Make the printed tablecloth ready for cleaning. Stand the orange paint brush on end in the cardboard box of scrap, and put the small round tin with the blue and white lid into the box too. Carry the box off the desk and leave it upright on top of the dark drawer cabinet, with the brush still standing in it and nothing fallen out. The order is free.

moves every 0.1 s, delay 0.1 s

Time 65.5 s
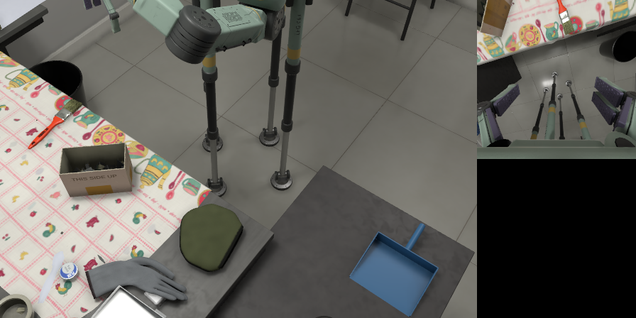C552 R412702526498600497441501581120e476668467

hold
R500501495
R499503487500501501500
R498507475499501503500
R497510465498502504500
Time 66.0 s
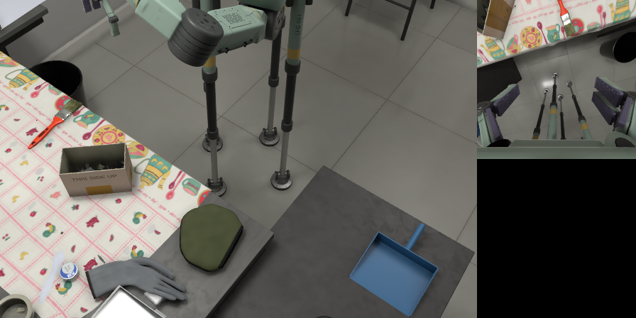C552 R412703522497600497442500581120e477669466

R497511456498502504500
R497513450498502505500e525520481
R497514446497503506500e527522481
R496514446497503506460e528521483
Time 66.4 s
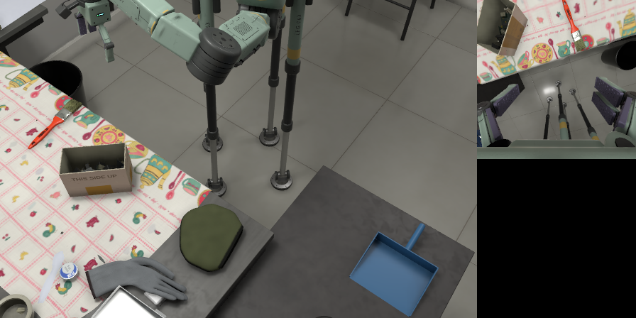C552 R411709502490599495444499583120e486676459

R496514445497502506460e526520486
R496514447497502505460
R496514446497503505460
R496514446496503506460
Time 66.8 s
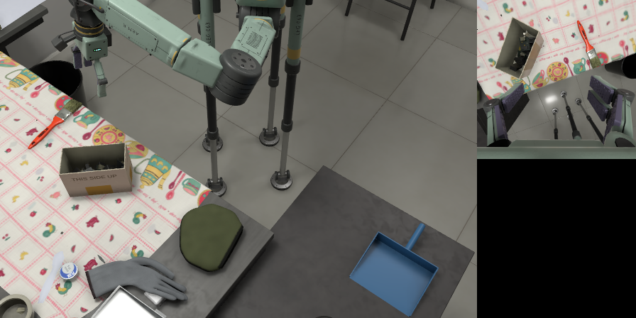C552 R409715478481598492448497585104e498685452

R496513446496502506460
R496513447497502506467
R496514446497502506500e515519495
R496514447497503506500e513519496
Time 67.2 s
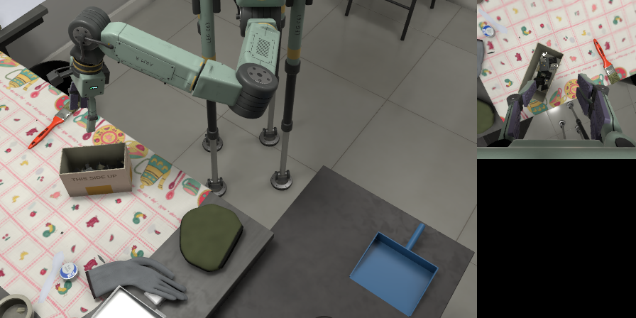C552 R407721455473595488451497587068e507692449

R496514447496503506500e512517497
R496514446496502506500e508517497
R496514447496502506500
R496515447496502505500
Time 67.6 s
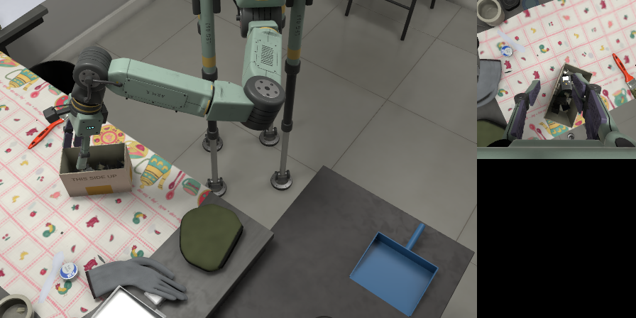C552 R405727431464592485455497589058e511700447

R496518447497502505500
R495519448497502506500
R496522449496502506500
R496524451496502505500
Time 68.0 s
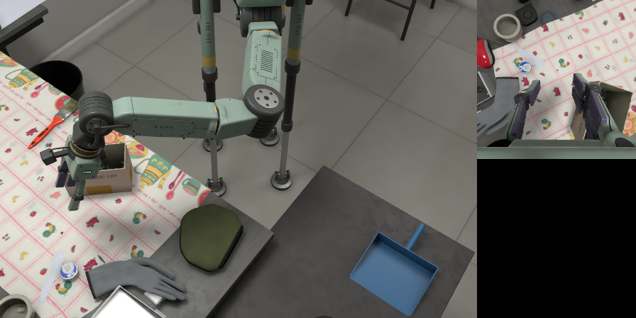C552 R403735408457589483459497591058e512706447

R496528452496502505500
R495531456497501505500
R496533461497501504500
R496531469497501503500
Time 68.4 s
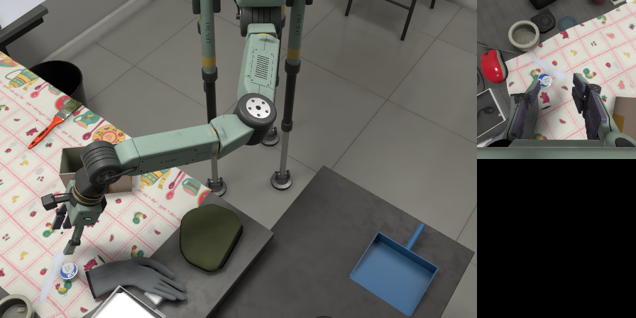C552 R402746390452585481461499592058e507714447

R497526476
R497518485499500502500
R498510492
R499503498499500501500
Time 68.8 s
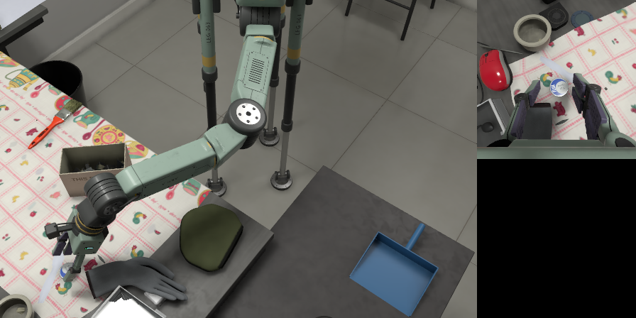C552 R401758378449583480462499593058e502719448

R499500500
hold
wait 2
R499500501
R499502501
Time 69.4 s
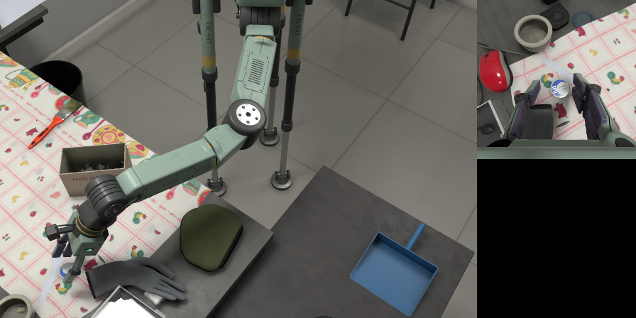C552 R401758378448583479462500593058e502719448

R498504502
R498505503
R497505503
R498505502
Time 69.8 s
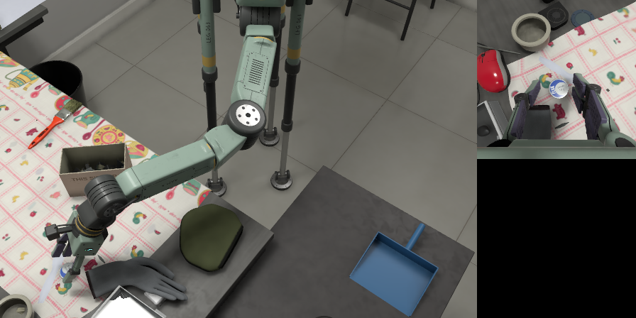C552 R400759379448583479462500593058e502720448

R498505502
R498505502
R499505501
R500506500
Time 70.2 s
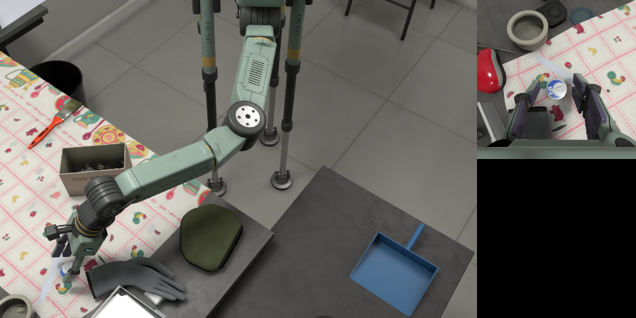C552 R399762380448583479462500593058e502721448

R500506500
R500506500
R500506500
R500506500
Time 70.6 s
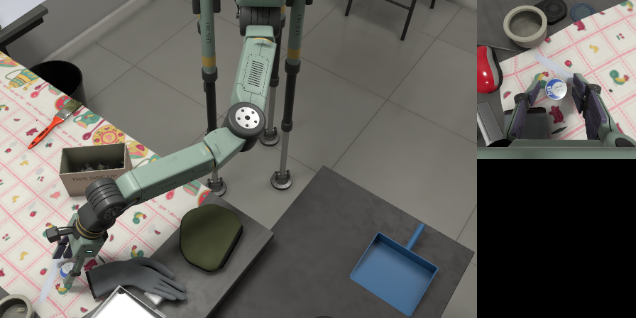C552 R399764380448583479462500593058e502722449

R500505500
R500505500
R500505500
R500500500
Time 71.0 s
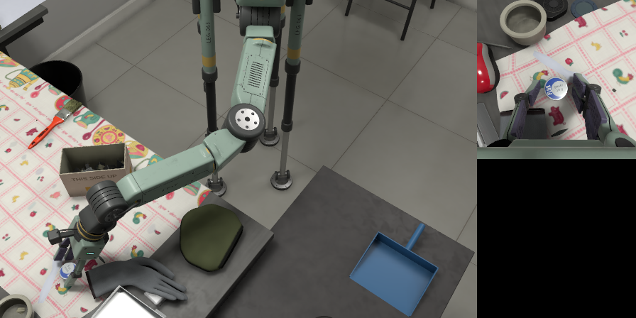C552 R399767380448583479462500593058e502723449

hold
hold
hold
hold
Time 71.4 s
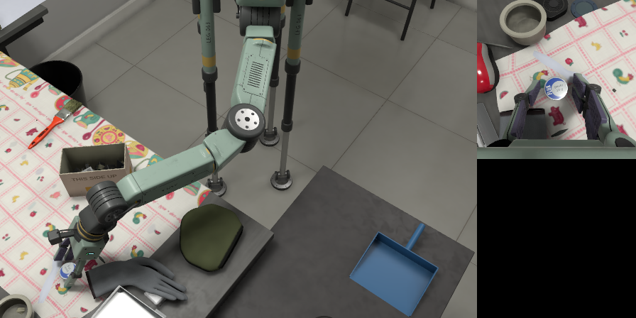C552 R399767380448583479462500593058e502723449

hold
hold
R500499500500500500481
hold
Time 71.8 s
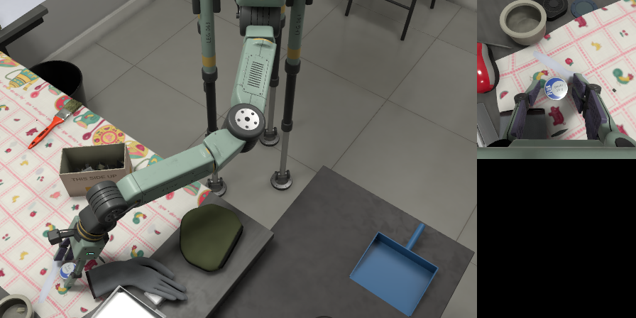C552 R399767380448583479462500593058e502723449

hold
hold
hold
hold
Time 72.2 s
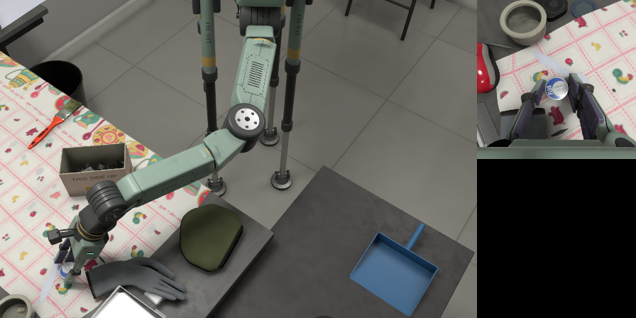C552 R399766380448583479462500593043e502723449

hold
R500500500500500500495
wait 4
R500492502500499500500
R501484504500497499500
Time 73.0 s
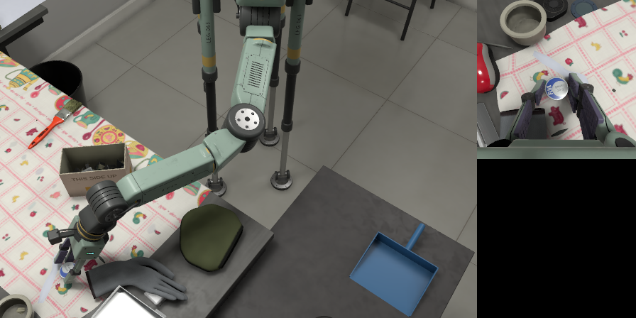C552 R399766380448583479462500593042e502723449

R502473508500495499500
R502467514501492499500
R503464521501488498500
R504466527502485497500
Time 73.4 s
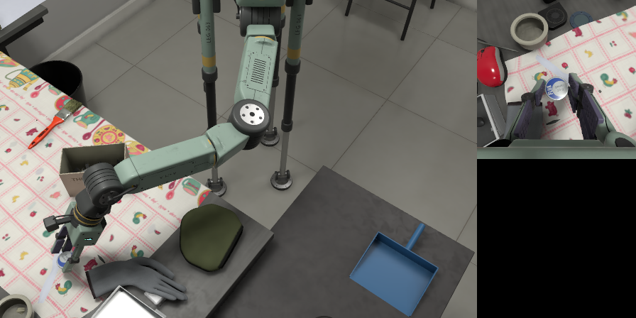C552 R400756384451583475455500589042e505718448

R505470529502482498500
R504475530502482498500
R504479530502482498500
R504482530503482497500
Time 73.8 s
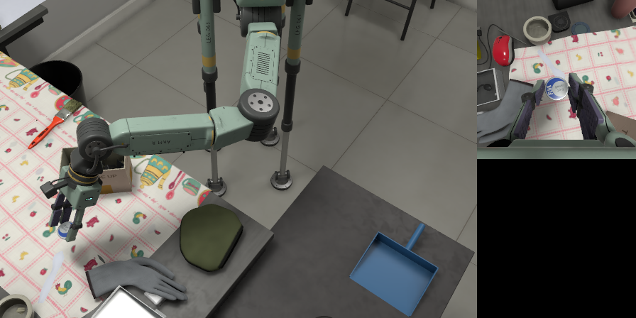C552 R402744395459585467437500577042e509709447

R505485531503482497500
R504488531504482497500
R504491530504482498500e489490502
R504494531505482497500e485494502
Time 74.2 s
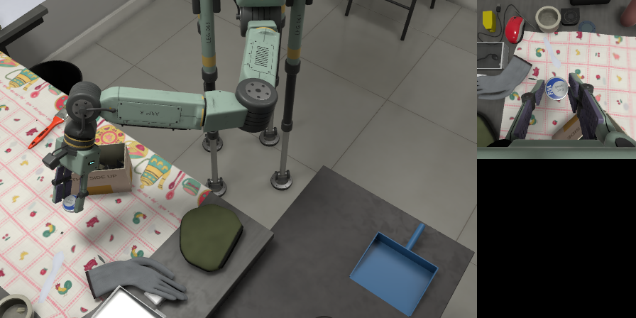C552 R404735409474588460416500555042e507701447

R504497531506482497500e485495502
R504499530506483498500
R504502529506483498500
R504504530507483498500e487490504
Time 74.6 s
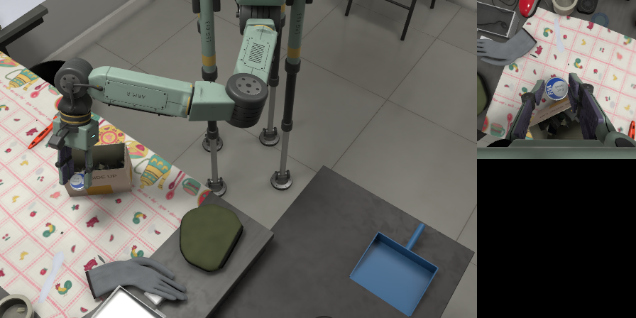C552 R406733423487591461405499531042e502699448

R503505530507483498500e491481505
R504504529507483499500e493479505
R503504526506485500500e495484504
R503504522505488500500e496490503
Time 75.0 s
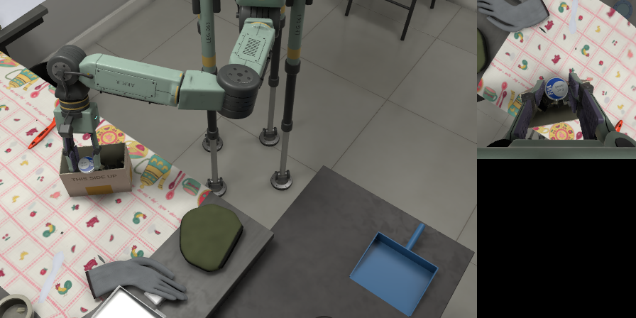C552 R408735436498595468400500505042e498692450

R502503516504491500500e496490503
R501502511503494500500e500492502
R501501506502497500500e500496501
Re500500500
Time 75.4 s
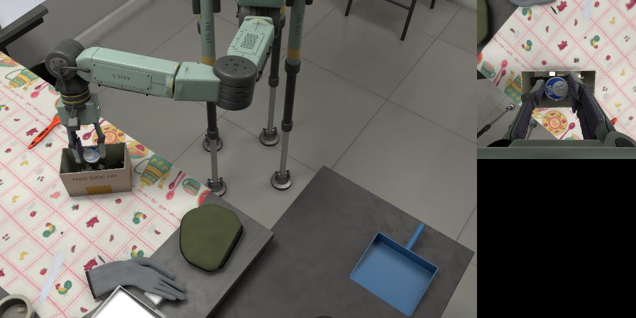C552 R409737443503596473400500490042e497688451

hold
hold
R500501500
R500504501
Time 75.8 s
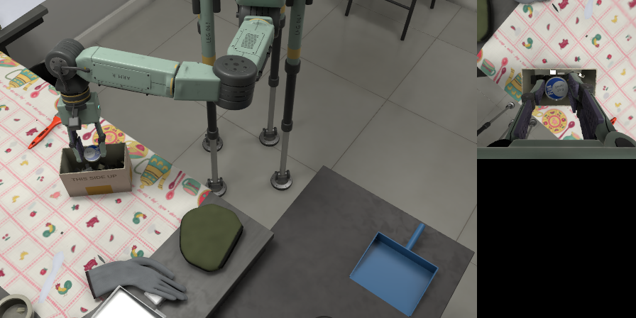C552 R409737444503597474401500490042e497688451

R501505502
R501505503
R501505503
R501505503
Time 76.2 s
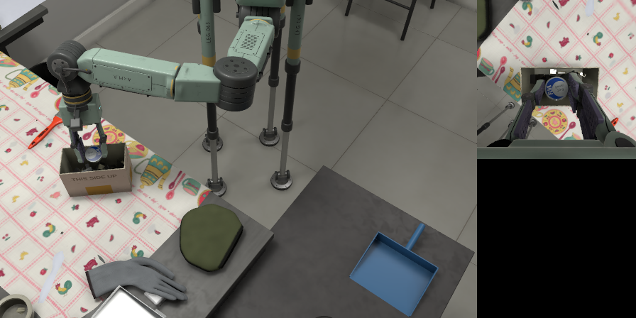C552 R409739445503597474401500490042e497689451

R501505501
R500505500
R500506500
R500506500
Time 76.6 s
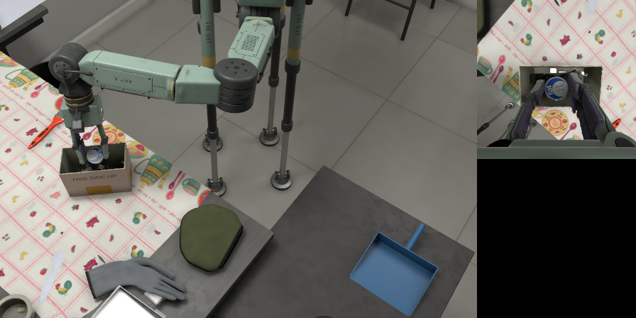C552 R410741445503597474401500490042e497690451

R500506500
R500506500
R500505500
R500505500
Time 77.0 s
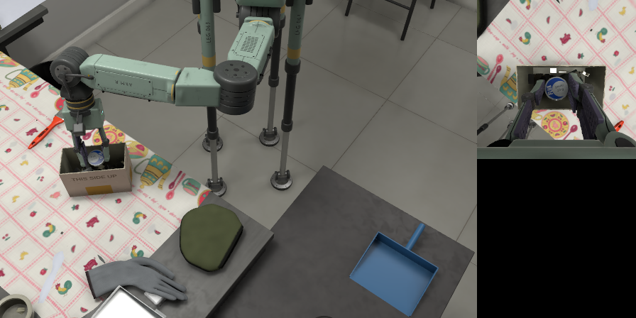C552 R410743445503597474401500490042e497691451

R500506500
R500506500
R500505500
R500505500
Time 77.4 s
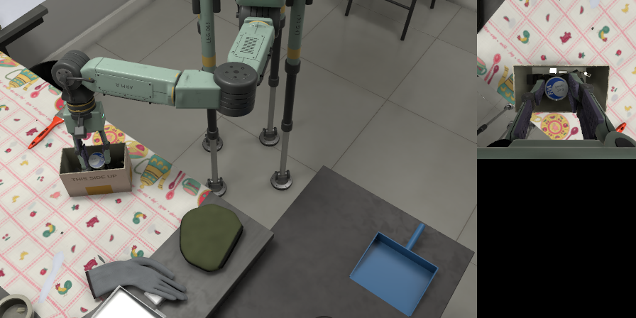C552 R410746445503597474401500490042e498692450

R500506500
R500506500
R500506500
R500506500
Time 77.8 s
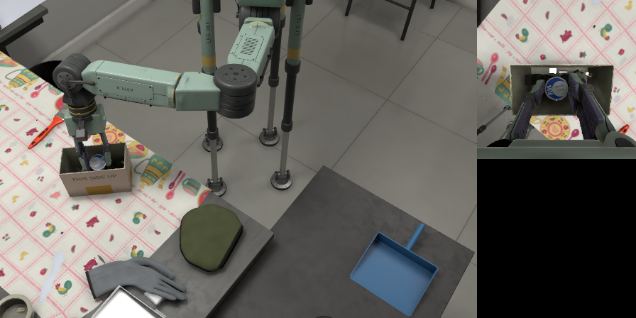C552 R410749445503597474401500490042e498693450

R500505500
R500505500
R500505500
R500506500
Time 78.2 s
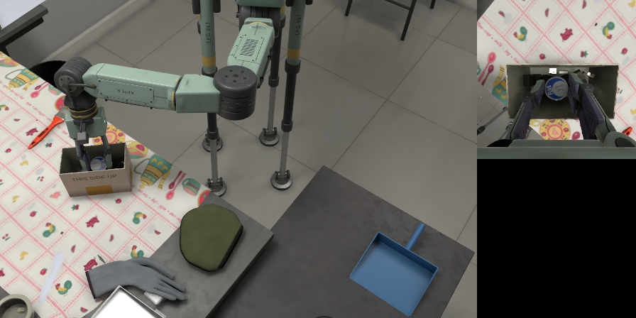C552 R410751445503597474401500490042e498694450

R500500500
hold
hold
hold
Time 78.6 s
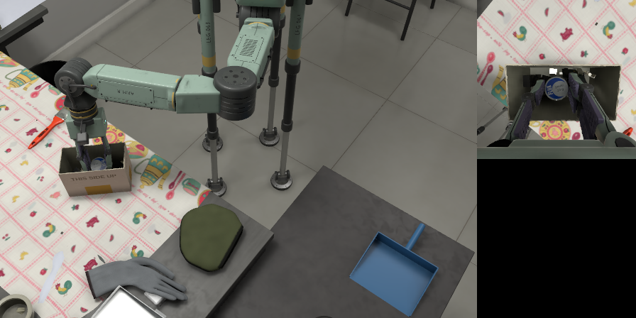C552 R410751445503597474401500490042e498694450

hold
hold
R500500500500500500511
hold
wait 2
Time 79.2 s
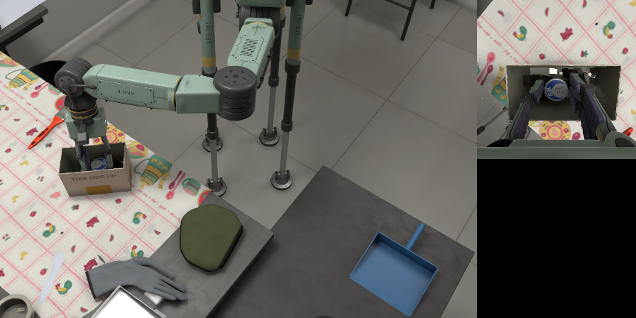C552 R410751445503597474401500490049e498694450

hold
R500495500
R500489500
R500479500
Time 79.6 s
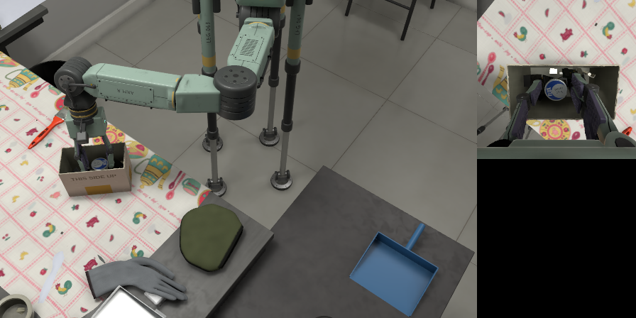C552 R410750445503597474401500490053e498694450

R500469500
R496461500
R490457499
R481464498
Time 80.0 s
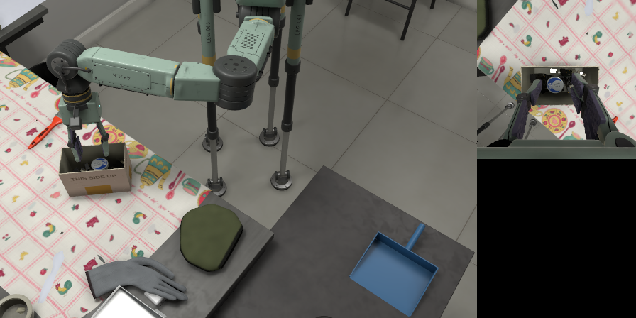C552 R408736445503597474401500490053e497688451

R473479497
R473490497
R480495498
R489497499
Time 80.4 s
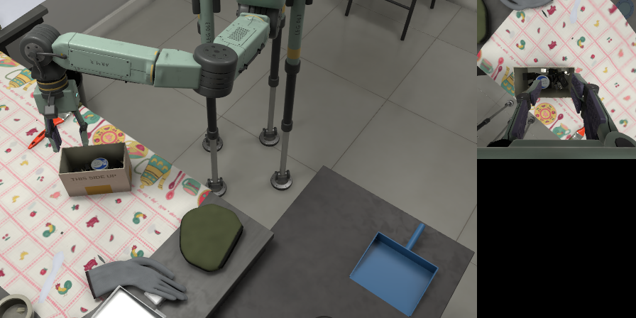C552 R398727444503597475401501489053e486683456

hold
hold
R499500501
R497501507501501500500
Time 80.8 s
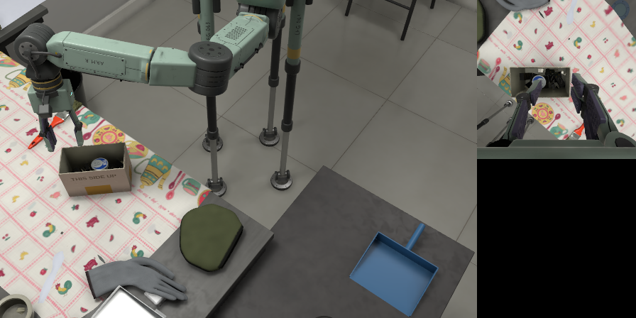C552 R396726444503597474401500490053e484683457

R494502514502504500500
R490504524502508500500
R486506533503510499500
R483507541504512499500
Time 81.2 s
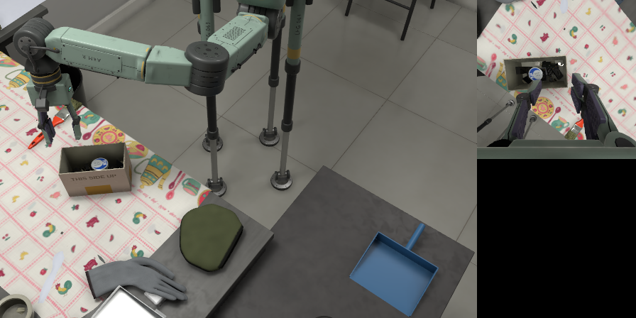C552 R393728452501597477400501498053e482683457

R481508546505514499500
R481508548505515499500e480510507
R481509549505515500500
R481512546505514500500
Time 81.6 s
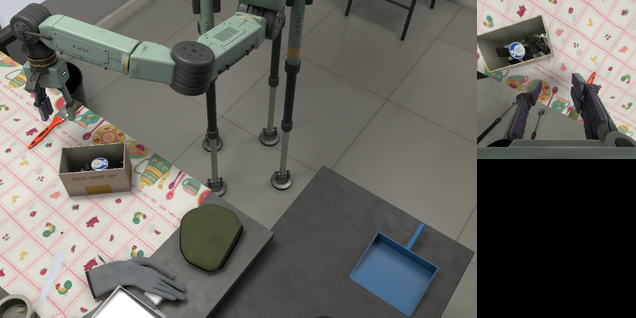C552 R385731472498599483402502519053e473686460

R481516546504514500500
R482522544504513501500
R483527542504512501500
R486533534503509501500
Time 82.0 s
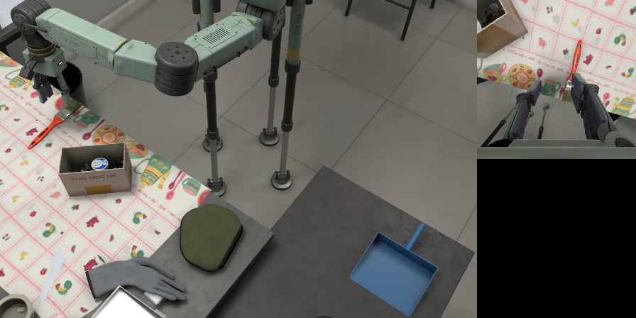C552 R377739492495599490408500539053e464690465

R488538529502507501500
R491538522501505501500
R495533514501503501500
R497525509
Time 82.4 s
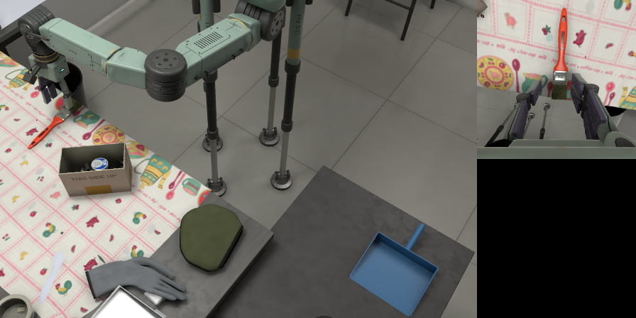C552 R372755503494600493412498547053e458698468

R498517505
R499509502
hold
hold
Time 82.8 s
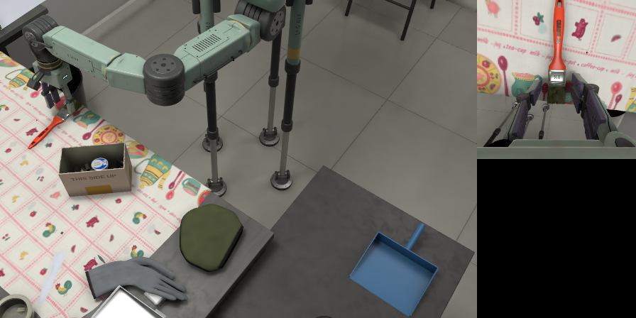C552 R372761505493600493412497548053e456703469

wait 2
R499501499
R498503498500501500500
R497504497
R497504497500501500500
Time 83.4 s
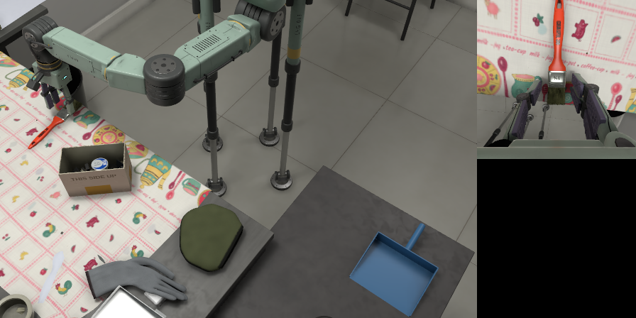C552 R371762505493600493413497549053e456703469

R497504498
R497504498500501500500
R498504498500501500500
R500505499
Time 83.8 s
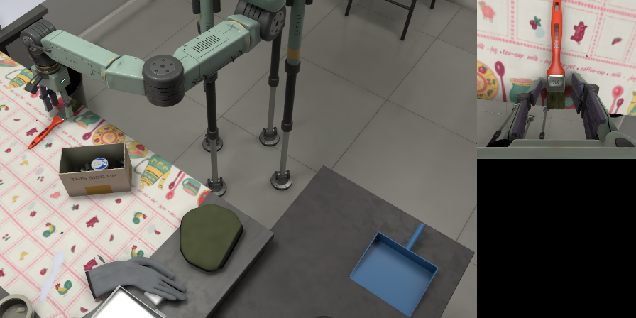C552 R370764504493600493413497550053e456704469

R500506500
R500506500
R500506500
R500506500
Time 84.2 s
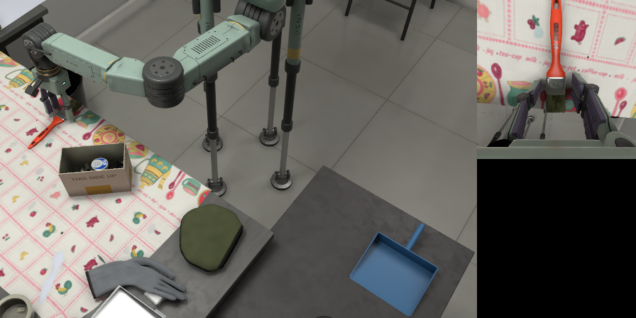C552 R370766503493600494413497550053e456705469

R500506500
R500505500
R500504500
R500504500
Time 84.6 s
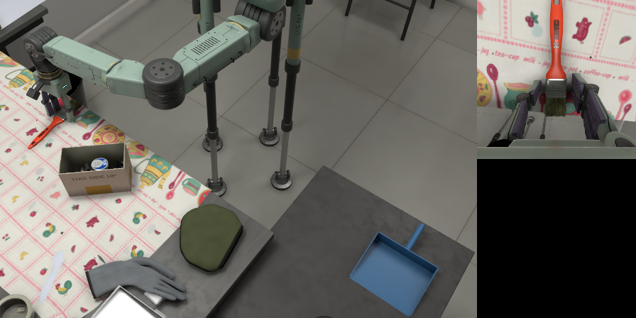C552 R370769503493600493413497550053e456706469

R500500500
hold
hold
hold
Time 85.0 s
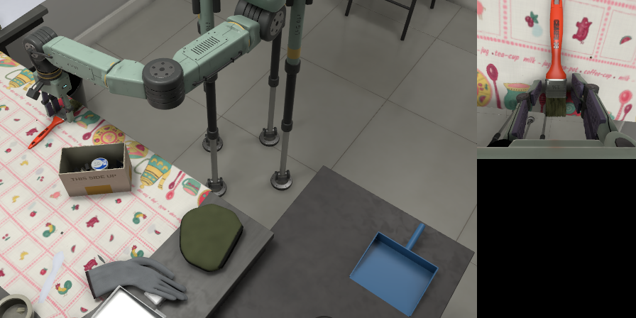C552 R370769503493600493413498550053e456706469

hold
hold
R500499500
R500499500500500500490
R500499500500500500477
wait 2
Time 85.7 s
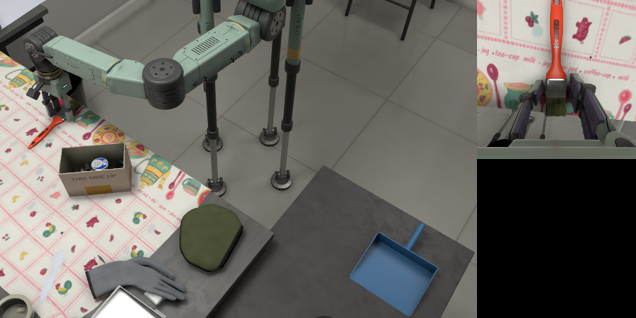C552 R370768503493600493413497550043e456706469

hold
hold
hold
R500500500500500500491
hold
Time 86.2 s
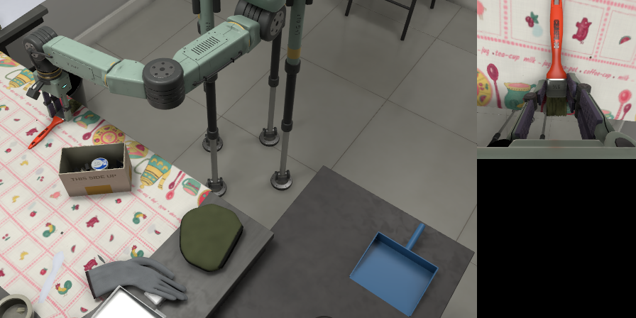C552 R370768503493600493413497550037e456706469

hold
hold
hold
R500492499499502500500
R501483498498504500500
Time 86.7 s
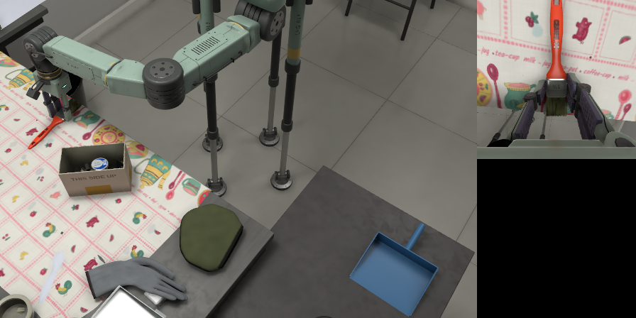C552 R370768503493600493414498550036e456706469

R502471497497506500500
R503462496496508500500
R507457493494511500500
R512459489492513500500
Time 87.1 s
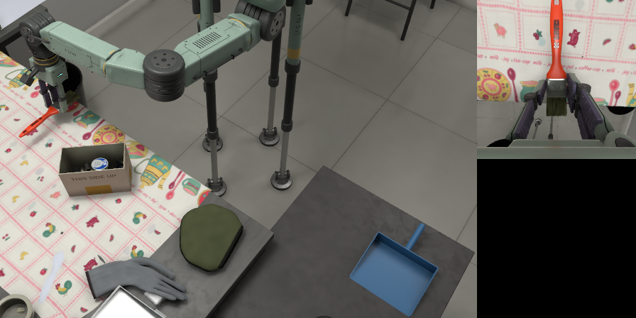C552 R371754502492599489419500559036e457699469

R517471484491515499500
R520485482490516498500
R523496480490516498500
R523500479490516498500
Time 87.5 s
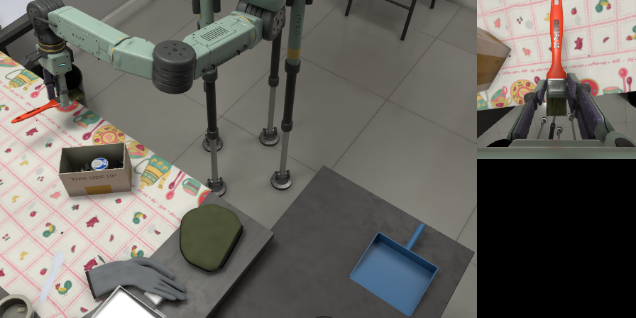C552 R379744495489597477435510575036e463690466

R522501478490515497500
R522501477490515496500
R521499477490515496500
R520497476490515496500
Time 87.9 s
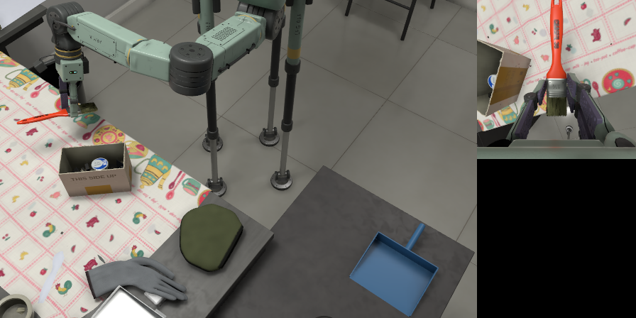C552 R388744485486593466455525586036e473686460

R518496477490515496500
R517496477490514495500
R516494477490514494500
R515493477489514494500
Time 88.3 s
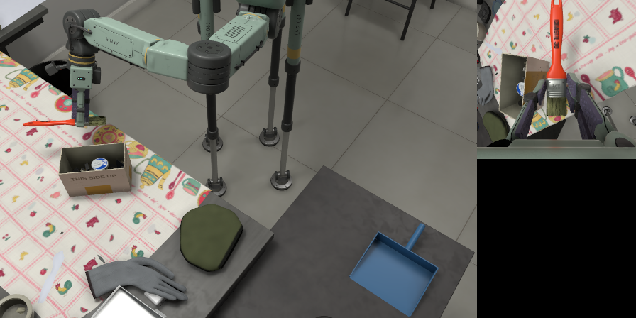C552 R395743476483589457475539589036e484682457

R514491477489514494500e520491497
R513490477489513494500e519501494
R512489478489513493500e517506493
R510489479489513493500
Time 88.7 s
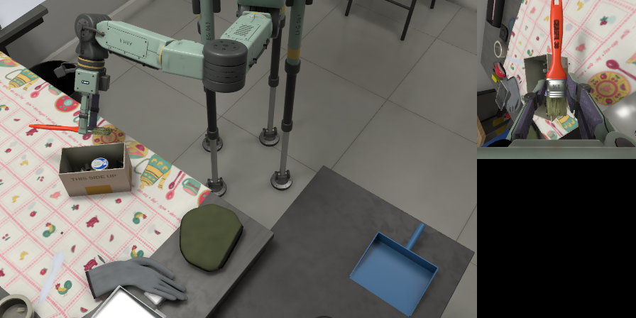C552 R402738465480581445500556583036e492679455

R508488480488512493500
R508487481488512492500e513495499
R507487482489512491500e512503496
R506487482489512491500e511498499
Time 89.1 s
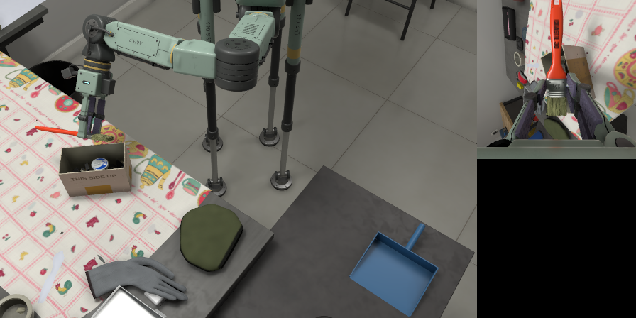C552 R406733456478574436522568570036e498678454

R504485484488511491500e509494501
R504485486488511491500e507501499
R502485488488511490500e507498499
R501486489488510490500e503491503
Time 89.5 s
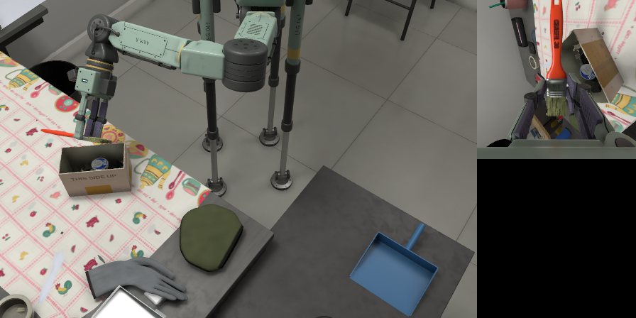C552 R408727449476565428543574552036e503677454

R500484491487510490500e502497501
R500485492488509490500e502500500
R499486493488509489500e500498501
R498486496488508489500e497501500
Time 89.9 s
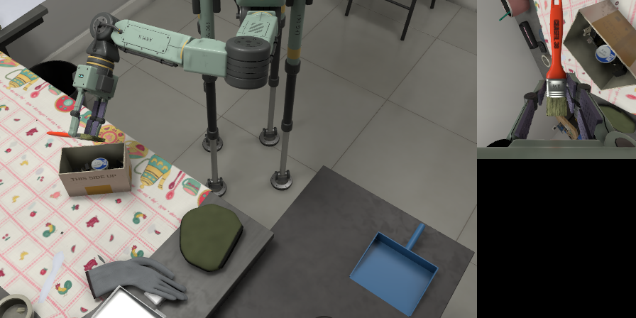C552 R408720445474555421561573531036e504676454

R497487498487508489500e496498501
R496488498487508488500e495490505
R495488500487507488500e493495503
R495488502488507488500e492499502
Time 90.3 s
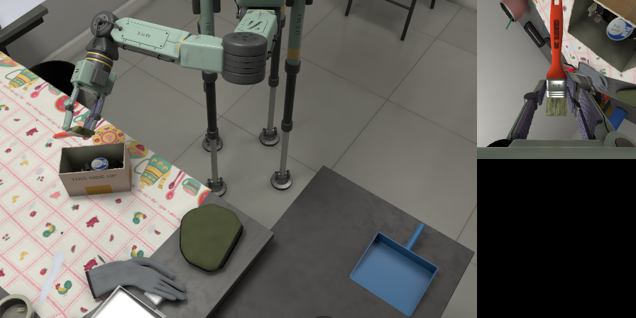C552 R406715444473545415574566511036e503674455

R495490503488506488500
R494491504488506488500
R493491506488505488500e487497504
R493493507488505487500e486502502
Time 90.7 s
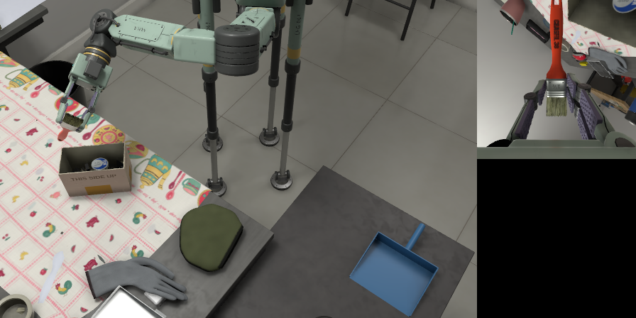C552 R404710446471532410586550490036e499670457

R493495508487505487500e485495506
R493495509487504487500
R492496510487503487500
R492498510488503487500
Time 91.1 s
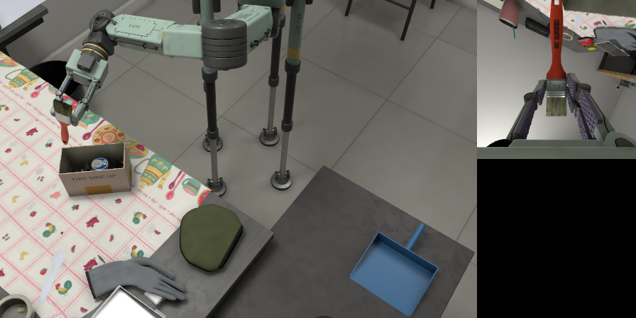C552 R401708449470520407593528477036e492668460

R492500511488503487500
R493501511488502487500
R493503510489501488500
R493503508491500490500
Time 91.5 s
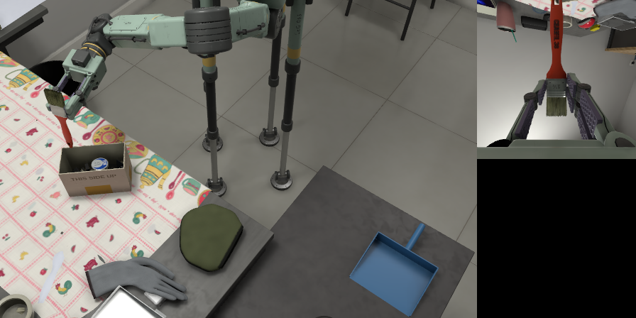C552 R397708454470508405595504470036e484664466

R496502506493500492500
R497502504495500495500
R499501502498500498500
R500500500500500499500
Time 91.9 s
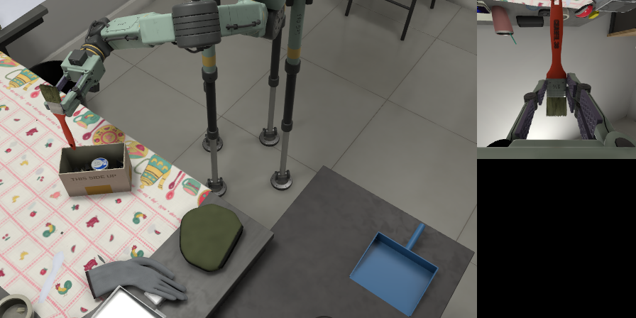C552 R395709456470502404595492470036e478663469

R500500500
hold
R500501500
R500506500
R500513501
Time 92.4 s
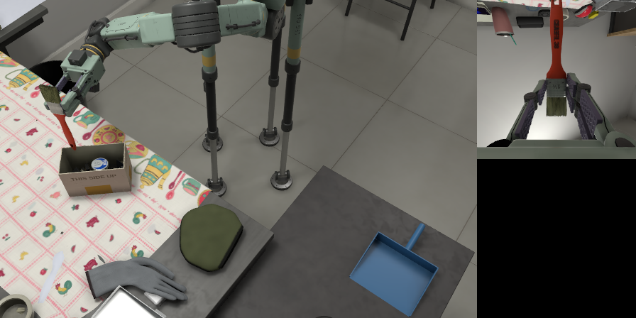C552 R395709456470503405595492470036e478663469

R500520501
R500524500
R500527499
R500525500
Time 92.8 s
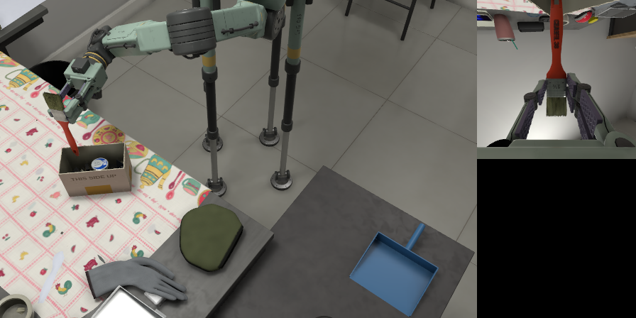C552 R395717457470503405595492470036e474668468

R500520500
R500514500e496512496
R500508501
hold
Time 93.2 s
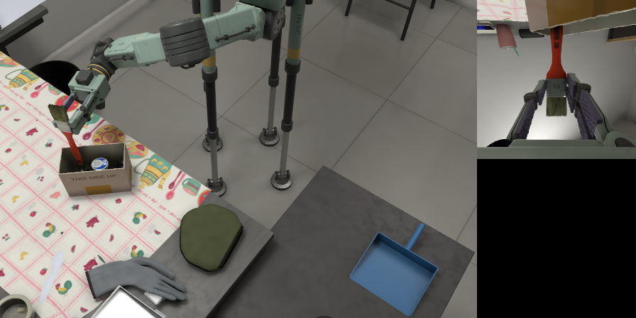C552 R395725456470503405595492470036e471674467

hold
hold
R500501499
R500503499499500500500
R500505500
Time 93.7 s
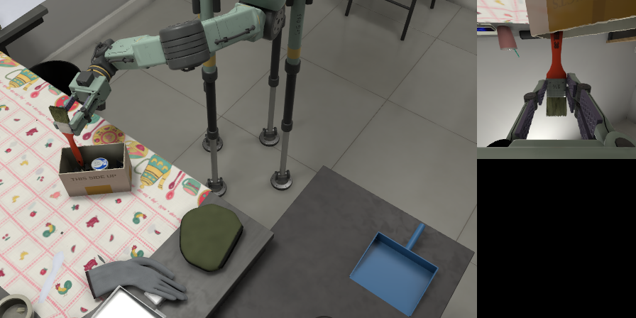C552 R395727457470503405595492470036e471674467

R500506500
R501506500
R501506500
R500506500
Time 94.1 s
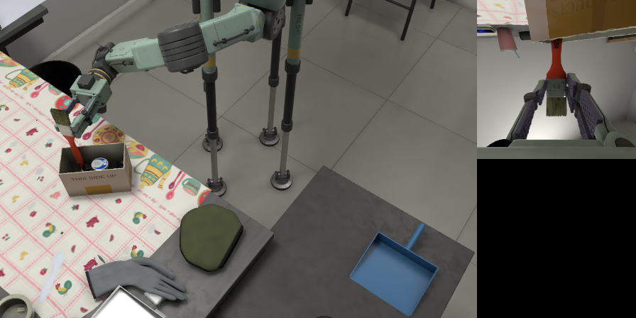C552 R396729457470502405595491470036e470676466

R500505500
R500505500
R500506500
R500506500
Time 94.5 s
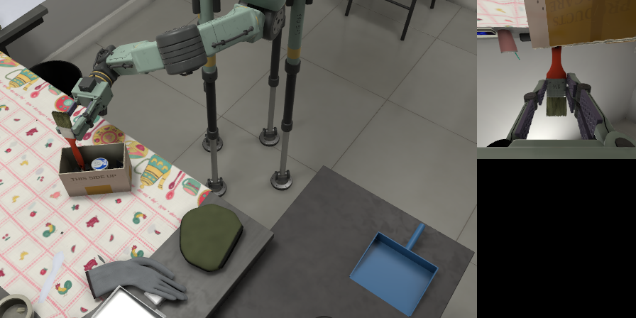C552 R396732457470502405595491470036e469678466

R500506500
R500500500
R500498500
hold
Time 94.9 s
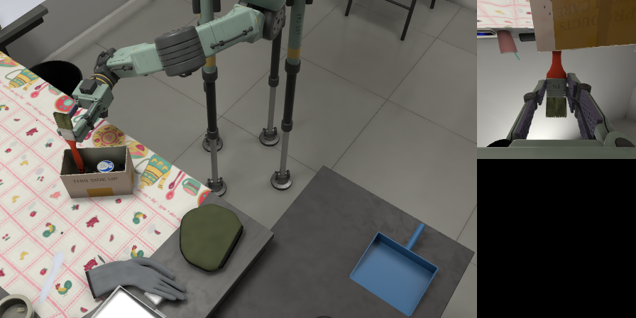C552 R396733456470501404595491470037e468678466

hold
hold
hold
R500499501
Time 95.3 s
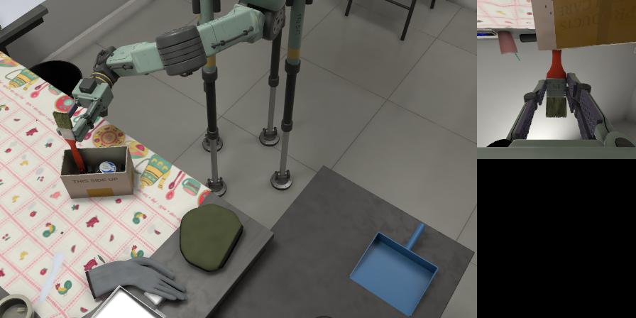C552 R396732456470502405595491470036e469678466

R500498501
hold
hold
hold
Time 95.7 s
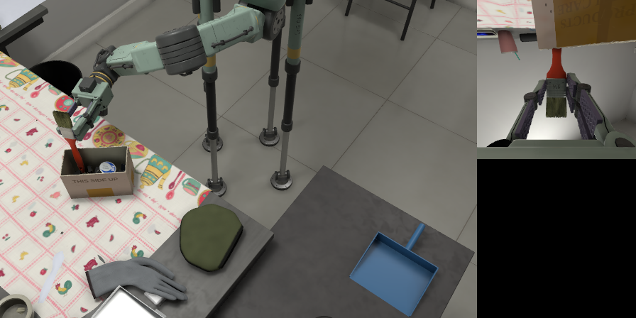C552 R396732457470502405595491470036e469678466

R500500499
R502499497501500500500
R504498496502500500500
R504498497503500500500
R503501498
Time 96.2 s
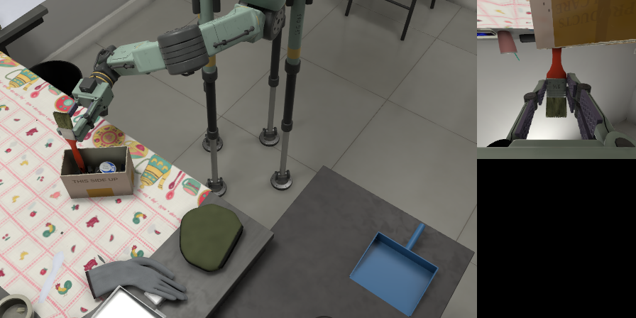C552 R397731456470504405595492470036e470677466

R501504499
R500506500
R500506500
R500506500
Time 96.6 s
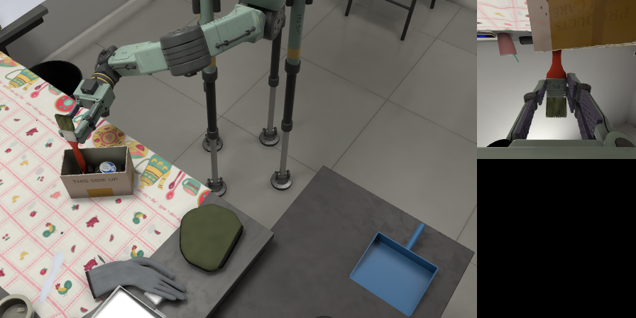C552 R397733455470505405595492470036e471677465

R500506500
R500505500
R500505500
R500505500
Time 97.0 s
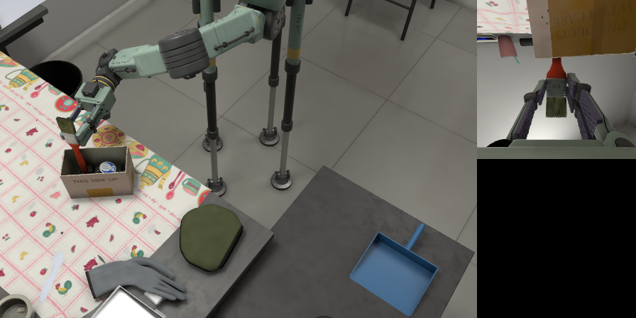C552 R397735455470505405595492470036e470679465

R500504500
hold
hold
hold
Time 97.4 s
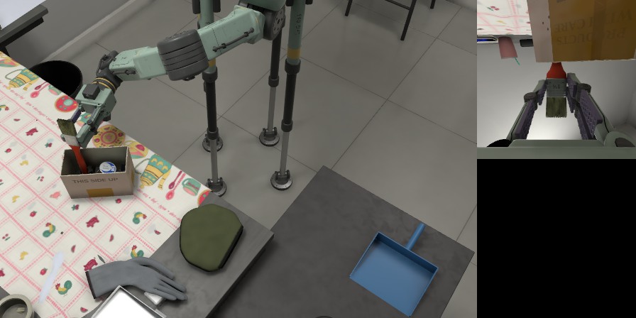C552 R397737455470505405595492470036e469680465

hold
hold
hold
hold
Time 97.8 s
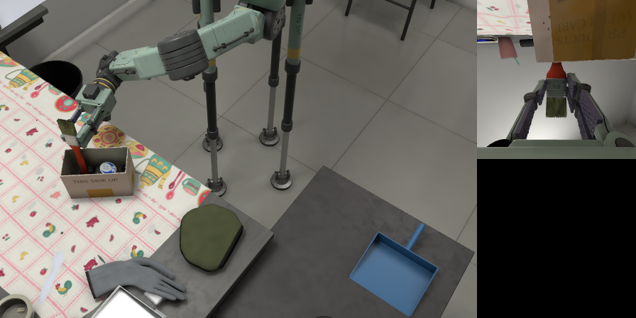C552 R397737455470505405595492470036e469680465

hold
hold
R500500500500500501521
hold
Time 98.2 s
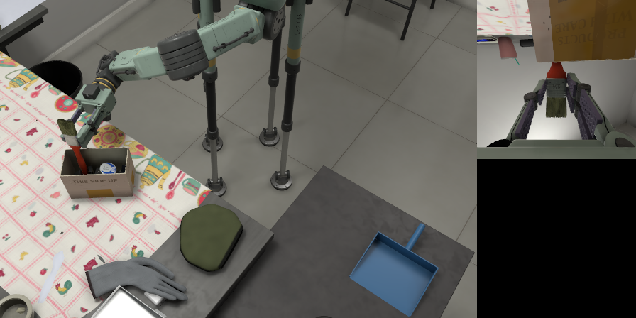C552 R397737455470505405595492470036e469680465

hold
R500500500
hold
hold
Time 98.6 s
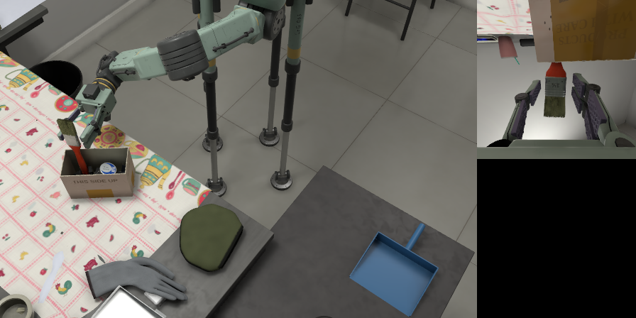C552 R397737455470505405595493470058e469680465

hold
R502499505502500501500
R504497513504501503500
R506495520506501506500e501493502
R509494524509500508500e500489505
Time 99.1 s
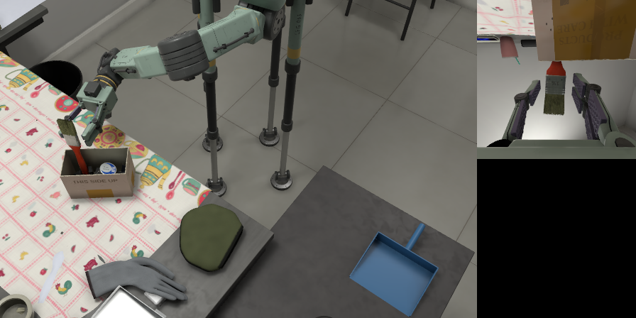C552 R398737457470506405595495470058e470680465

R510495521511500510500e506493499
R511498512513500512500
R511500504514500513500
R510500502514500513500
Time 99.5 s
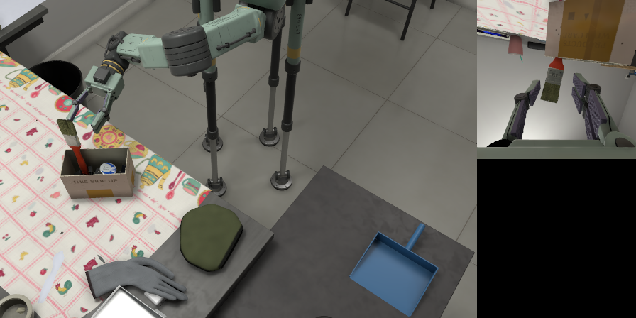C552 R403734466467518407594515470058e473677464

R510499502513499512500
R510499501514498512500
R510500501514498512500
R510499501514498512500
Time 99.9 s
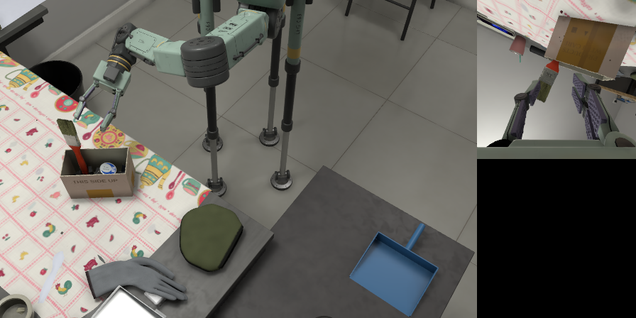C552 R407734467464531412589538477058e483680458

R510499501514498512500e526503491
R511499501515497512500e527496494
R511499502515496511500
R510499502515496511500
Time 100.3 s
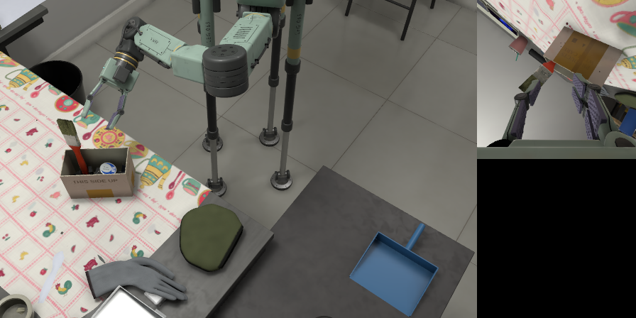C552 R412734467460542419581558491058e494681454

R510500501515496511500
R510500501514496510500
R510499502514495510500
R510499502515495510500e525504498
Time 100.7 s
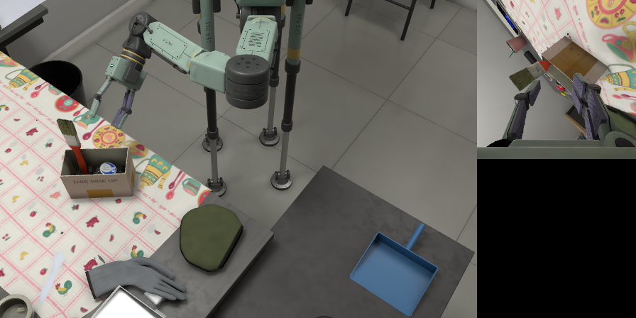C552 R416733468458553427571570510058e506687450

R510500501515495510500e528500499
R510500501515495509500
R509500501516494509500
R507500500516494509474
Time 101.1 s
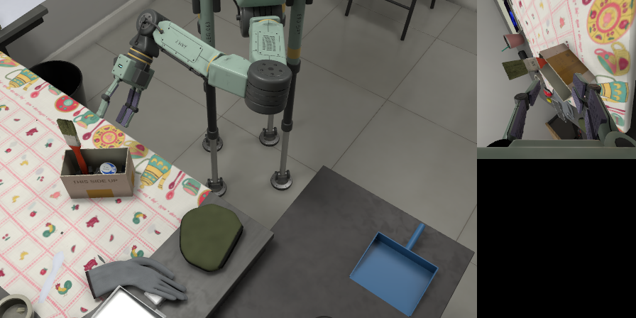C552 R420733469454563437559575532058e517690449

R505500498516494508500
R504501497516493508500
R502501496515493507500
R500501494515493507500
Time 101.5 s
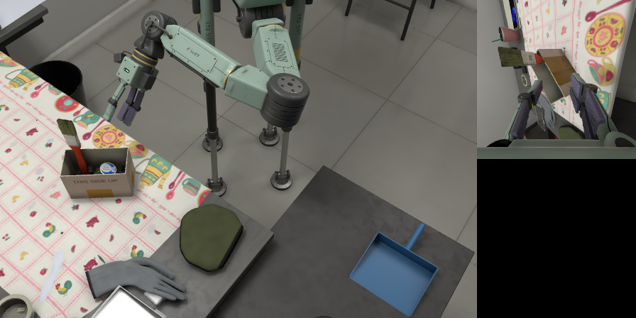C552 R423733468452571448545571555047e526700448

R498502493516492507500
R497502492516492506500
R495503491516493506500
R494503490516492506500
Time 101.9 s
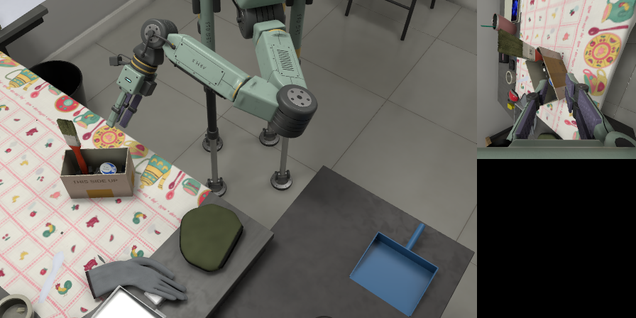C552 R422734466450577460531559575032e530709448

R494503490516492505500
R494502491516492505500
R494502490516492504500
R494503490516491504500e497518502
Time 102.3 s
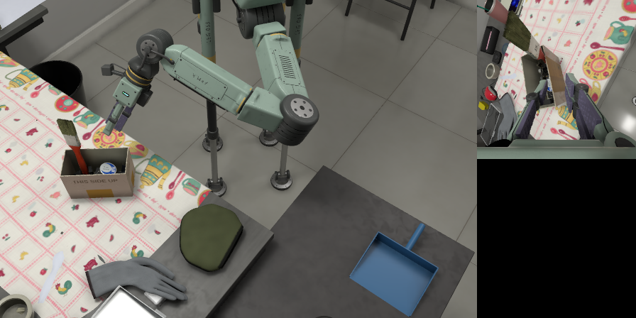C552 R420735461447581474517540590032e532717449

R494503490516492503500e498518501
R494502490516492503500e498514501
R495502491515492503500e497513502
R495502493513493502500
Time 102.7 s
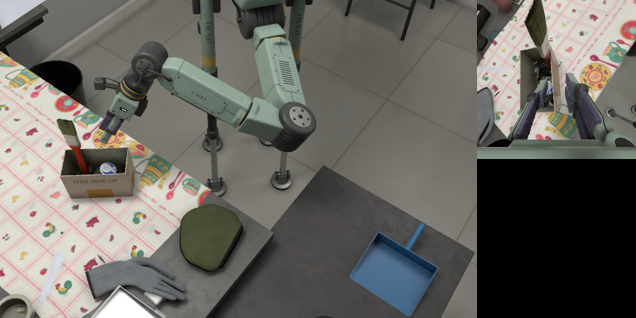C552 R417736457446583488504517599032e531724449

R496502494510495501500
R497501495507496501500
hold
hold
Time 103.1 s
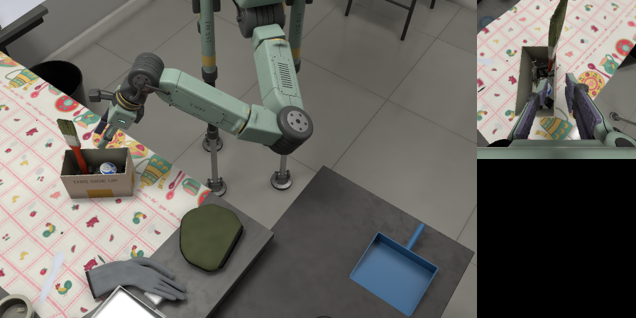C552 R415737454445583497495500600032e529727450

R498505498
R496510497500501500500
R494514497
R494516498500501500500
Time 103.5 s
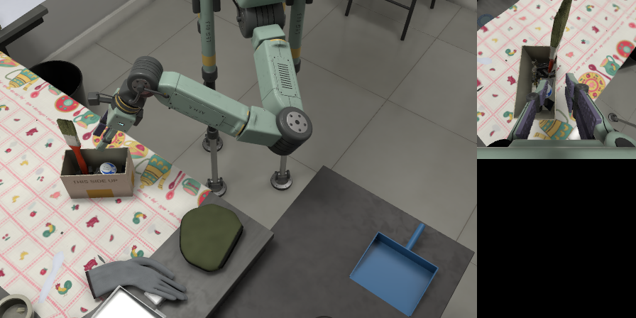C552 R414739453445583497495500600032e529728450

R494517499
R494516499
R494513500
R495510500
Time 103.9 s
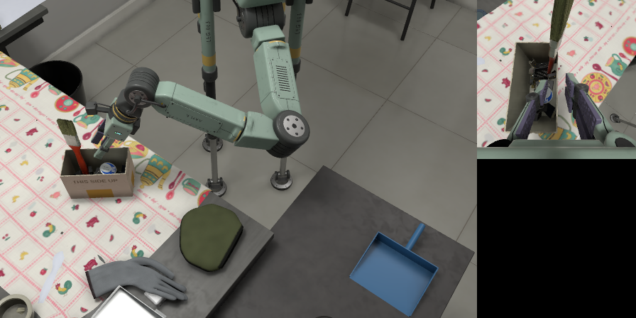C552 R412746453445583498496500600032e528732451

R498506500
hold
hold
R500500500500500500468
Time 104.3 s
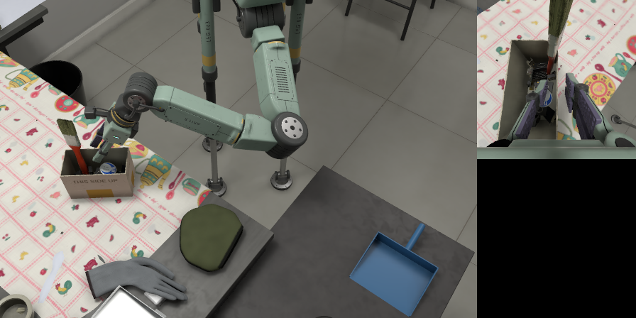C552 R410749453445583498496500600032e527733451

hold
hold
hold
hold
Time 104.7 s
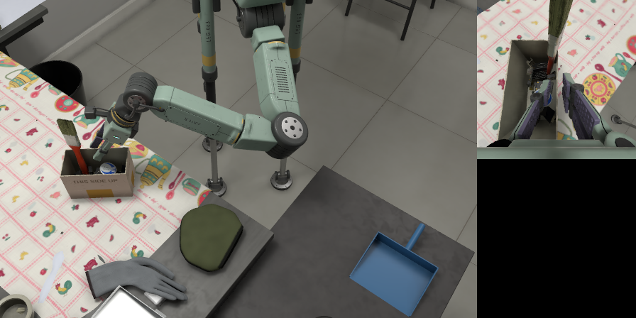C552 R410749453444583498496500600017e527733451

hold
hold
hold
R500499499
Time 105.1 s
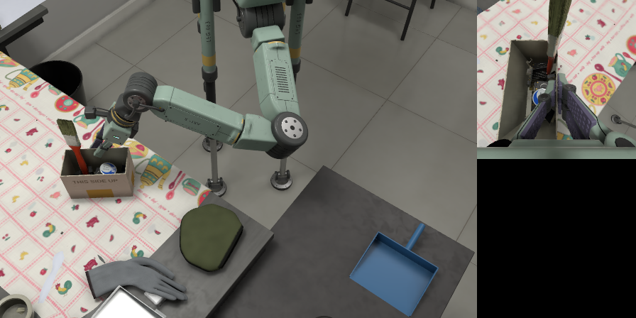C552 R410749453445583498496500600002e527733451

R501494499
R503487498500499500500
R506478497
R511471494499498500500
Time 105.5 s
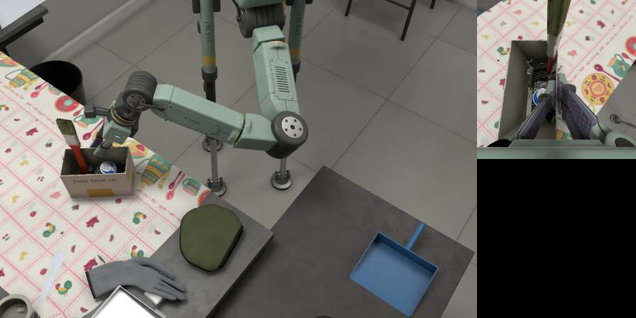C552 R411746452445583498495499600002e527732451

R519468489499495500500e510486498
R528468484499493501500
R537477480500491501500
R543487476500489500500
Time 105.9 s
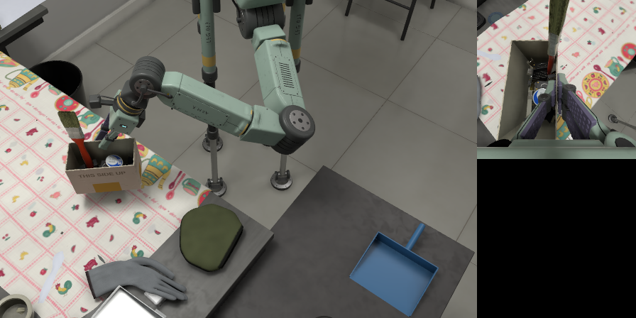C552 R419734448445583494489500599002e532726450

R545496475500489500500
R546499474499488500500
R547501474499488500500
R547501474500488499500e533509517
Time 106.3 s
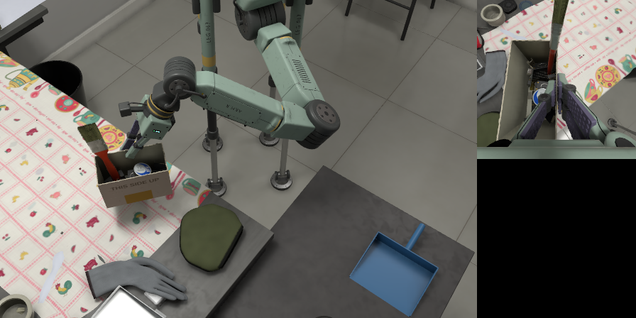C552 R438731437446583485472500596002e548726455

R548501473500488499500
R546501474500489500500
R547501474499488500500
R547501474499488500500
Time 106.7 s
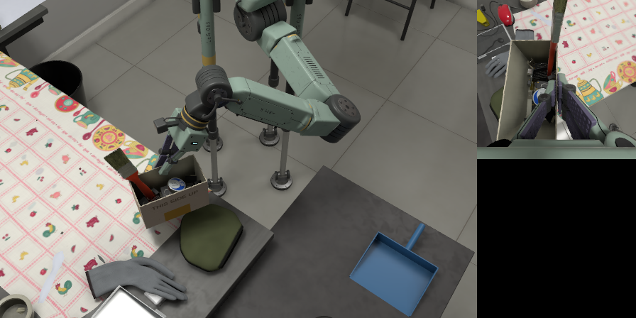C552 R458732425450583476456499590002e562730462

R547501474500488499500
R547500474500488499500e520504517
R546500475499489500500e516505516
R547501474499488500500
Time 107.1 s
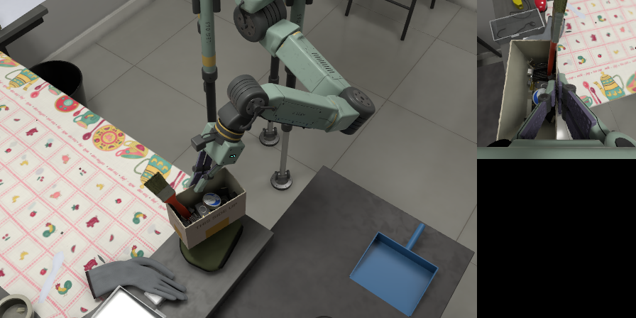C552 R479732414455583468440499580002e572732470

R548501474499488499500
R547500475500488499500
R547501474500488500500
R546503475499489500500
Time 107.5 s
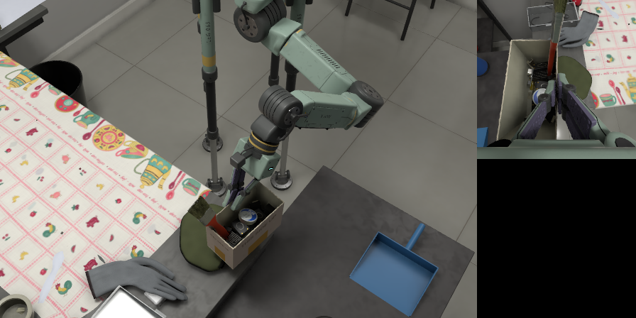C552 R497733404461583461429500570002e578732477

R544507476499489499500
R541512478499489499500
R533517482499491500500e503512509
R527521486500493500500
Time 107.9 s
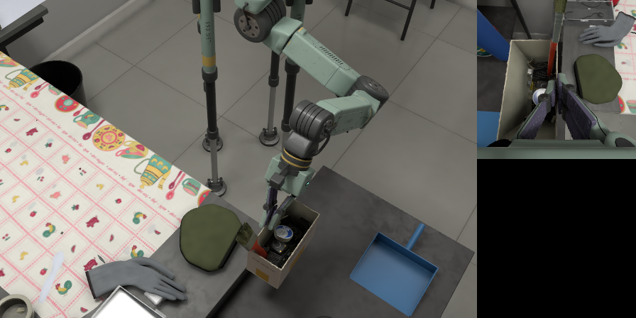C552 R519737391469583454417500555002e582733482

R519525490500495499500
R515528492499496499500
R509528495
R505527497500499500500
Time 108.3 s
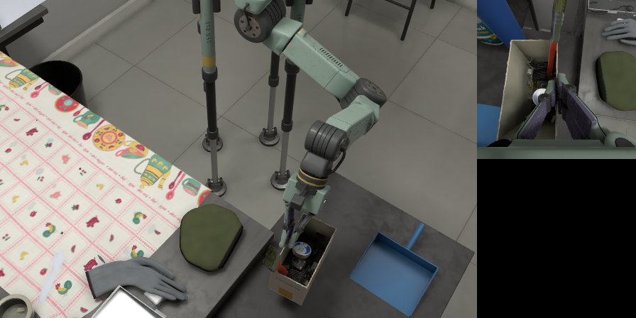C552 R528748386473583452412500548002e583740486

R503521499
R502513500
R501505501
hold
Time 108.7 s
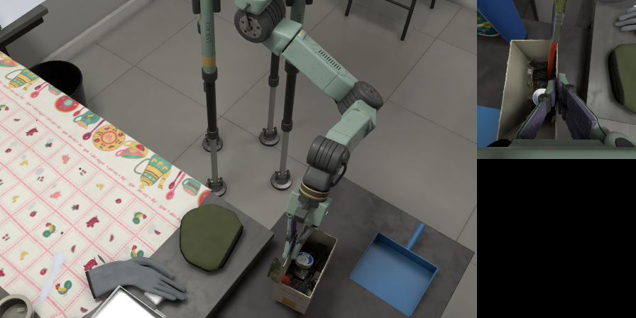C552 R530757385473583451412499547002e582745488

R499499500
hold
hold
hold
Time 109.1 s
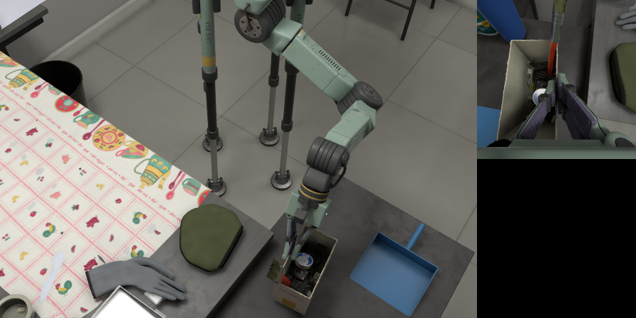C552 R530758385473583452412499547002e582745488

R500500501
R500502501
R500504500
R500505500
R501505500499499499500
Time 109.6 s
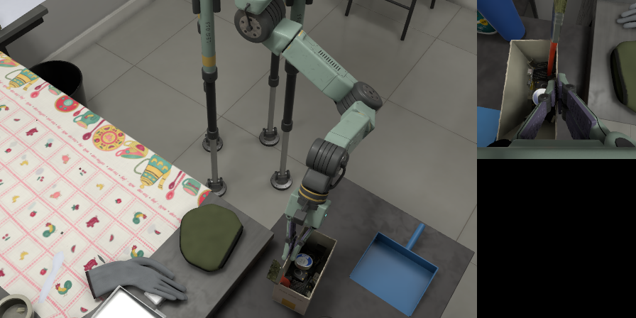C552 R530759385473583452412499547002e582746489

R501504500
R500504500
R500505501
R500499500
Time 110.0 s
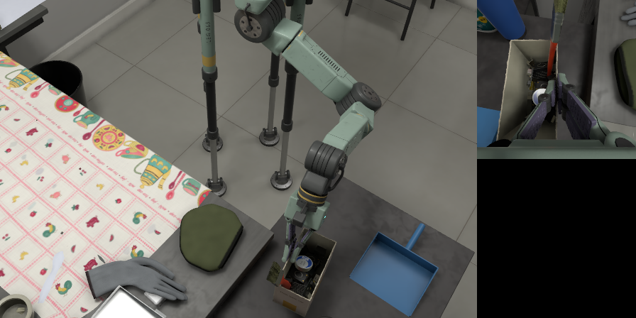C552 R530762385475583451412501547002e582747490

hold
hold
R500499501
hold
hold
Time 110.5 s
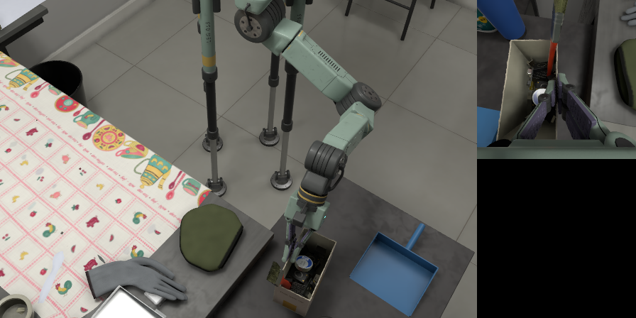C552 R530761385474583451411500547002e582747490

R500500500500500500524
hold
hold
R500500500501500500500
hold
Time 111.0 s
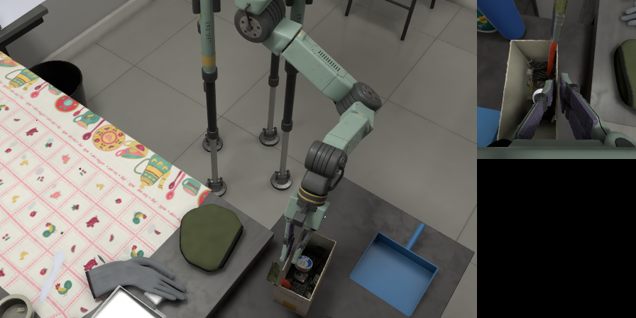C552 R530761385474583451411500547016e582747490

hold
R500499501
R502494503
R504487506
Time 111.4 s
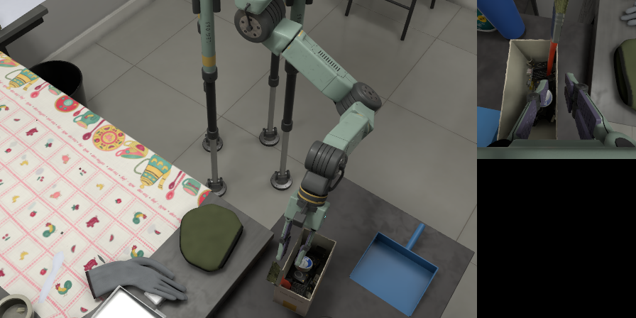C552 R530761385474584451412500547030e582747489

R507477512
R510468518500500500540
R513463525500500500540
R516461530500500500540
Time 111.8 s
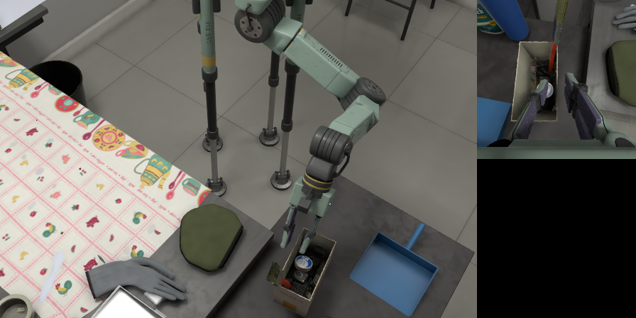C552 R533752390474583451411500546030e585743491

R517465531500501500540
R515470529501501500538
R511479521
R508485514
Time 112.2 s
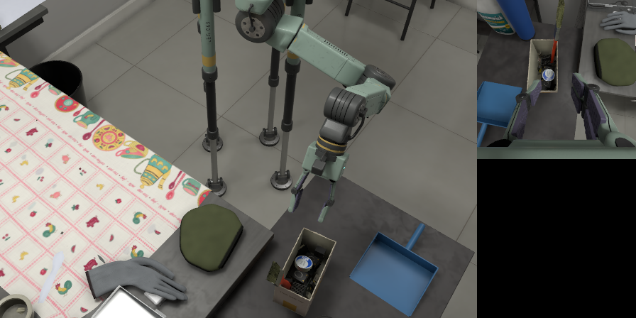C552 R540737403474583451412501547059e592737498

R504492508
hold
hold
hold
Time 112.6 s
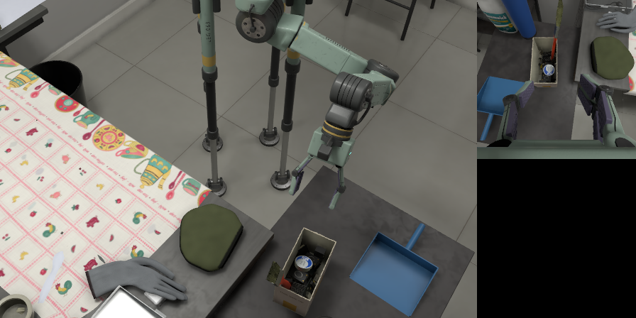C552 R542732407474583451412500547080e593735500

hold
hold
hold
hold
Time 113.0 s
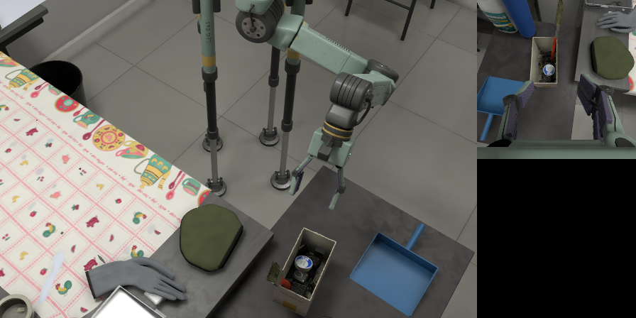C552 R542732407474584451412500547080e593735500

hold
hold
hold
hold
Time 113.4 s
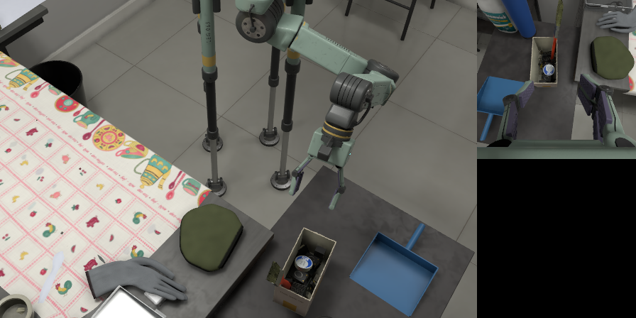C552 R542732407474584451412500547080e593735500

done
